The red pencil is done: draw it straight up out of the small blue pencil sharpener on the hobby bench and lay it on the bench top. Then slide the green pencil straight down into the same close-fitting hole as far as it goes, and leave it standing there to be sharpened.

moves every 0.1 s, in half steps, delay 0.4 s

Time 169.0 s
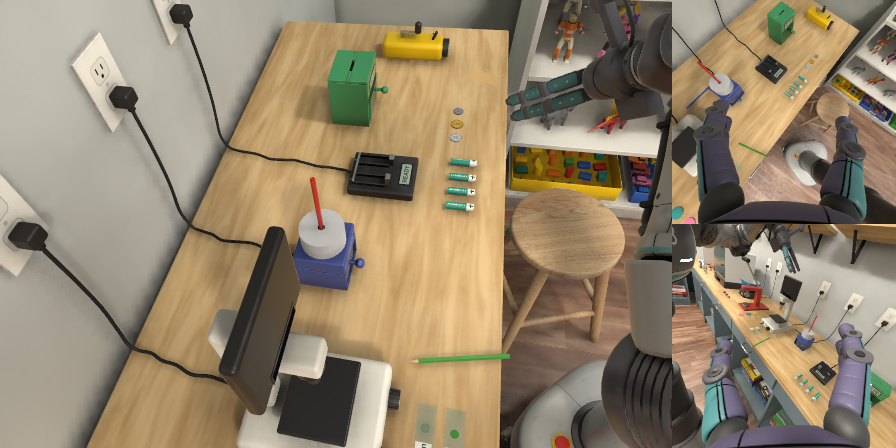C553 R619588396420507441443463573083t500450596i508549597m492549597e697553409 L548579347475573564593499537083t500550596i508451597m492451597e548575273

hold
R500504500 L500506500
R500518500e500518500 L500520500e500518500
R500536500e500536500 L500534500e500536500
R500544500e500544500 L500542500e500544500
R500544500e500544500 L500544500e500544500
R500538500e502540499 L502538499e498540501
R500524500e504528498 L502522499e499526503
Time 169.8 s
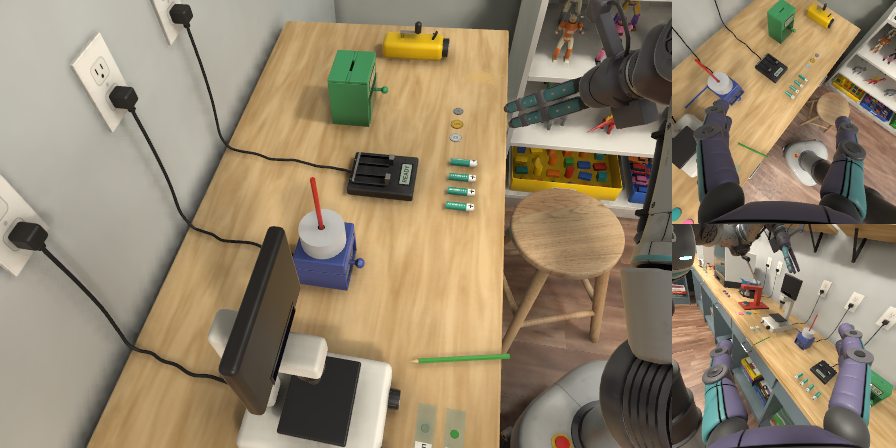C553 R619593396420507441442463573083t500450596i508549597m492549597e697557409 L548583347475573564593499537083t500550596i508451597m492451597e548579272

Re502510499
hold
hold
hold
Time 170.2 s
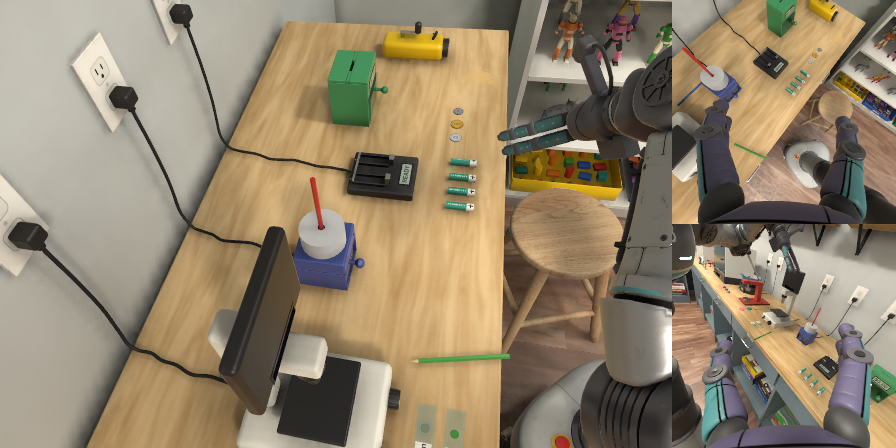C553 R619600396420507441442463573083t500450596i508549597m492549597e697564409 L548591347475573564593499537083t500550596i508451597m492451597e548586273

hold
hold
hold
hold
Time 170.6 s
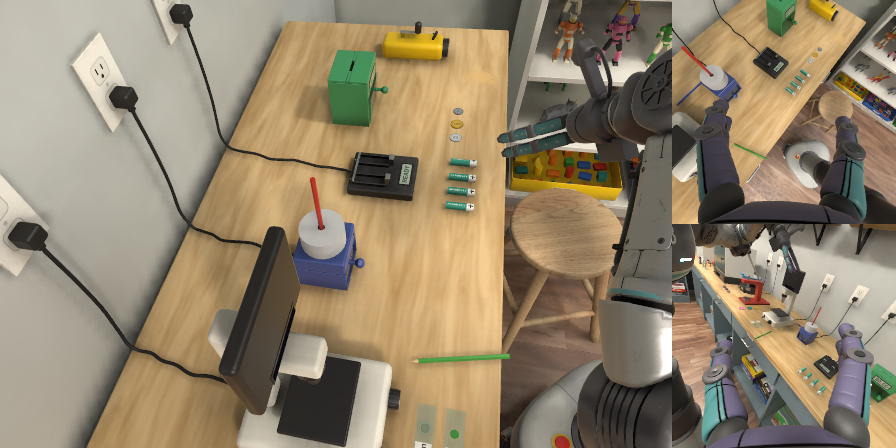C553 R619601396420507441443463573083t500450596i508549597m492549597e697565409 L548591347475573564593499537083t500550596i508451597m492451597e548587273

hold
L500500500
hold
hold
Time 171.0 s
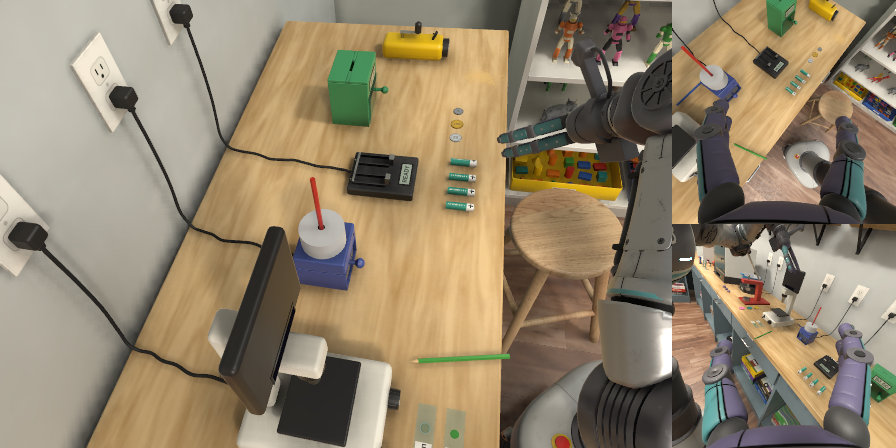C553 R619601396420507441443463573083t500450596i508549597m492549597e697565409 L548591347475573564593499537083t500550596i508451597m492451597e548587273

hold
L486498504497492499500t500499500i500502500m500502500
L470494511495484498500t500495500i500505500m500505500
L449492518492472497500t500492500i500508500m500508500
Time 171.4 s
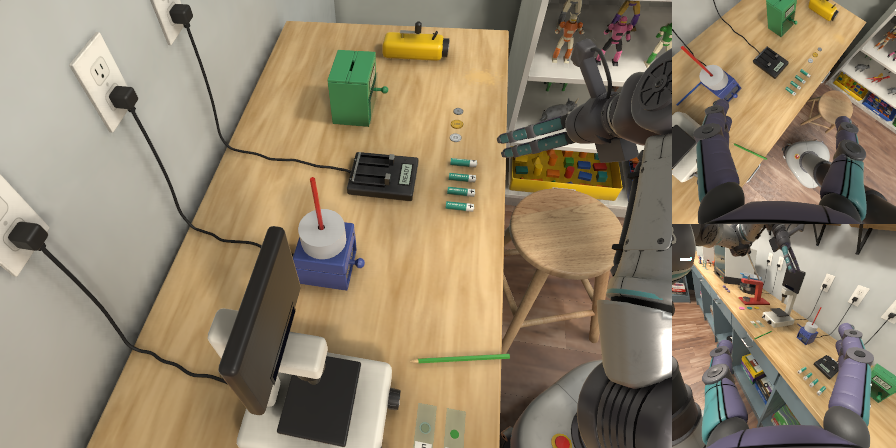C553 R619601396420507441443463573083t500450596i508549597m492549597e697565409 L548591347475573564593499537083t500550596i508451597m492451597e548587273

L432492525489462496500t500490496i500510496m500510496
L417496529490454498500t500489492i500510492m500510492
L407502531492448501500t500491491i500511490m500511490
L402512531496448506500t500492491i500510491m500510491
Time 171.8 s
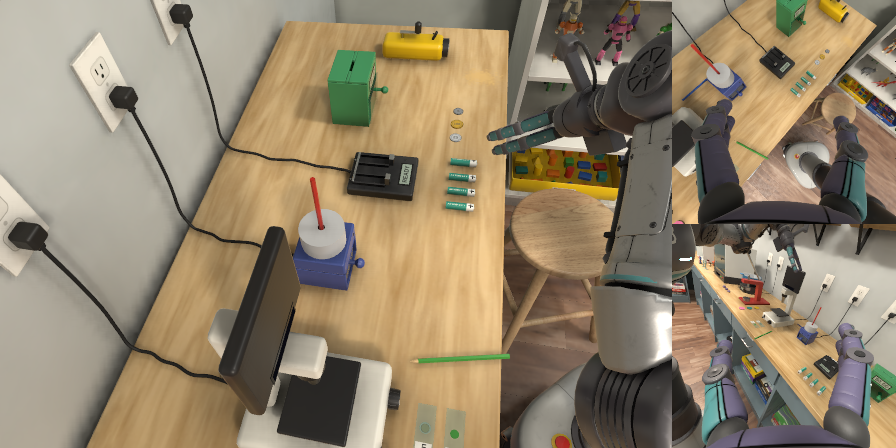C553 R619601396420507441443463573083t500450596i508549597m492549597e697565409 L542591349469576558587499548078t500545596i508456597m492456597e547582275

L404524530499450513500t500492494i500504496m500504496
L410540528504454520500t500497497i500503497m500503497
L417552525509458527500t500498499i500503499m500503499
L424566520512464534500t500497500i500499500m500499500
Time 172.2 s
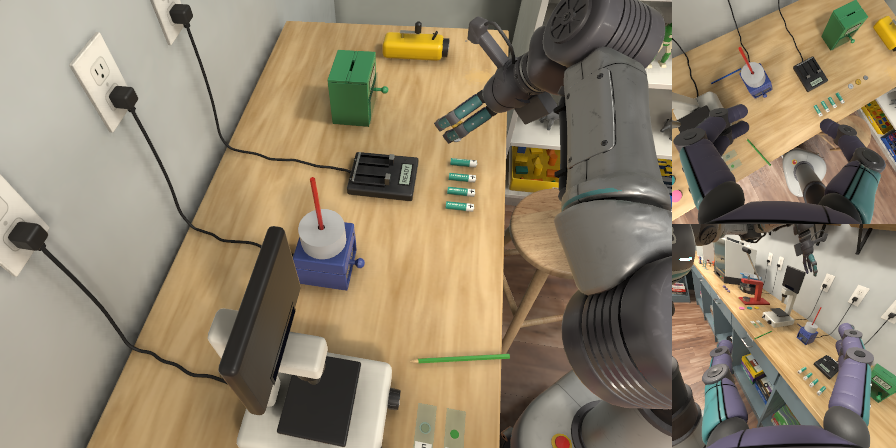C553 R619601396420507441443463573083t500450596i508549597m492549597e697565409 L522591356451578538564503577051t500533587i508470588m492470588e544570285

L432580514515470539500t500497500i500502500m500502500
L446588510517478545500i500501499m500501499e487540547
L457592506519484549500i500502499m500502499
L466594502519490550500
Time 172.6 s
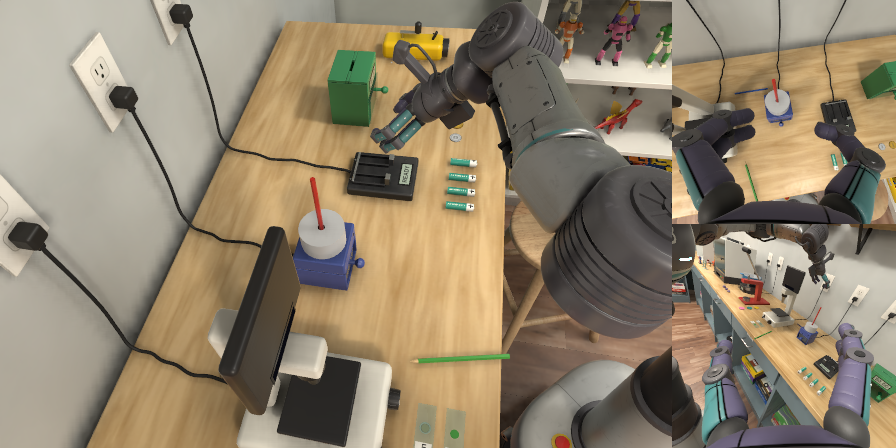C553 R619601396420507441443463573083t500450596i508549597m492549597e697565409 L503602361427565522535507593043t500528584i508474585m492474585e541568297

L474592500519496550500
L483582501517500545500
L490568498514502538500
L495548498509502527500
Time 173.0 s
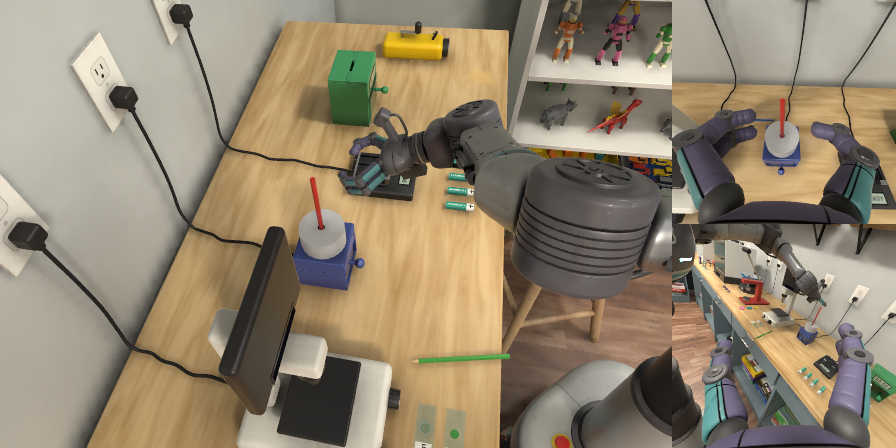C553 R619601396420507441443463573083t500450596i508549597m492549597e697565409 L492622362407533518520504598040t500526584i508475585m492475585e539578308

L497530499504500515500
L499514498503500507500
hold
hold
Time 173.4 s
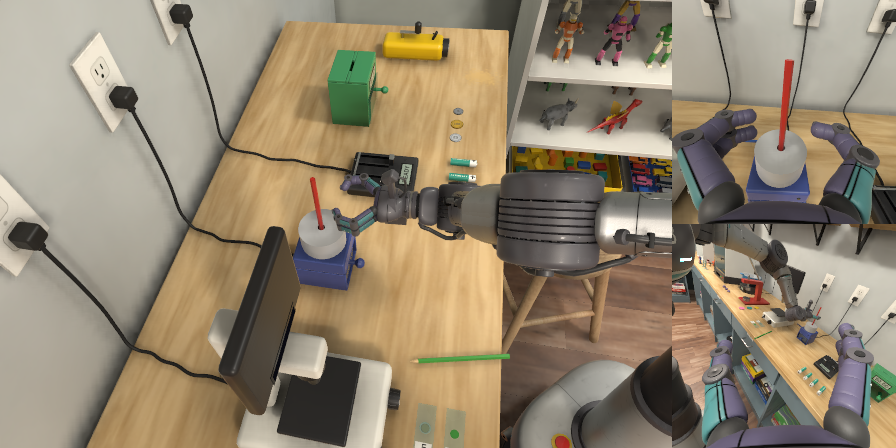C553 R619601396420507441443463573083t500450596i508549597m492549597e697565409 L489636362402505520520500598040t500526584i508475585m492475585e541590317

hold
hold
hold
hold
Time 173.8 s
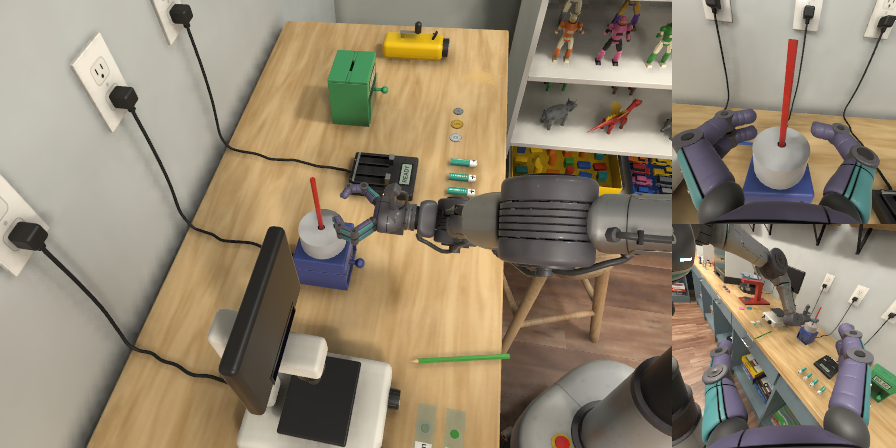C553 R619601396420507441443463573083t500450596i508549597m492549597e697565409 L489638362402500521521500598040t500526584i508475585m492475585e542595321

L490496502t500498500i500503500m500503500
L480492504t500496500i500505500m500505500
L470490506i500505500m500505500
L466492506t500497500i500505500m500505500
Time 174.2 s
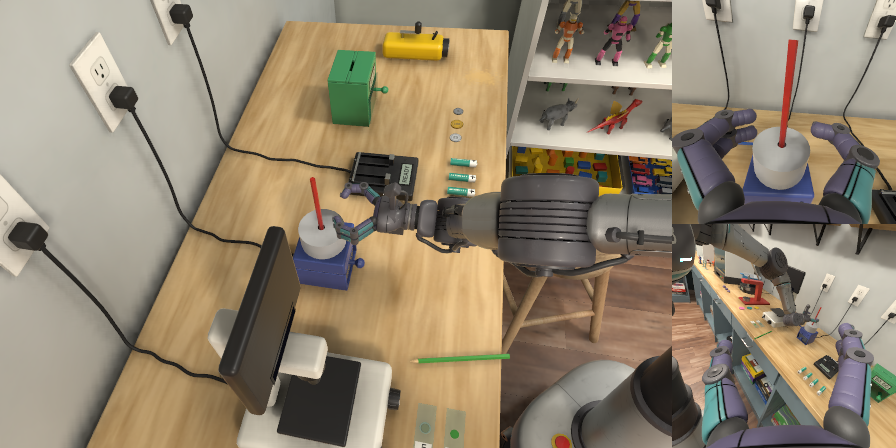C553 R619601396420507441443463573083t500450596i508549597m492549597e697565409 L489638362402500521521500598040t500526584i508475585m492475585e542595320

L470496506t500498500i500505500m500505500
L480498504t500498500i500505500m500505500
L490498502t500497500i500505500m500505500
Lt500496500i500505500m500505500
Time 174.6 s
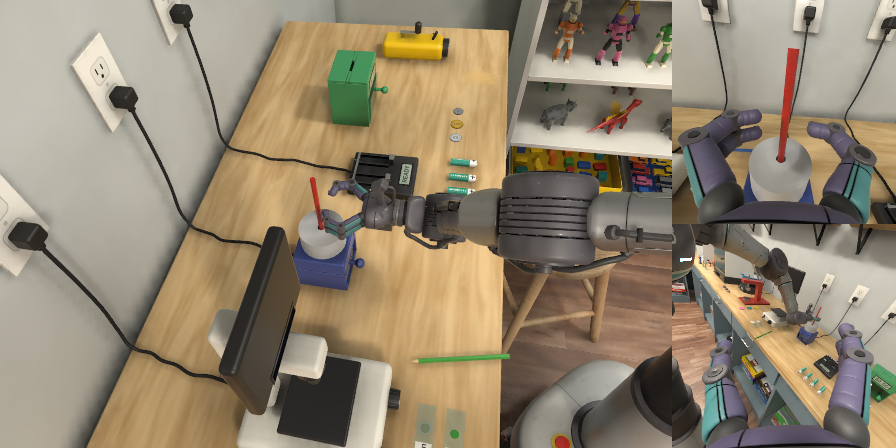C553 R619601396420507441443463573083t500450596i508549597m492549597e697565409 L483637363402500520520500598031t500522584i508480585m492480585e543595322

Lt500496500i500505500m500505500
Lt500496500i500505500m500505500
Lt500496500i500505500m500505500
Lt500496500i500505500m500505500
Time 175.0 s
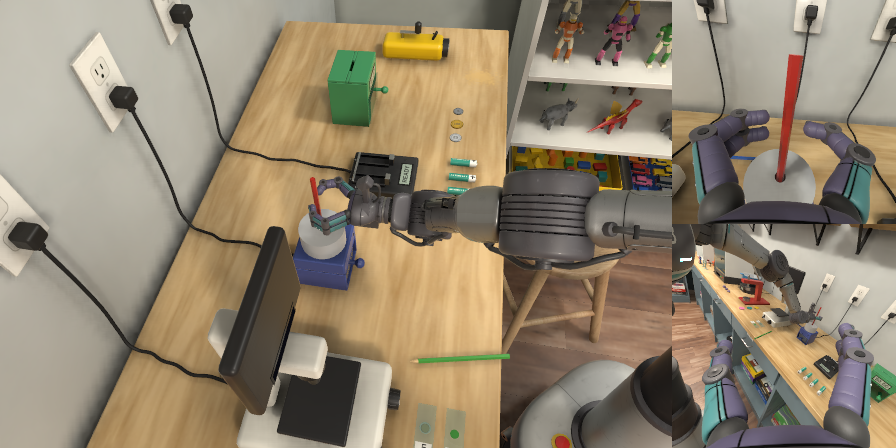C553 R619601396420507441443463573083t500450596i508549597m492549597e697565409 L480636364402500520520500598022t500519584i508485585m492485585e543596323

Lt500496500i500505500m500505500
Lt500495500i500505500m500505500
Lt500495500i500505500m500505500
Lt500495500i500505500m500505500
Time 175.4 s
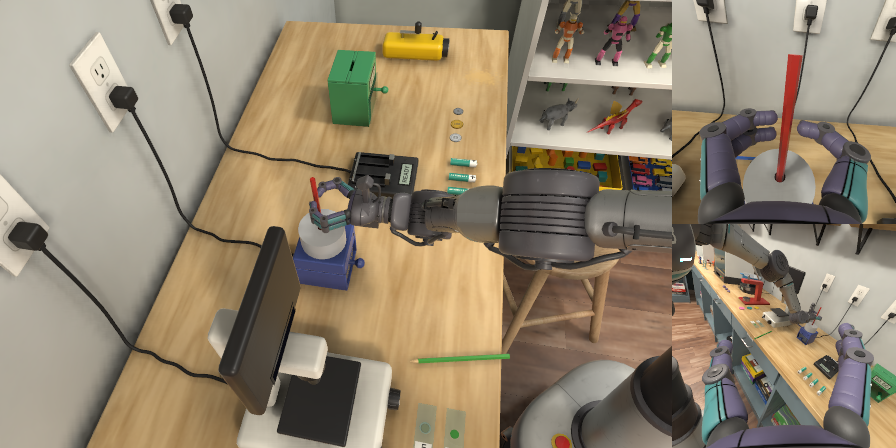C553 R619601396420507441443463573083t500450596i508549597m492549597e697565409 L480636364402500521521500598012t500515585i508491585m492491585e543596323

Lt500499498i500501499m500501499
Lt500497496i500502497m500503497
Lt500494495i500504496m500504496
hold
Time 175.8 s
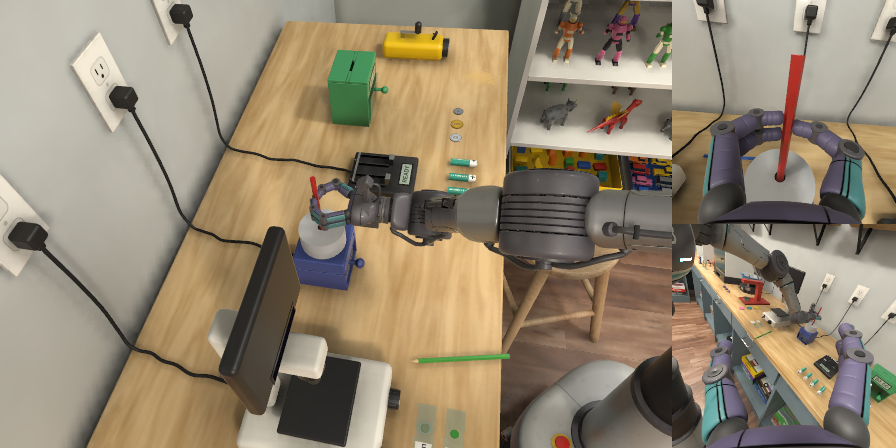C553 R619601396420507441443463573083t500450596i508549597m492549597e697565409 L480636364402500521521500598004t500511585i508496586m492495586e543596323

L500498500t500494497i500505498m500505498
L500486500
L501470497
L501456497m500505497
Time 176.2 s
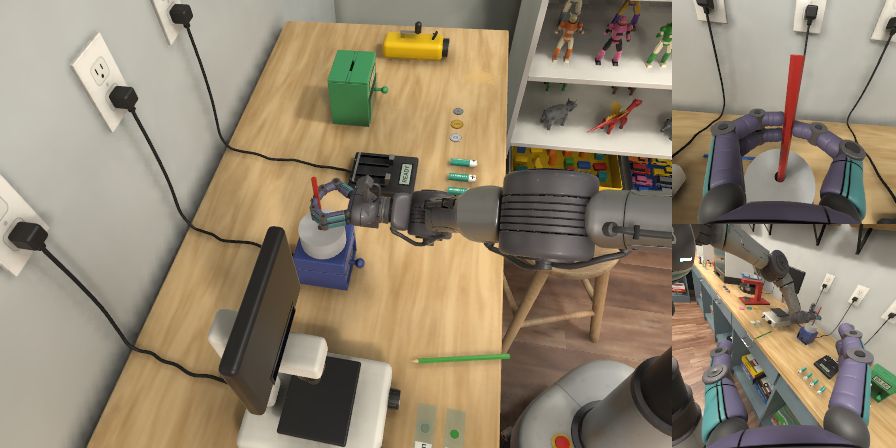C553 R619601396420507441443463573083t500450596i508549597m492549597e697565409 L480636364402500521521500598003t500510583i508496584m492496584e543596323

L500448500498500501500
L502442499496504502500
L507442495492508501500
L519458488479520502500
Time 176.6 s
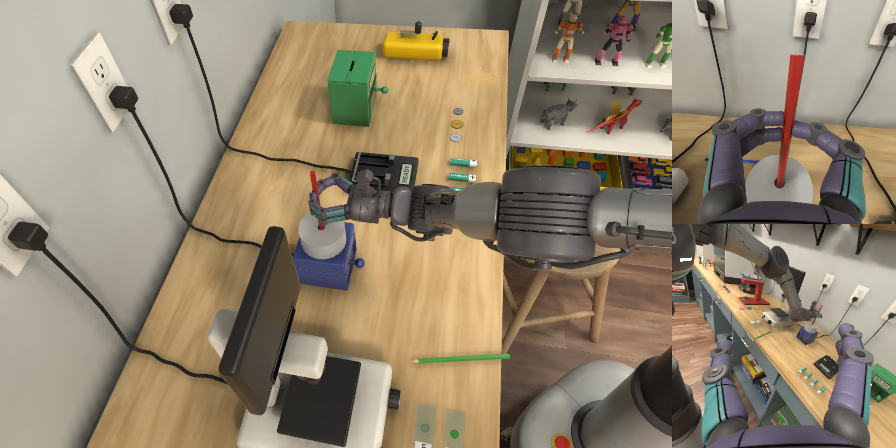C553 R619601396420507441443463573083t500450596i508549597m492549597e697565409 L480631364402500521521500598002t500510584i508496585m492496585e542592321

R501498497 L529480481467534503500
L534498479460540504500
L534510479460540504500e502492428
L534516479460540504500
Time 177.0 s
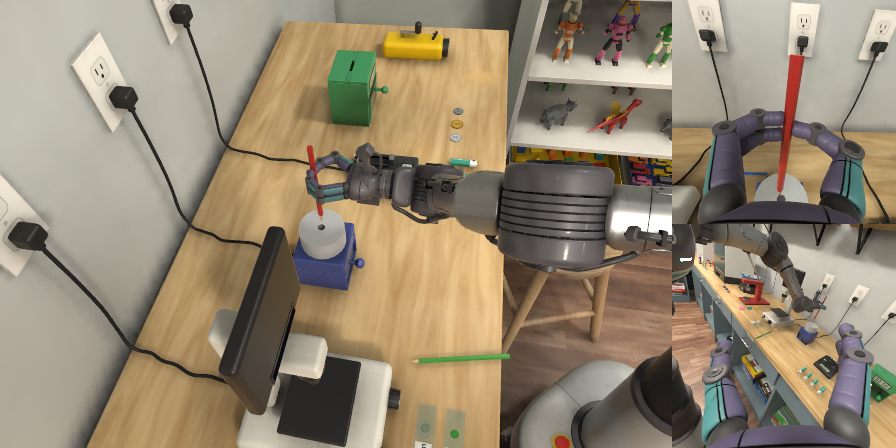C553 R619601396420507441443463573083t500450596i508549597m492549597e697565409 L481620363403501525525505597002t500510584i508496585m492496585e540585316

R500500500 L534520479459540505500
L534522479458540503500
L533524479460540502500
L533526479460540504500
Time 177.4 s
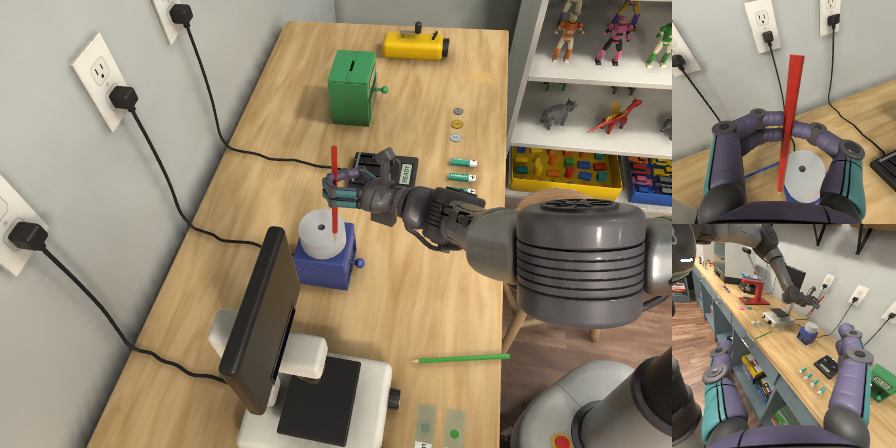C553 R619600396420507441442463573083t500450596i508549597m492549597e697565409 L490621359416511554554536576002t500510584i508496585m492496585e539579297

L531526480460540504500
L526522484468532503500
L520516491478522501500e510514478
Re497498499 L517514495483518501500e503490497
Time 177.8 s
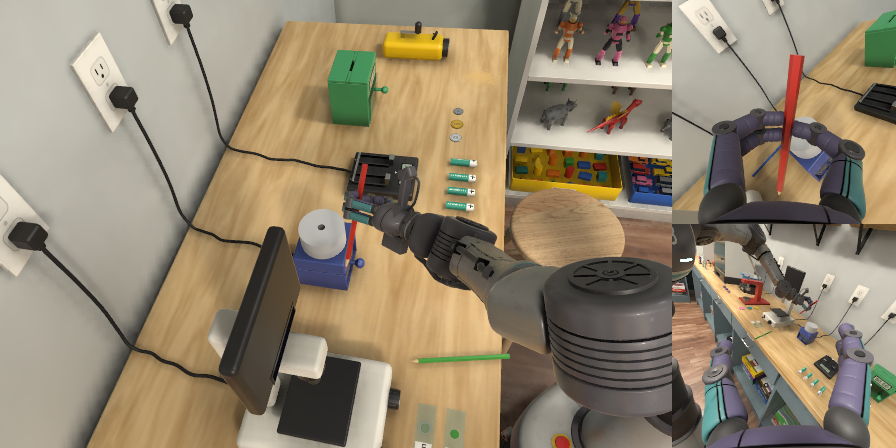C553 R619601396420507441443463573083t500450596i508549597m492549597e697565409 L498627354435529570571556543002t500510584i508496585m492496585e543581283

L514512492481518502500t500495498i500505496m500505496
L515516489477522503500
L526526484468530503500
L532534482462538503500
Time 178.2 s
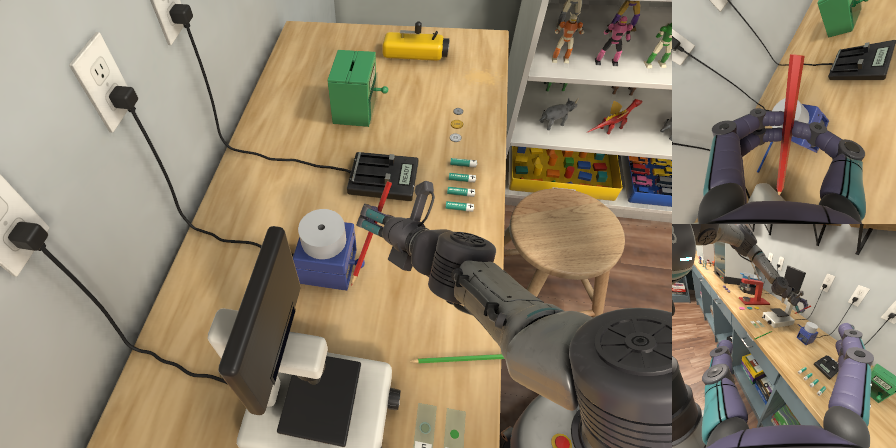C553 R619601396420507441443463573083t500450596i508549597m492549597e697565409 L503632352449542575576563517002t500510584i508496585m492496585e545583278

L533536481460540502500
L533540481458540503500
L534542483459542505500
L535542485460542504500
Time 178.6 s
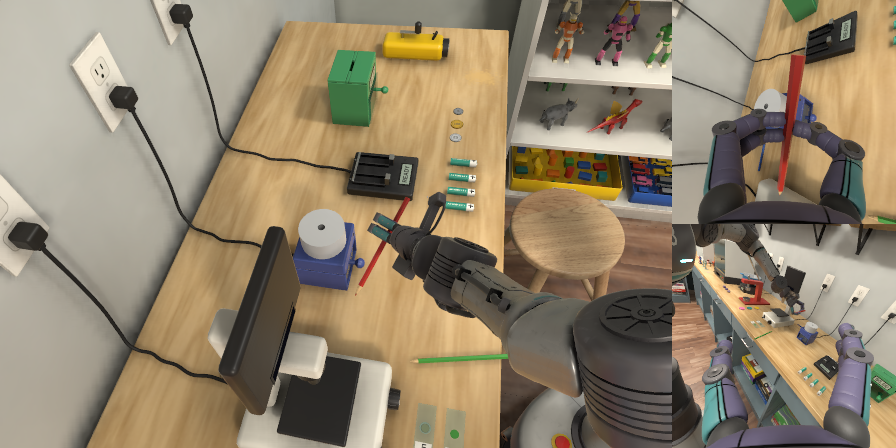C553 R619600395420507441443463573083t500450596i508549597m492549597e697565409 L508637349465558574575565485002t500510584i508497584m492497584e545578280

L535544485460540504500
L534546483460540502500t500494496i500504498m500504498
L534548483460540502500e489494555
L535550485460540504500e491494565
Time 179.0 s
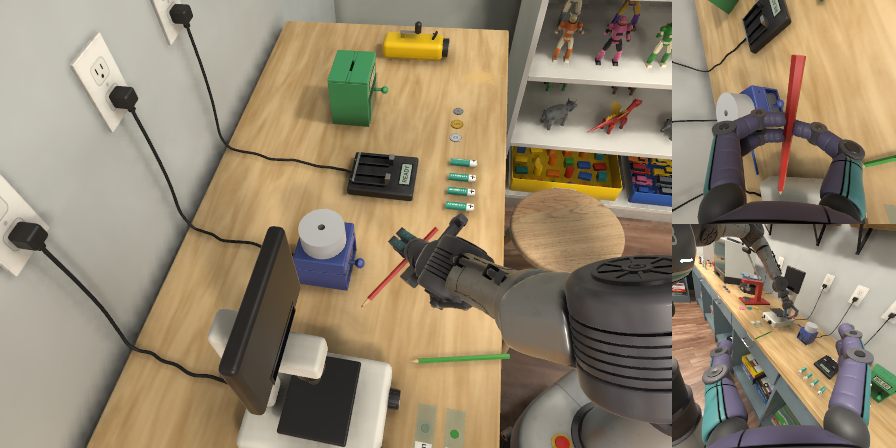C553 R619601396420507441443463573083t500450596i508549597m492549597e697565409 L515646346482576562564558449002t500510584i508497584m492497584e543574284

L535552485460540504500e493500579
L537554484460540504500e497510589
L537558484460540504500e503518594
L531560487464536502500e508534590
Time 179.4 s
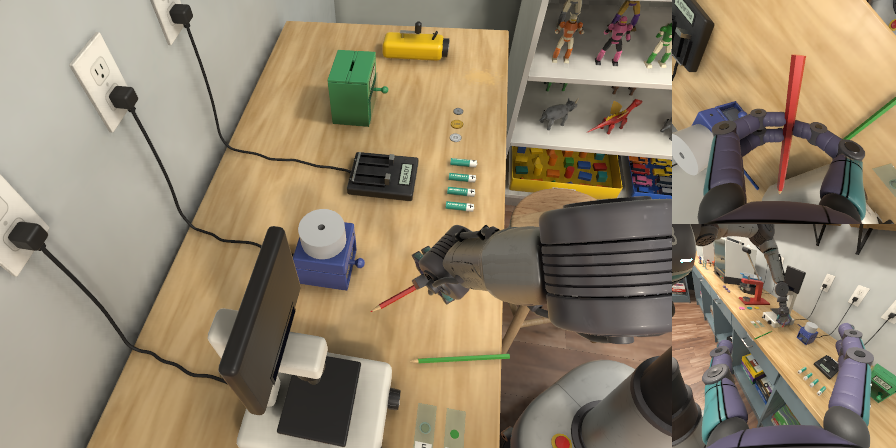C553 R619601395420507441443463573083t500450596i508549597m492549597e697565409 L524658341497593536538535415002t500510584i508496584m492496584e540572299

L524562490473526503500e510544570
L515556494484516503500e508548544
L507542497492508501500
L502524499
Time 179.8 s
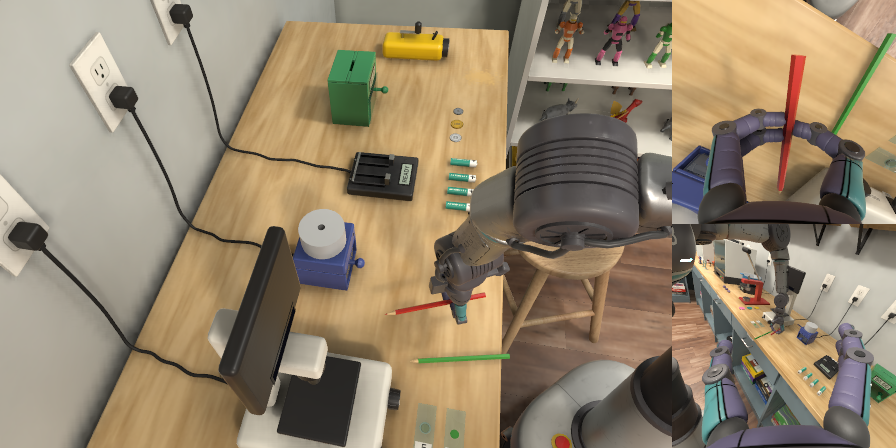C553 R619601396420507441443463573083t500450596i508549597m492549597e697565409 L531671337501600508510508401002t500510584i508496584m492496584e541576318

L500510500
hold
hold
hold
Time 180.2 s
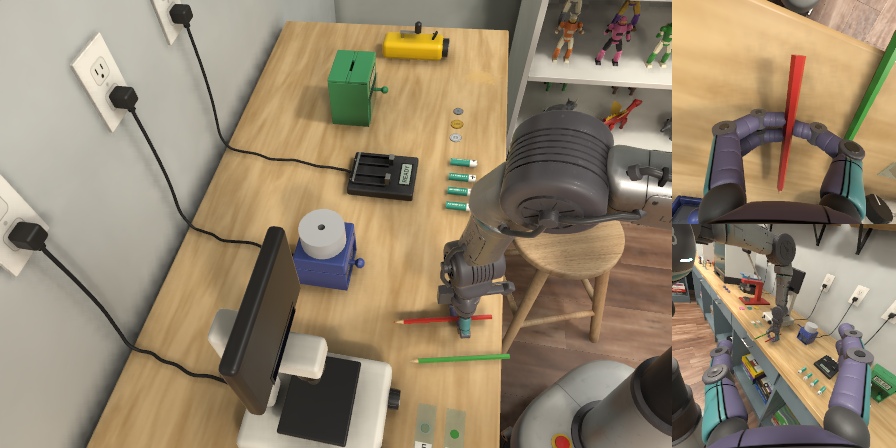C553 R619601396420507441443463573083t500450596i508549597m492549597e697565409 L533680336500600500502500400002t500510584i508496584m492496584e542583324

hold
hold
L500502500
L500506500
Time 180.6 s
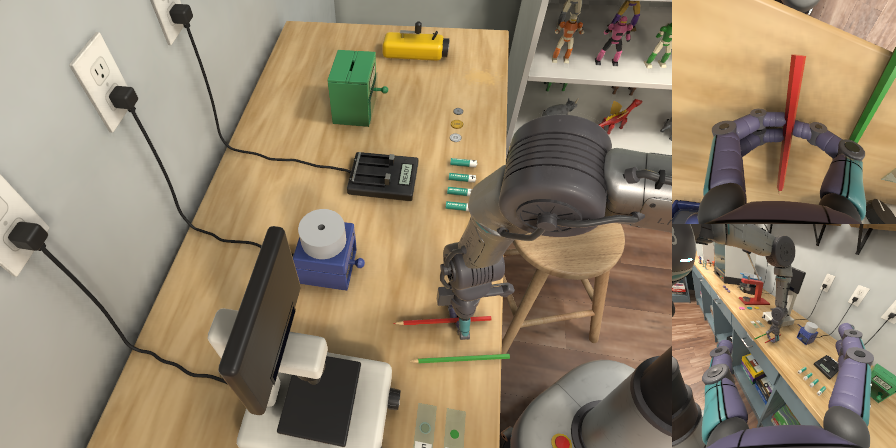C553 R619601396420507441443463573083t500450596i508549597m492549597e697565409 L533681336500600500502500400002t500510584i508496584m492496584e542584325

L500506500
L500506500
L500506500
L500506500
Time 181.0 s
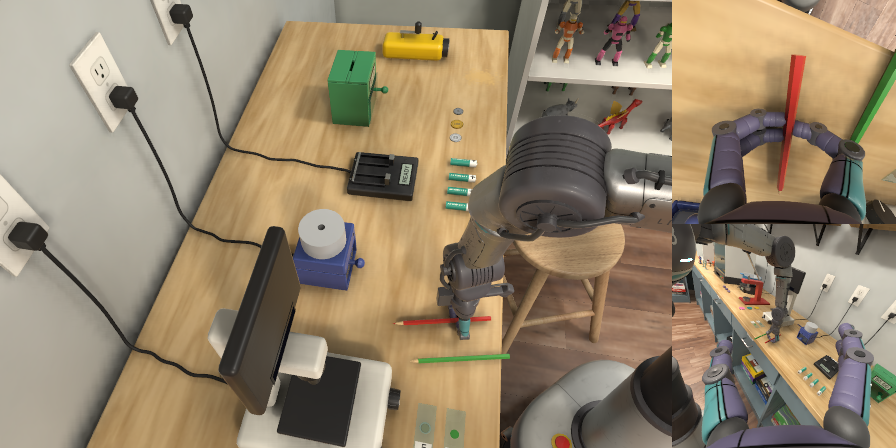C553 R619601396420507441443463573083t500450596i508549597m492549597e697565409 L533681337500600500502500400002t500510584i508496584m492496584e542584325

L500500500
hold
hold
hold
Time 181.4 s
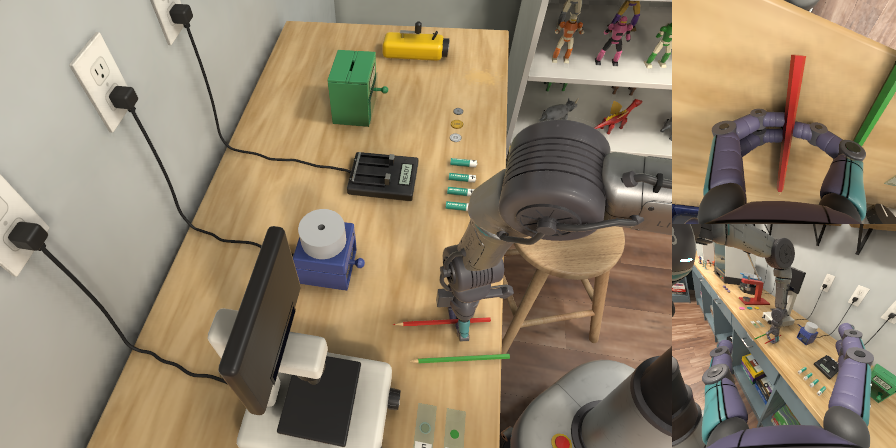C553 R619601395420507441443463573083t500450596i508549597m492549597e697565409 L533682337500600500502500400002t500510583i508497583m492497583e542586324

hold
hold
L500498500t500497499i500502499m500503499
Lt500499500i500501500m500501500
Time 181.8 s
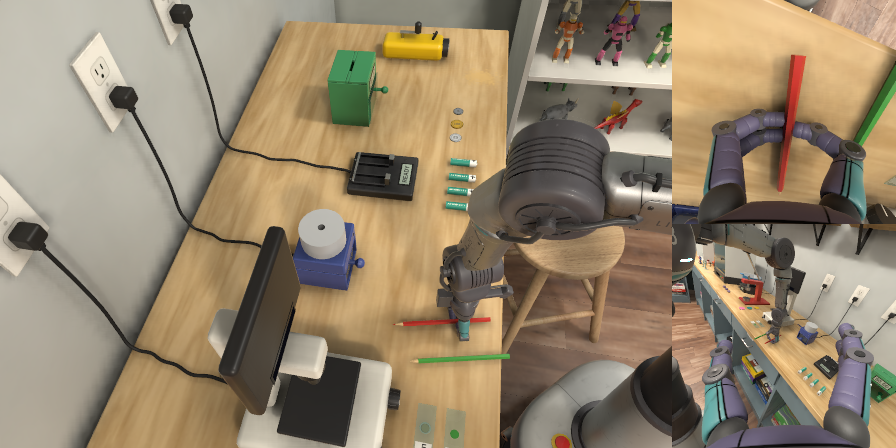C553 R619601396420507441443463573083t500450596i508549597m492549597e697565409 L533682337500600500502500400002t500510583i508496584m492496584e542585325

Lt500501500i500499500m500499500
hold
L501500497t500501499i500499499m500499499
L500496496t500501499i500499499m500499499
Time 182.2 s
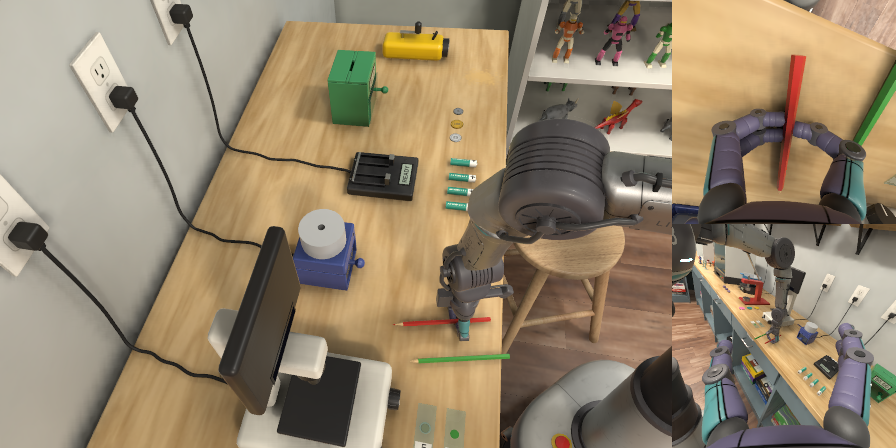C553 R619601396420507441443463573083t500450596i508549597m492549597e697565409 L533682337500600500502500400003t500510584i508496584m492496584e542585325

L501484497t500505500i500495500m500495500
L501472493t500508501i500490501m500490501
L507472471t500510501i500487501m500487501
L515480444t500506500
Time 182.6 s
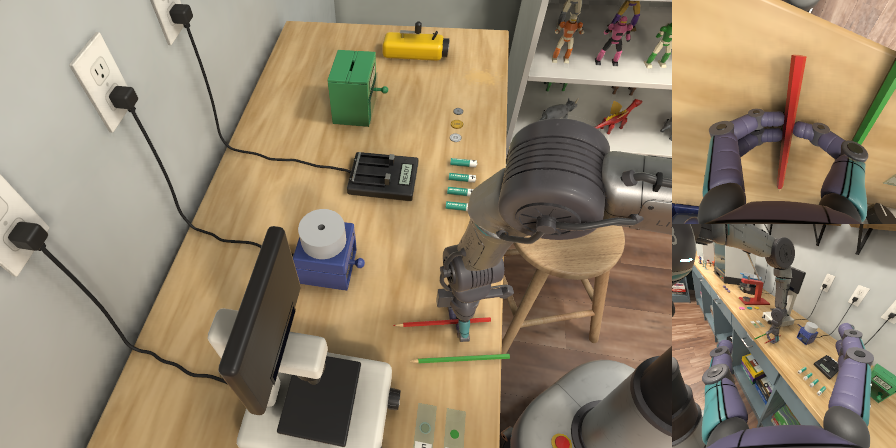C553 R619601396420507441443463573083t500450596i508549597m492549597e697565409 L533681336500600500502500400006t500512583i508495584m492495584e542585324

L517492434t500502500
L517504438i500497500m500497500
L511514460
L506520482
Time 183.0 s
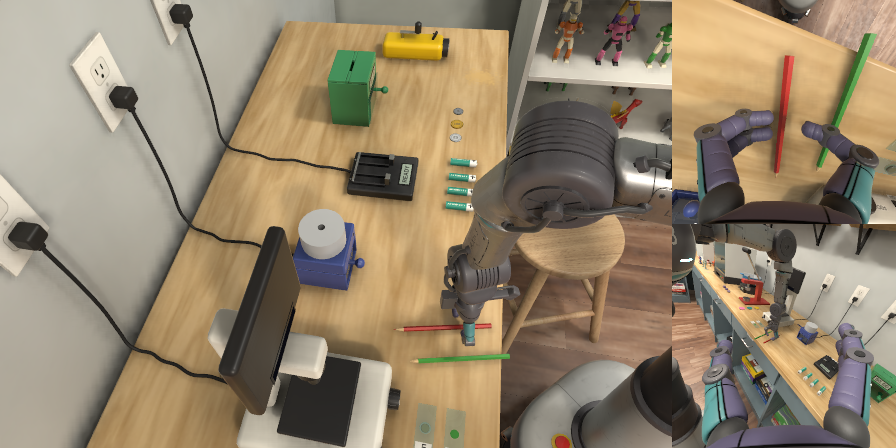C553 R619601396420507441443463573083t500450596i508549597m492549597e697565409 L534677332500600500502500400024t500520584i508485585m492485585e542580324

L502514495
hold
hold
L501508502t500496500i500502500m500502500
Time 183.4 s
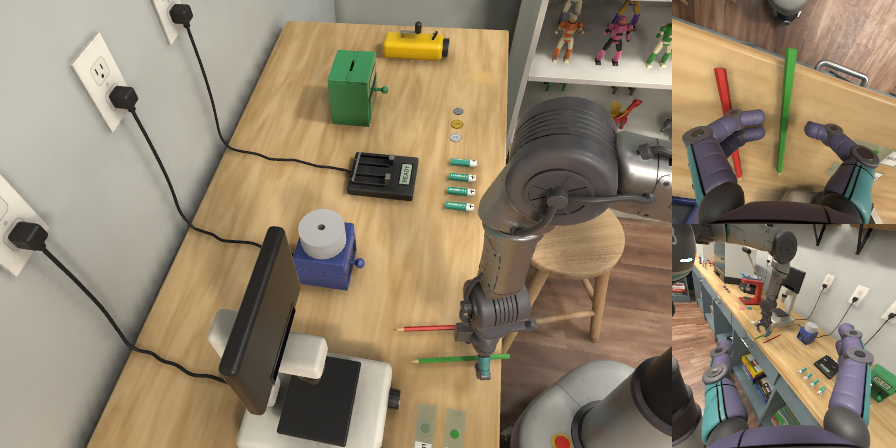C553 R619601396420507441443463573083t500450596i508549597m492549597e697565409 L537679321500600500502500400029t500521584i508481585m492481585e542581325

L499516503500498500500t500493500i500505500m500505500
L498514501t500494500m500505500
L500508500i500505500m500505500
Li500505500m500505500
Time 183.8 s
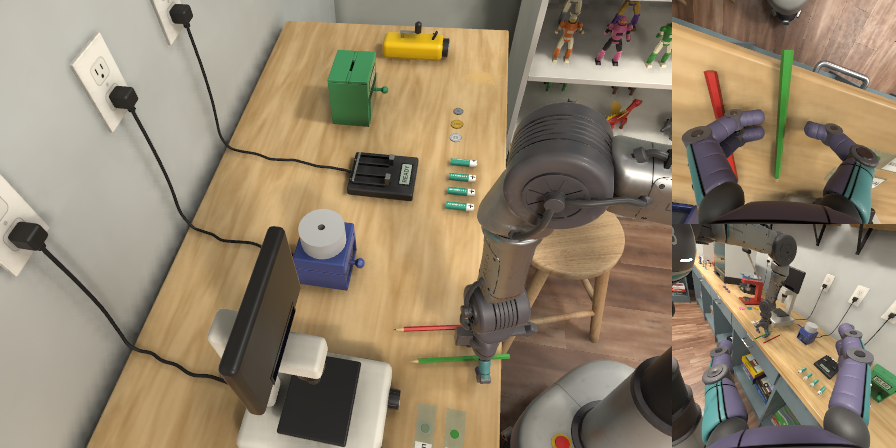C553 R619601396420507441443463573083t500450596i508549597m492549597e697565409 L537680321500600500502500400028t500520584i508481585m492481585e542582325

Li500505500m500505500
Lt500498500i500505500m500505500
Lt500497501i500504501m500504501
Lt500497501i500504501m500504501
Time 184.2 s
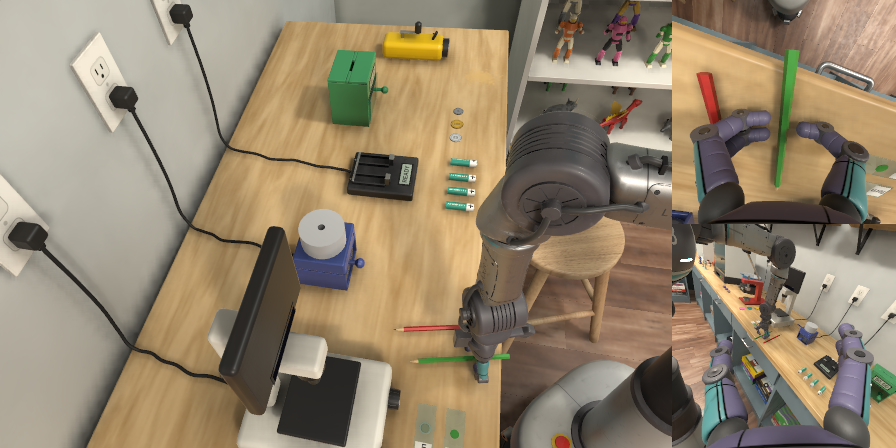C553 R619601396420507441443463573083t500450596i508549597m492549597e697565409 L537682321500600500503500400017t500514584i508486584m492486584e542584325

Lt500497501i500504501m500504501
Lt500496500i500504500m500505500
Li500505500m500505500
Lt500500501m500505500
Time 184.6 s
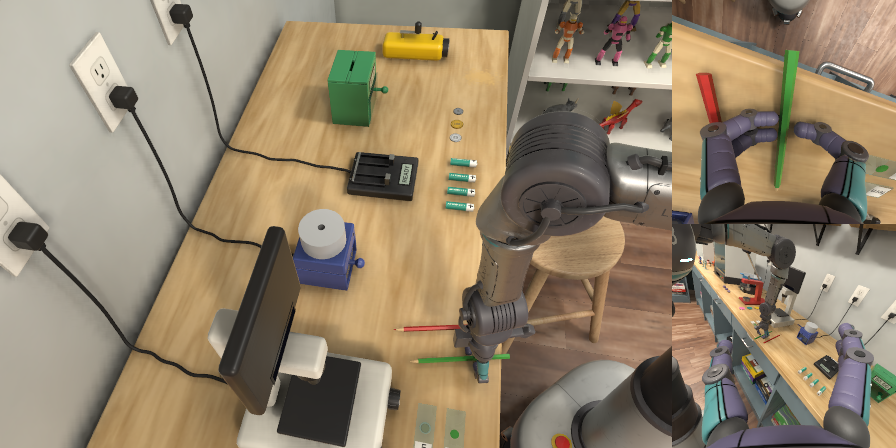C553 R619601396420507441443463573083t500450596i508549597m492549597e697565409 L537682321500600500503500400009t500512584i508491584m492491584e542584325

Lt500499500i500501500m500501500
Lt500497498i500501499m500501499
Lt500494497i500503498m500503498
Lt500493496i500504497m500504497
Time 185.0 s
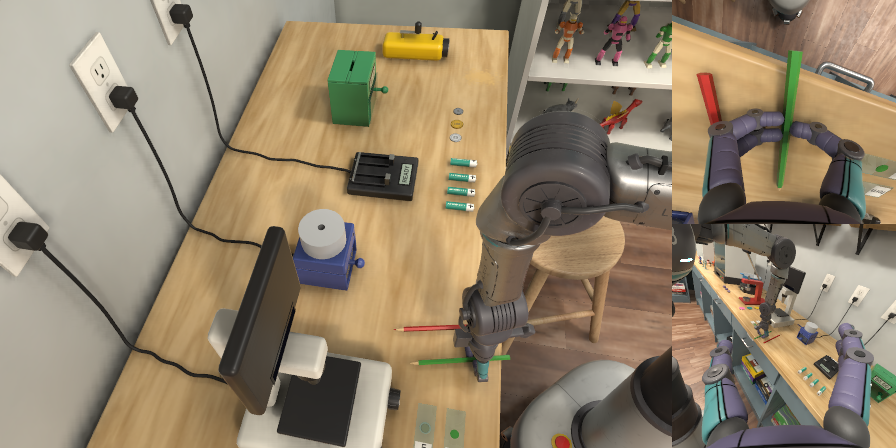C553 R619601396420507441443463573083t500450596i508549597m492549597e697565409 L537682321500600500503500400004t500510584i508495584m492495584e542584325

L499494498t500492495i500506497m500506497
L499484498
L498472501497502499500t500491495i500508496m500508496
L495460504493508499500
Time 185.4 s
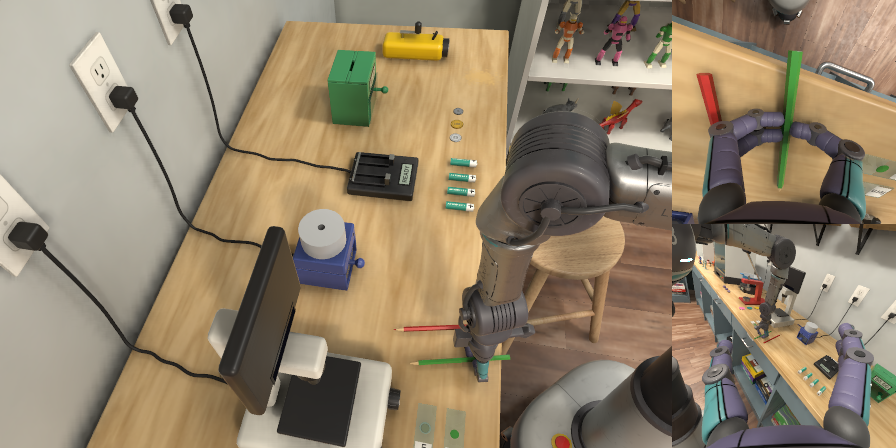C553 R619601396420507441443463573083t500450596i508549597m492549597e697565409 L537682321500600500503500400003t500509583i508495584m492495584e542584325

L486446513482518499500t500491494
L475438522471528499500
L468438527465536500500
L466444528462538499500
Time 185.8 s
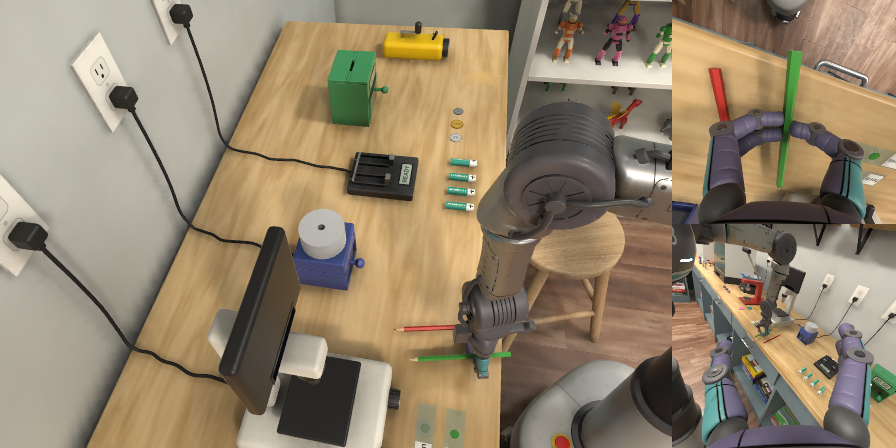C553 R619601396420507441443463573083t500450596i508549597m492549597e697565409 L537677321500600499502499400003t500509583i508495584m492495584e542580325

L466450528460540498500
L466452528460540498500
L466454528460540498500
L466456528461538499500
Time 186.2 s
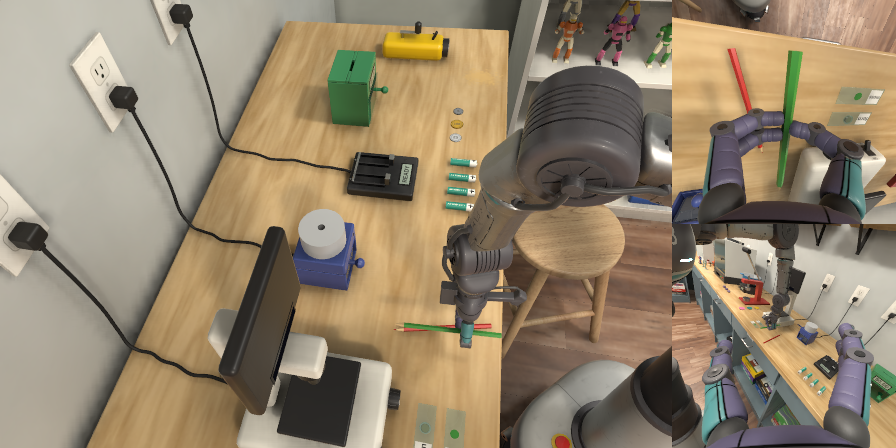C553 R619601396420507441443463573083t500450596i508549597m492549597e697565409 L530663326497596474476474406003t500509584i508495584m492495585e543569324

L466456528461538499500
L468458527461540499500
L468460527461540499500
L468460527460540498500
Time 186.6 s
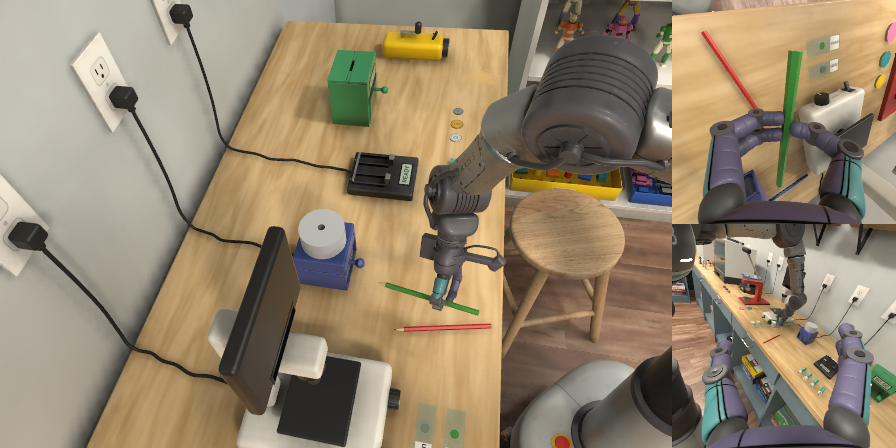C553 R619601396420507441443463573083t500450596i508549597m492549597e697565409 L522653332487585448450449429003t500509584i508495584m492495585e547569332

L468462527460538498500
L465464526461538499500
L465466526462540499500
L467466525462540499500
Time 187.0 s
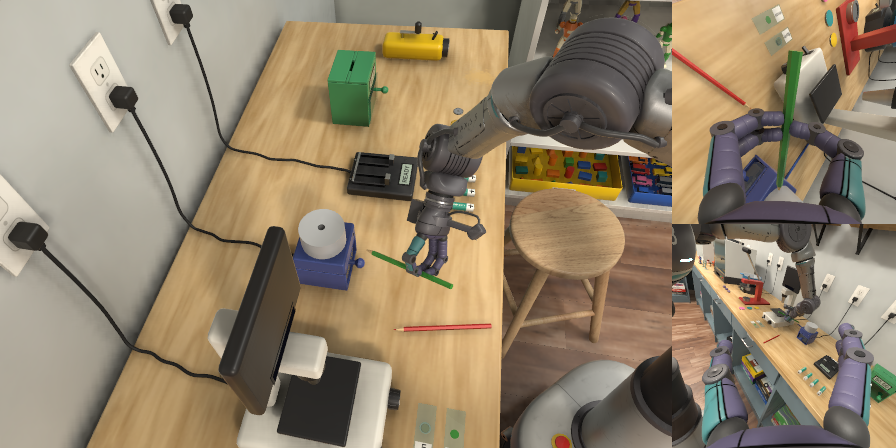C553 R619601396420507441443463573083t500450596i508549597m492549597e697565409 L516645337472569434435435460003t500509584i508495584m492495585e551571339

L467468525461540499500
L467470525461540499500
L467472525460540498500
L466474523460540498500
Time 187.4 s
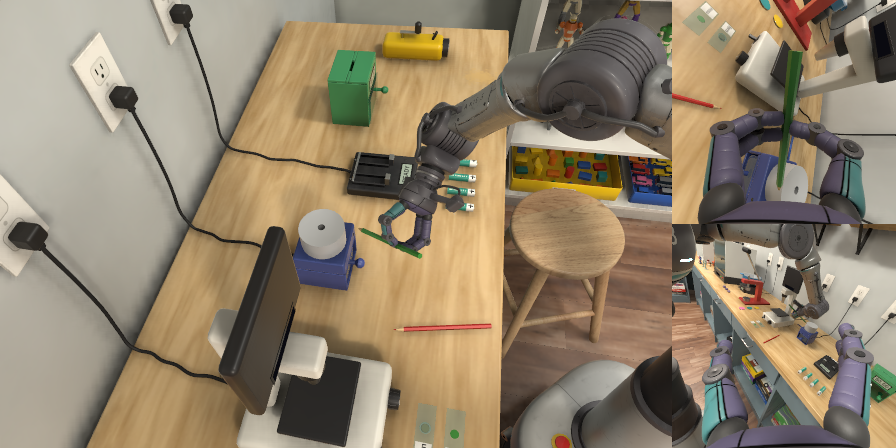C553 R619601396420507441443463573083t500450596i508549597m492549597e697565409 L507635344449546428428430506003t500509584i508495584m492495585e556576347

L466474523462540499500
L468476522462538499500e505500502
L468478522461538499500e503502501
L466480523461540499500
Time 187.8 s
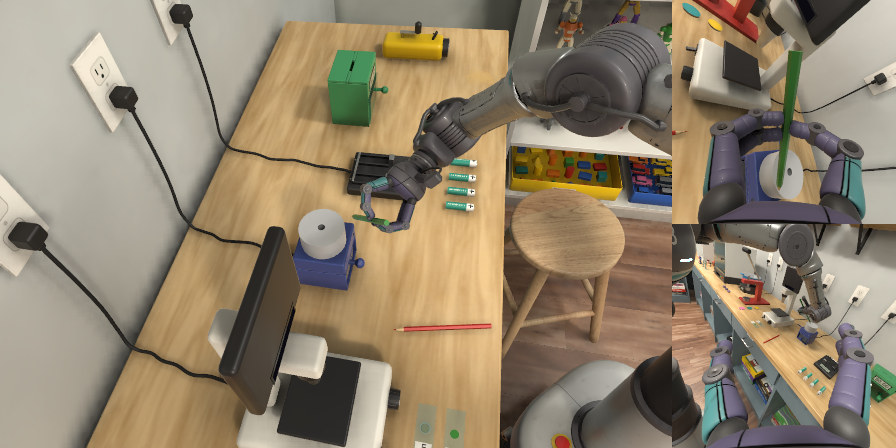C553 R619601396420507441443463573083t500450596i508549597m492549597e697565409 L499629350428526435436440547003t500509584i508495584m492495585e559579350

L466482523462540499500
L466484523462540499500
L466488523461540499500
L468492522462538499500
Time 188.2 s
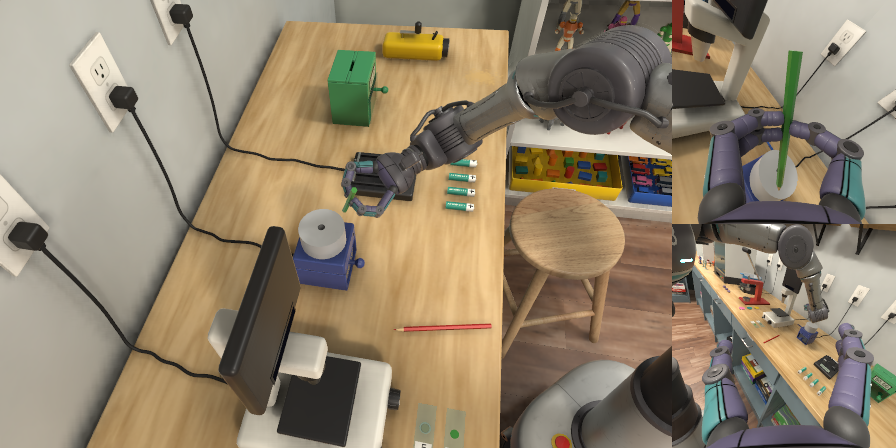C553 R619601396420507441442463573083t500450596i508549597m492549597e697565409 L492624355412510454455459579003t500509584i508495584m492495585e560580351

L471502519467532499500
L476512515473526498500
L486520508484516498500
L495520504493508499500
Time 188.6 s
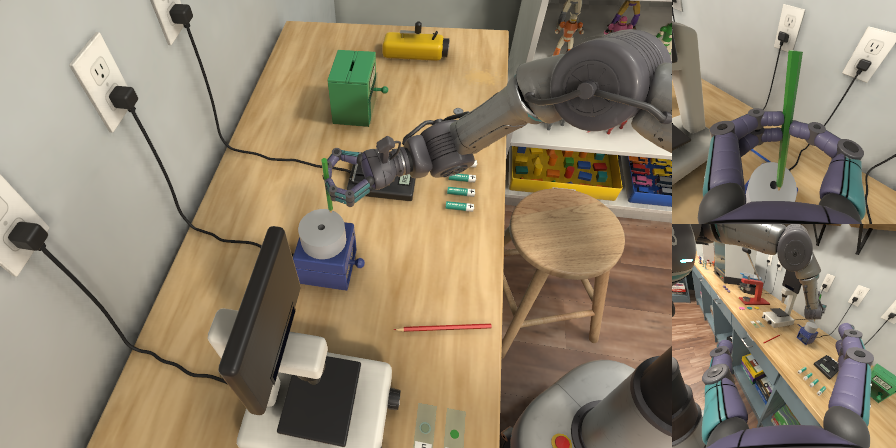C553 R619601396420507441443463573083t500450596i508549597m492549597e697565409 L484621361402501481481486597003t500509584i508495584m492495585e561580351

L498512501
hold
hold
hold
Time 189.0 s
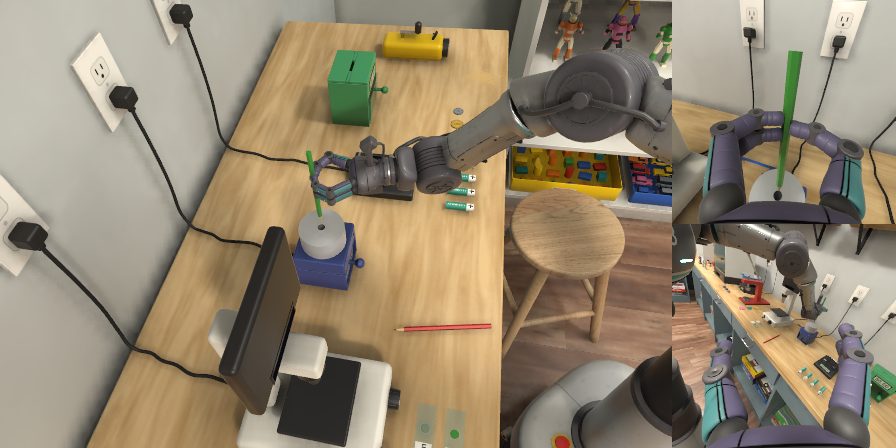C553 R619601396420507441443463573083t500450596i508549597m492549597e697565409 L481624363400500494494499600003t500509584i508495584m492495585e560584350

hold
hold
L500500500
hold
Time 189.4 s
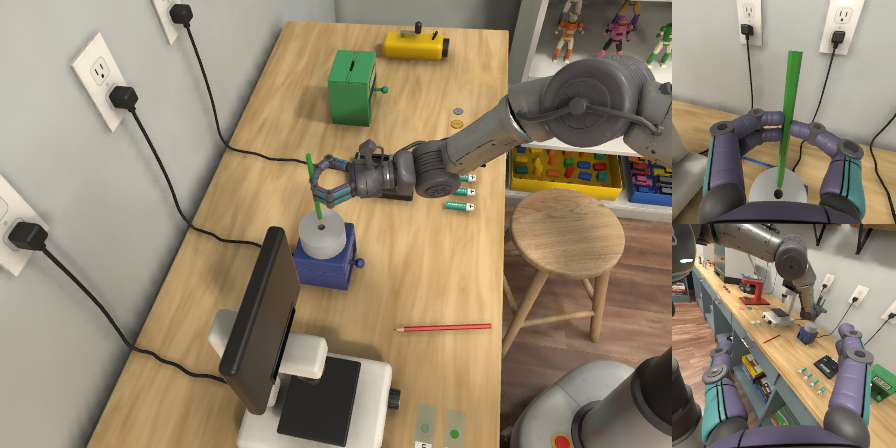C553 R619601396420507441443463573083t500450596i508549597m492549597e697565409 L481625363400500494494500600003t500509584i508495584m492495585e559585350

hold
hold
L500504500
L500508500
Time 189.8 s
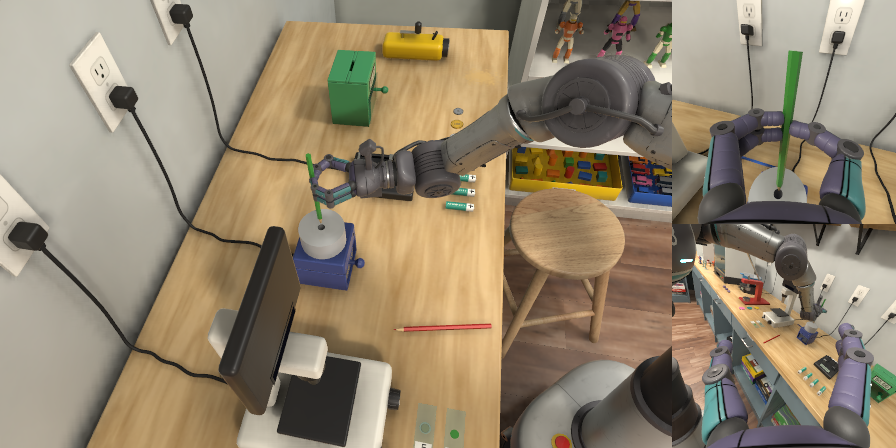C553 R619601396420507441443463573083t500450596i508549597m492549597e697565409 L481625363400500494494500600003t500509584i508495584m492495585e559585350

L500508500
L500506500
hold
hold
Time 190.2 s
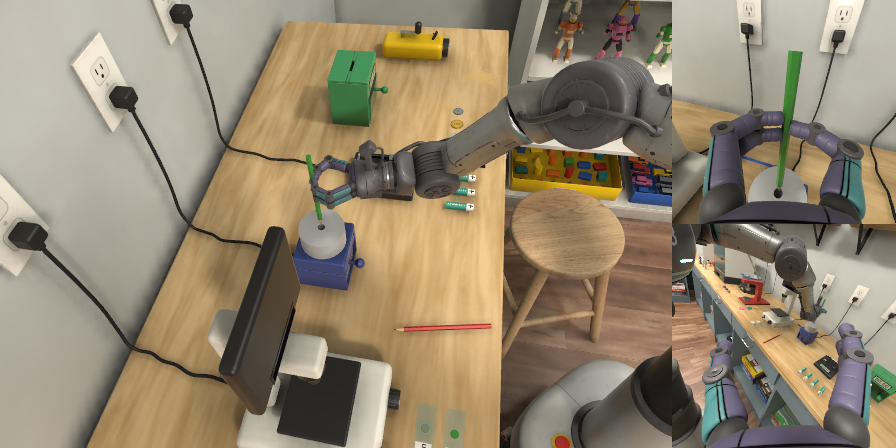C553 R619601396420507441443463573083t500450596i508549597m492549597e697565409 L481626363400500494494500600003t500509584i508495584m492495585e559586350

L499500498
hold
hold
hold
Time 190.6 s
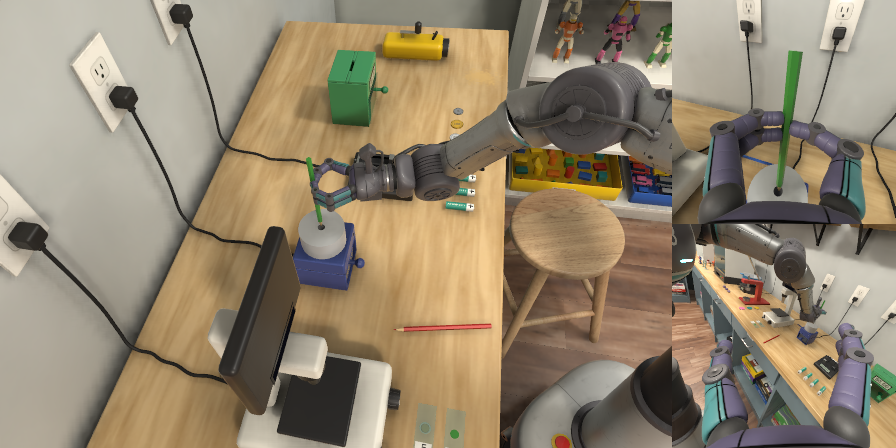C553 R619601396420507441443463573083t500450596i508549597m492549597e697565409 L481627363400500494494500600003t500509584i508495584m492495585e559587350

Lt500491494m500508494
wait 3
L503502501
hold
L500502500
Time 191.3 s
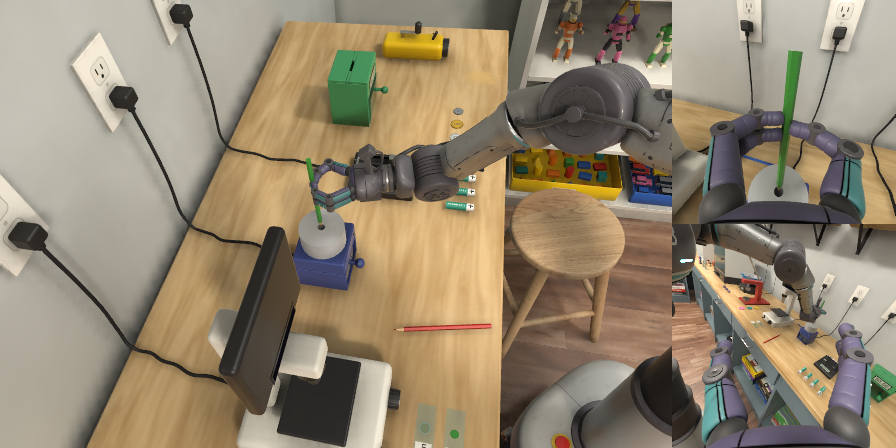C553 R619601396420507441443463573083t500450596i508549597m492549597e697565409 L481627363400500494494500600003t500509584i508495584m492495584e559587350

L500504500
L499506498
L499508498
L502512499
L500514500
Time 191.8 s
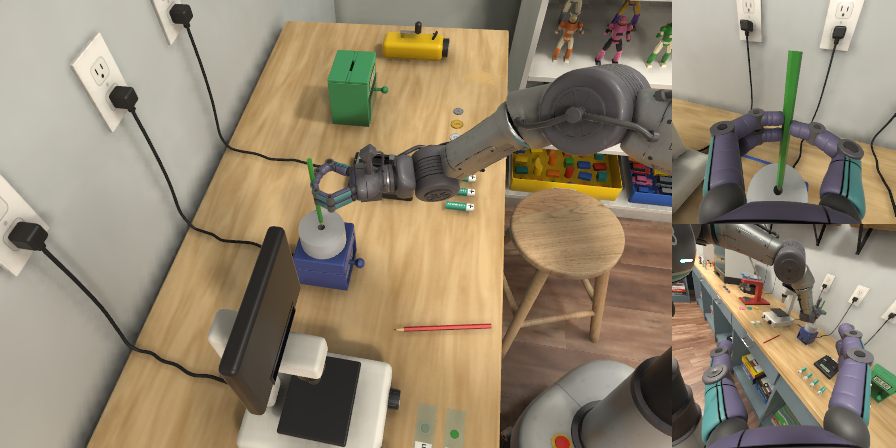C553 R619601396420507441443463573083t500450596i508549597m492549597e697565409 L481628364400500494494500600003t500509584i508495584m492495584e559588350

L500512500
L499512498
L500512500
L500514500
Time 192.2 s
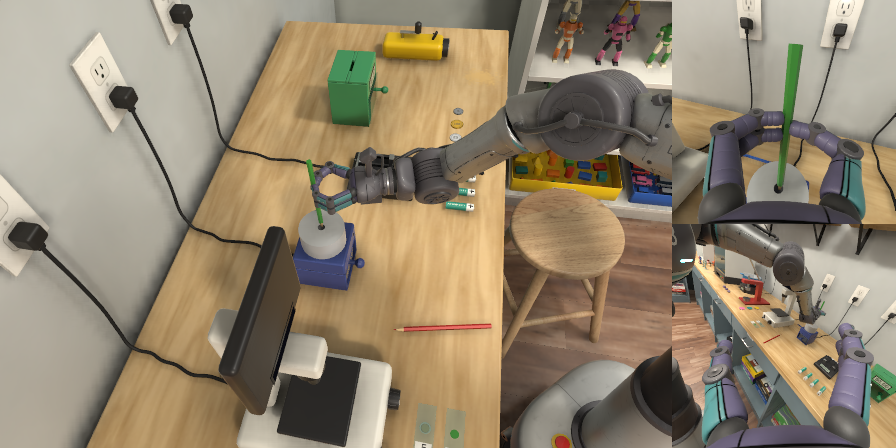C553 R619601396420507441443463573083t500450596i508549597m492549597e697565409 L481629364400500494494500600003t500509584i508495585m492495584e559590349

L499514498
L501514497
L502514499
L500498500
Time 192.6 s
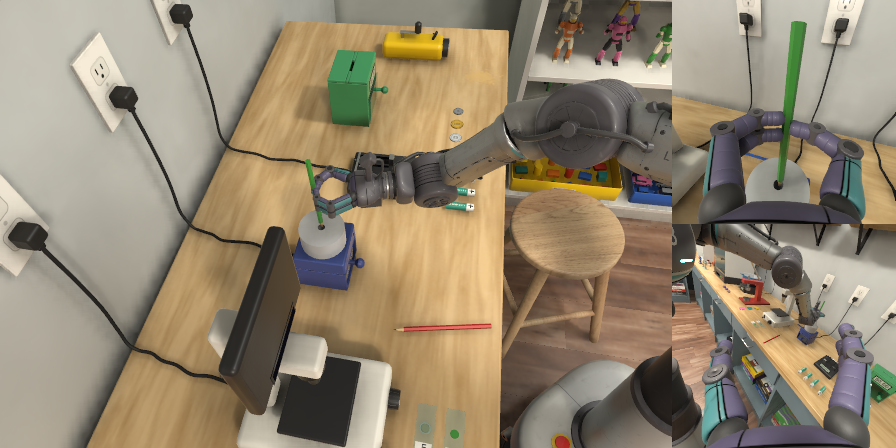C553 R619601396420507441443463573083t500450596i508549597m492549597e697565409 L481631364400500494494500600003t500509584i508495584m492495584e559593349

hold
hold
hold
hold
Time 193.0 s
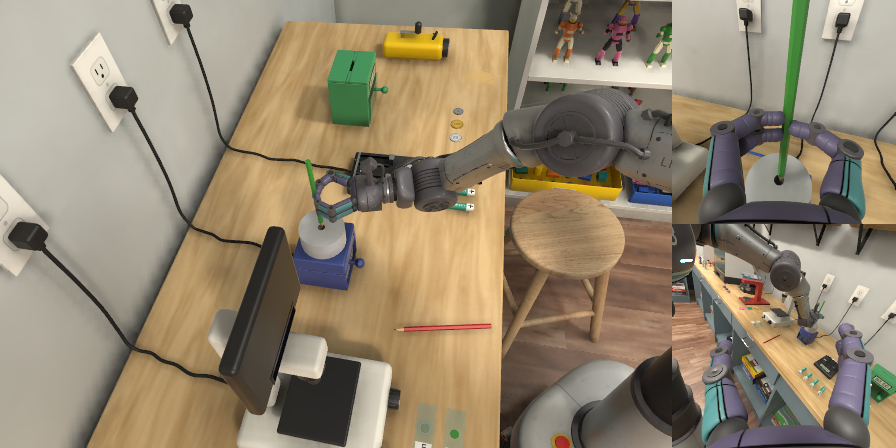C553 R619601396420507441443463573083t500450596i508549597m492549597e697565409 L481634364400500494494500600003t500509584i508495585m492495584e559594348

hold
L500496500498500501500
L500494500
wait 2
L502498499
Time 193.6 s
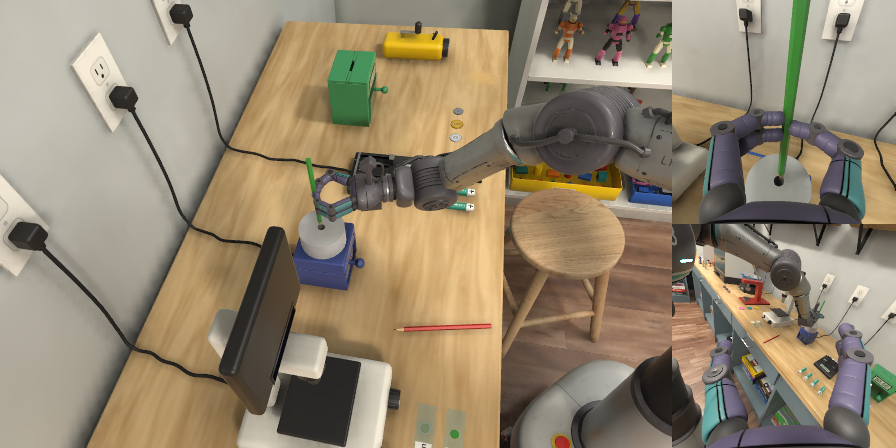C553 R619601396420507441443463573083t500450596i508549597m492549597e697565409 L481633364400500494494500600003t500509584i508495585m492495584e559593349

hold
hold
hold
hold
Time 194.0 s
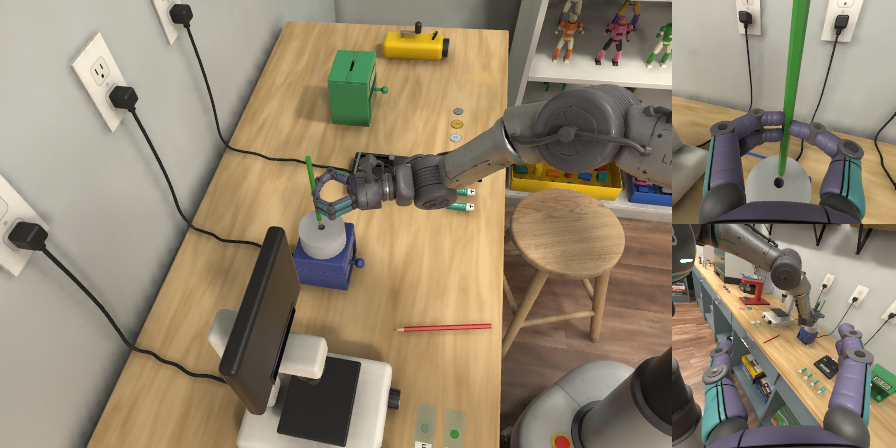C553 R619601396420507441443463573083t500450596i508549597m492549597e697565409 L481632364400500494494501600003t500509584i508495585m492495584e559593349

L499502498
L499504498
hold
L499500498
Li500508494m500508495
hold
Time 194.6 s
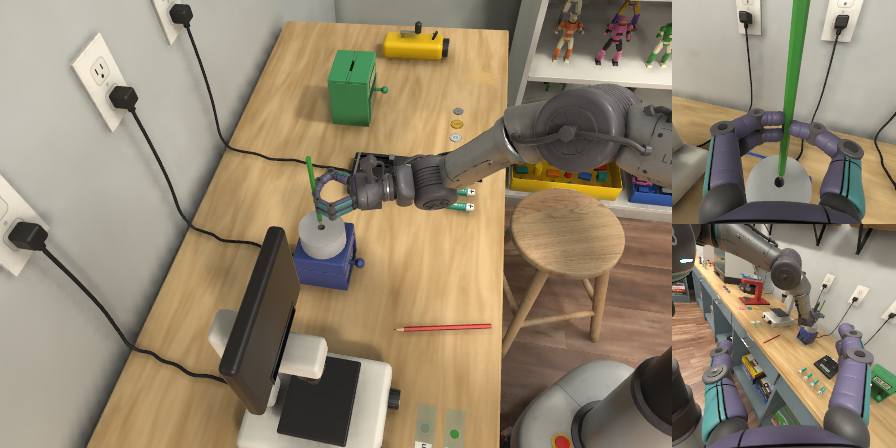C553 R619601396420507441443463573083t500450596i508549597m492549597e697565409 L481633364400500494494501600003t500509584i508495585m492495584e559593349

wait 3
L502500499
L502502499
L502504499
L500504500
L500504500
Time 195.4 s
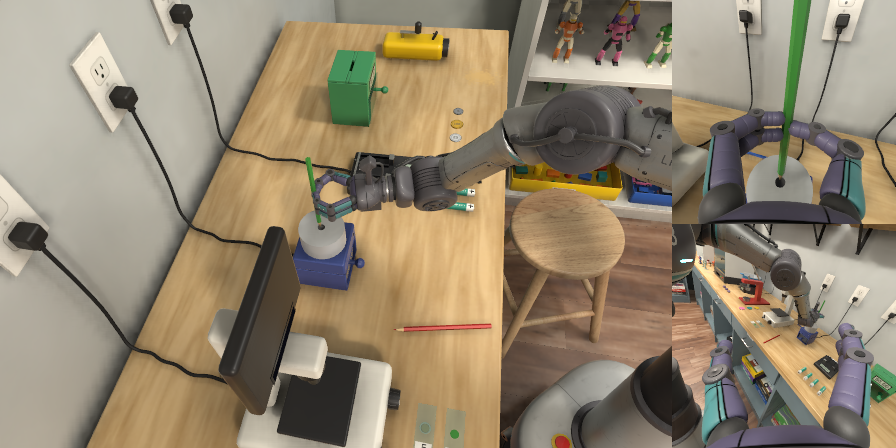C553 R619601396420507441443463573083t500450596i508549597m492549597e697565409 L481633363400500494494501600003t500509584i508495584m492495584e559593349

L500506500
L500508500
L502510499
L502510499
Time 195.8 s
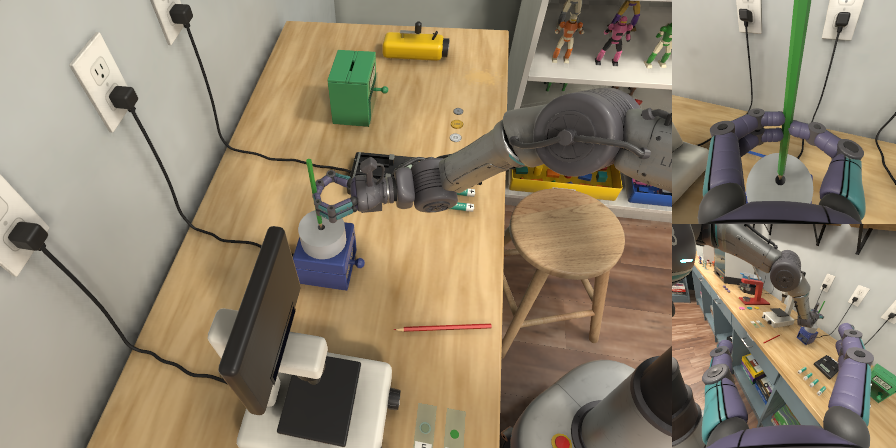C553 R619601396420507441443463573083t500450596i508549597m492549597e697565409 L481633363400500494494501600003t500509584i508495584m492495584e559594348

L500510500
L500510500
L500510500
L500510500
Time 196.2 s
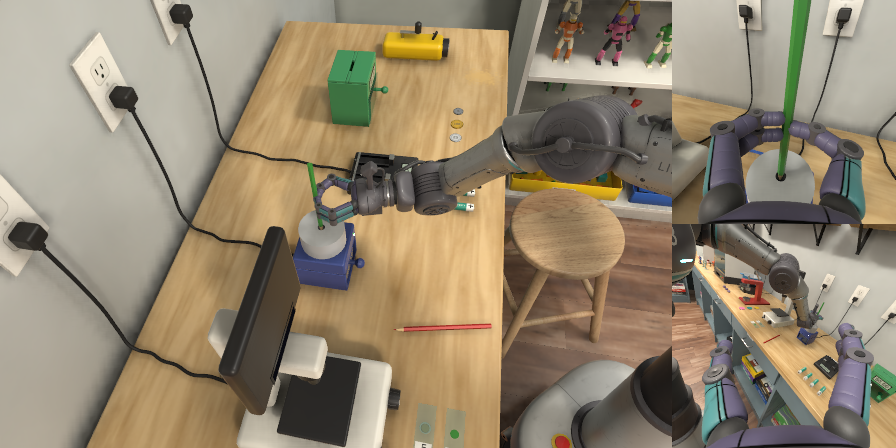C553 R619601396420507441443463573083t500450596i508549597m492549597e697565409 L481636363400500494494501600003t500509584i508495584m492495584e559597348

L500510500
L501510497
L501510497
L500510500
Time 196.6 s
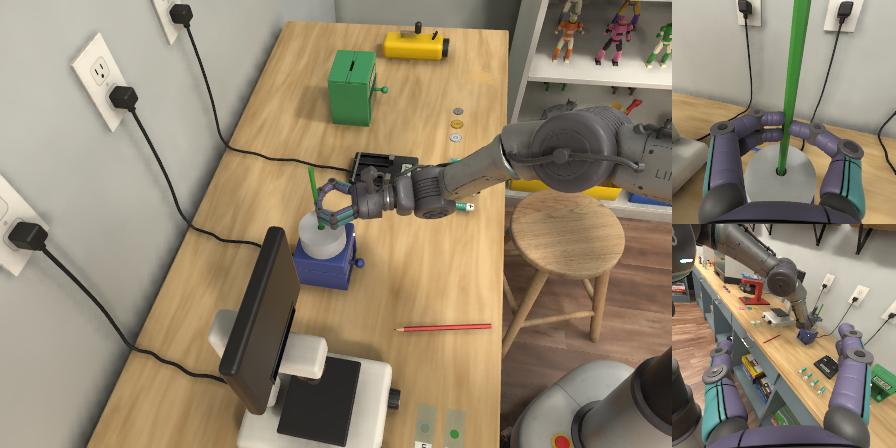C553 R619601396420507441443463573083t500450596i508549597m492549597e697565409 L481638363400500494494501600003t500509584i508495584m492495584e559599347

L500510500
L500510500
L500508500
L500506500
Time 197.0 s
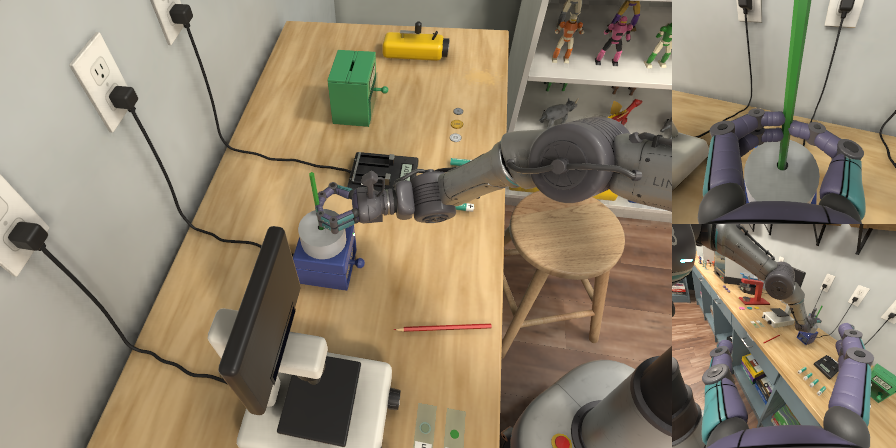C553 R619601396420507441443463573083t500450596i508549597m492549597e697565409 L481640363400500494494501600003t500509584i508495584m492495584e559603345

L500506500
L500500500
hold
hold
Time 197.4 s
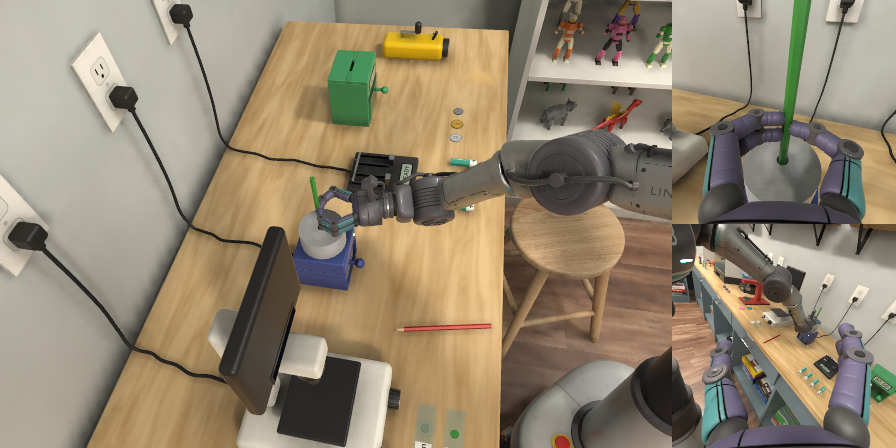C553 R619601396420507441443463573083t500450596i508549597m492549597e697565409 L481642363400500494494501600003t500509584i508495584m492495584e559605344

hold
hold
hold
L500498500i500507495m500507496
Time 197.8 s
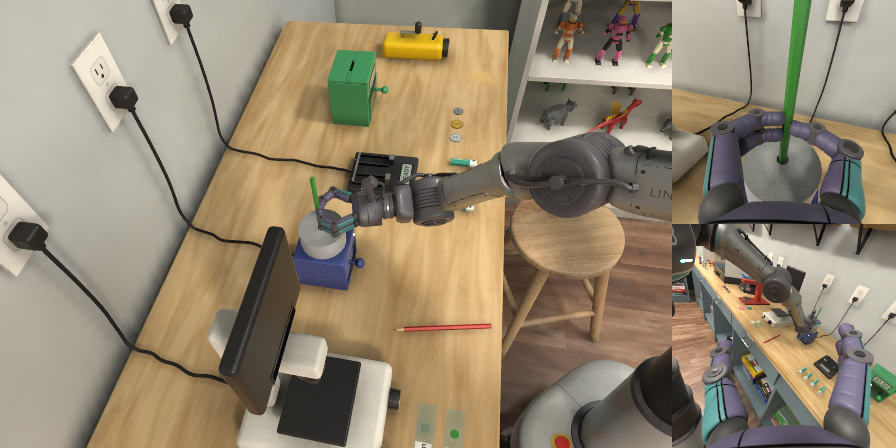C553 R619601396420507441443463573083t500450596i508549597m492549597e697565409 L481642363400500494494501600003t500509584i508495584m492495584e559605344

Lt500496498i500503498m500503499
Lt500501500i500501500m500501500
L502498499i500499500m500499500
Lt500501500
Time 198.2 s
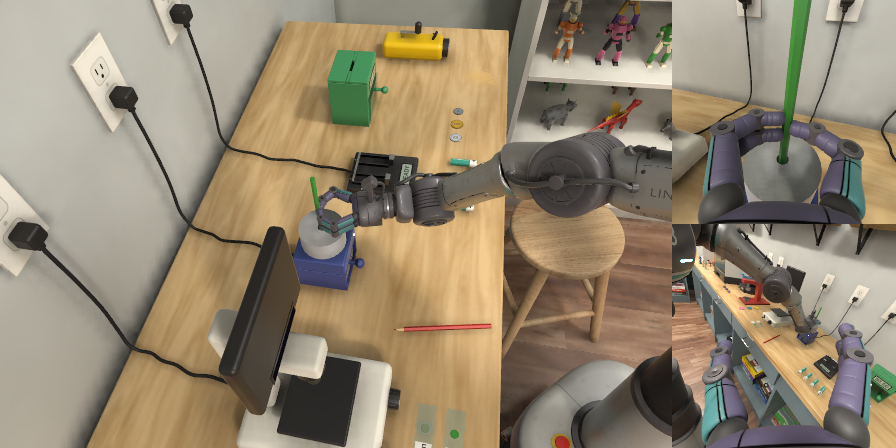C553 R619601396420507441443463573083t500450596i508549597m492549597e697565409 L481642363400500494494501600003t500509584i508495584m492495584e559605344

Lt500501500i500498500m500498500
L500500500t500502500i500498500m500498500
L503500503t500506500i500494500m500493500
L514500503t500508501i500490500m500490500
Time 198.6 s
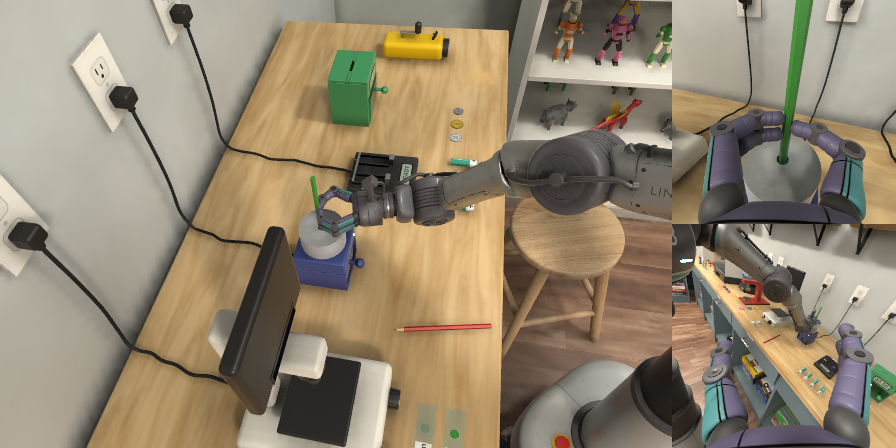C553 R619601396420507441443463573083t500450596i508549597m492549597e697565409 L481642363400500494494500600005t500511584i508494585m492494585e559605344

L527498502t500509500i500488500m500488500
L540496502501500493500t500510499i500487500m500488500
L551494502503500486500t500511500i500488500m500488500
L546490502501500478500t500507500i500491500
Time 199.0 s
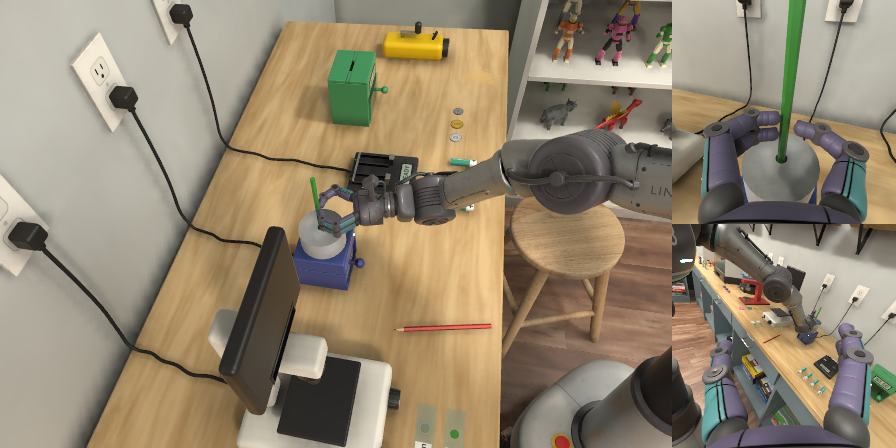C553 R619601396420507441443463573083t500450596i508549597m492549597e697565409 L482642364400500494494501600016t500516585i508489585m492488585e560604345

L538488501502500469500
L533486501501500467500
L533486501501500467500
L533488501503498466500
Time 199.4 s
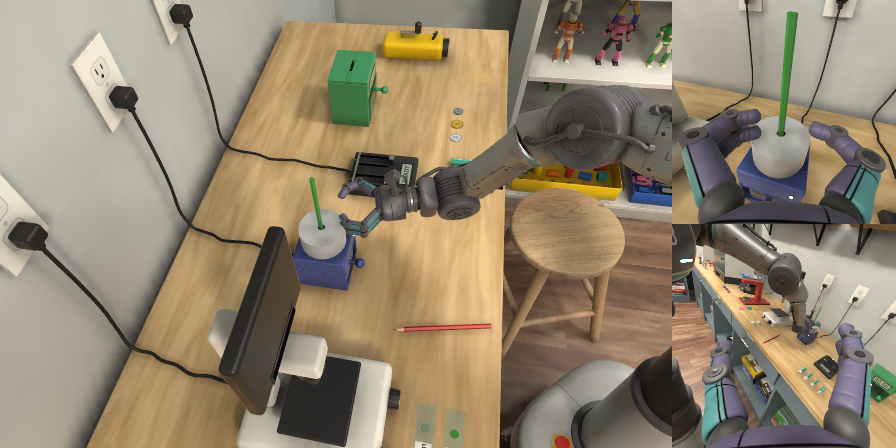C553 R619601396420507441443463573083t500450596i508549597m492549597e697565409 L492641365401510495495500600041t500527584i508475585m492475585e564592353

L533488501502498464500e499438492
L533488501502500464500
L531486502503500466500
L531486502501500467500
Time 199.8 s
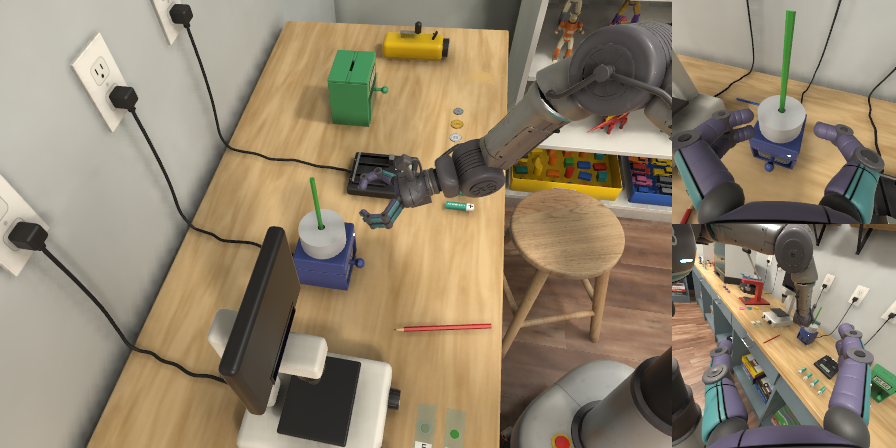C553 R619601396420507441443463573083t500450596i508549597m492549597e697565409 L498639365405532495495500600044t500528584i508473585m492473585e566580355

L530488500501500467500
L530488500504500468500
L529488501503500471500
L520490502501500478500
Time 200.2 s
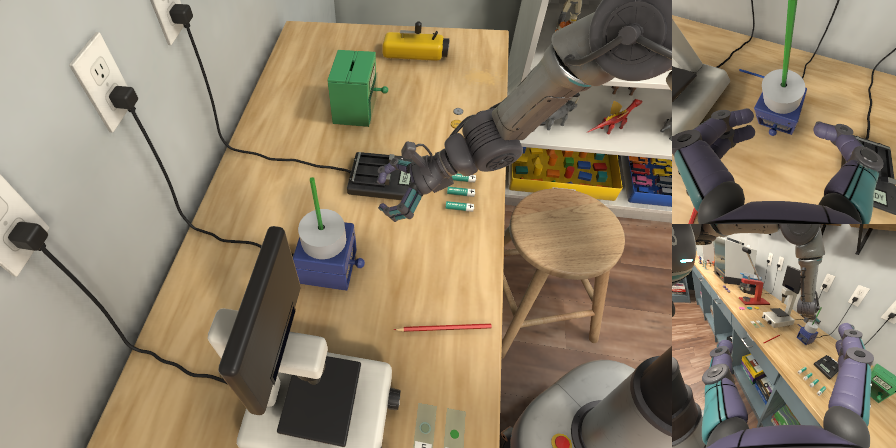C553 R619601396420507441443463573083t500450596i508549597m492549597e697565409 L506636365419558495494500600044t500528584i508473585m492473585e567564352

L513494501502500484500
L506498499501500491500
hold
hold
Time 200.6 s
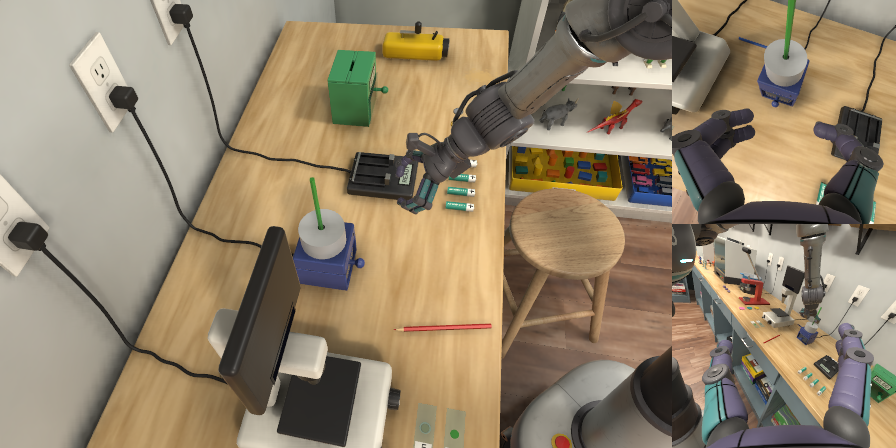C553 R619601396420507441443463573083t500450596i508549597m492549597e697565409 L512634366433574496494500600044t500528584i508473585m492473585e566557348

hold
hold
hold
hold
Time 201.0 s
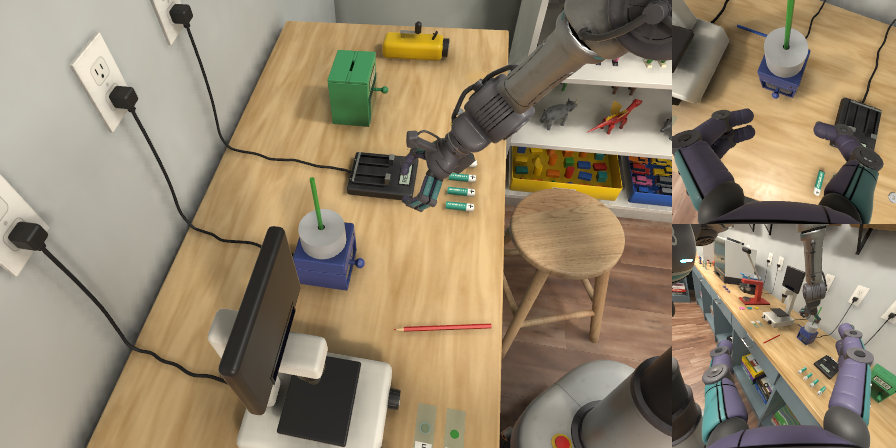C553 R619601396420507441443463573083t500450596i508549597m492549597e697565409 L513634366436577496494500600044t500528584i508473585m492473585e565556346

hold
hold
hold
hold
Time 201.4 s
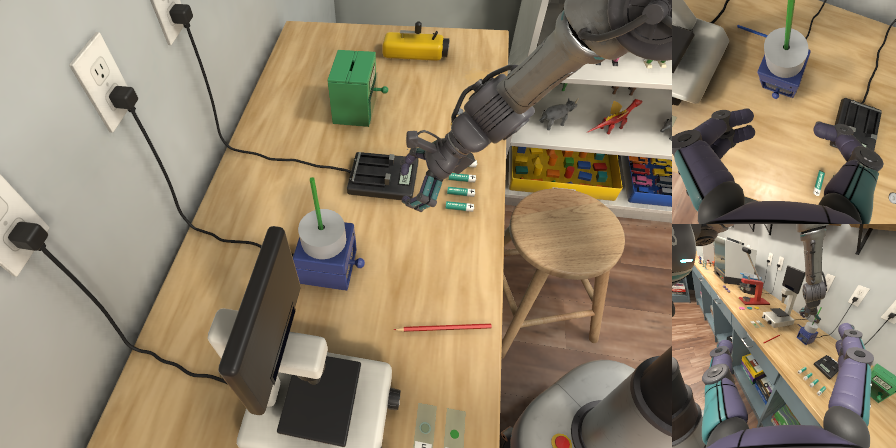C553 R619601396420507441443463573083t500450596i508549597m492549597e697565409 L513634366436577496494500600044t500528584i508473585m492473585e565556346

hold
hold
hold
hold
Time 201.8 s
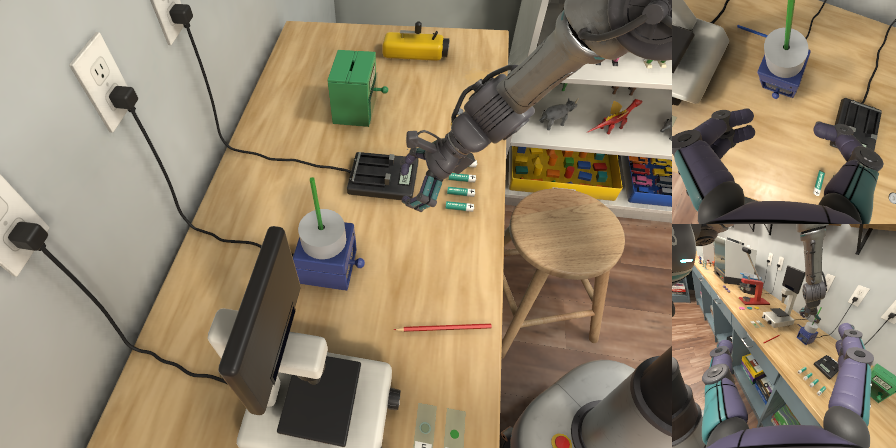C553 R619601396420507441443463573083t500450596i508549597m492549597e697565409 L513634366436577496494500600044t500528584i508473585m492473585e565556346

done
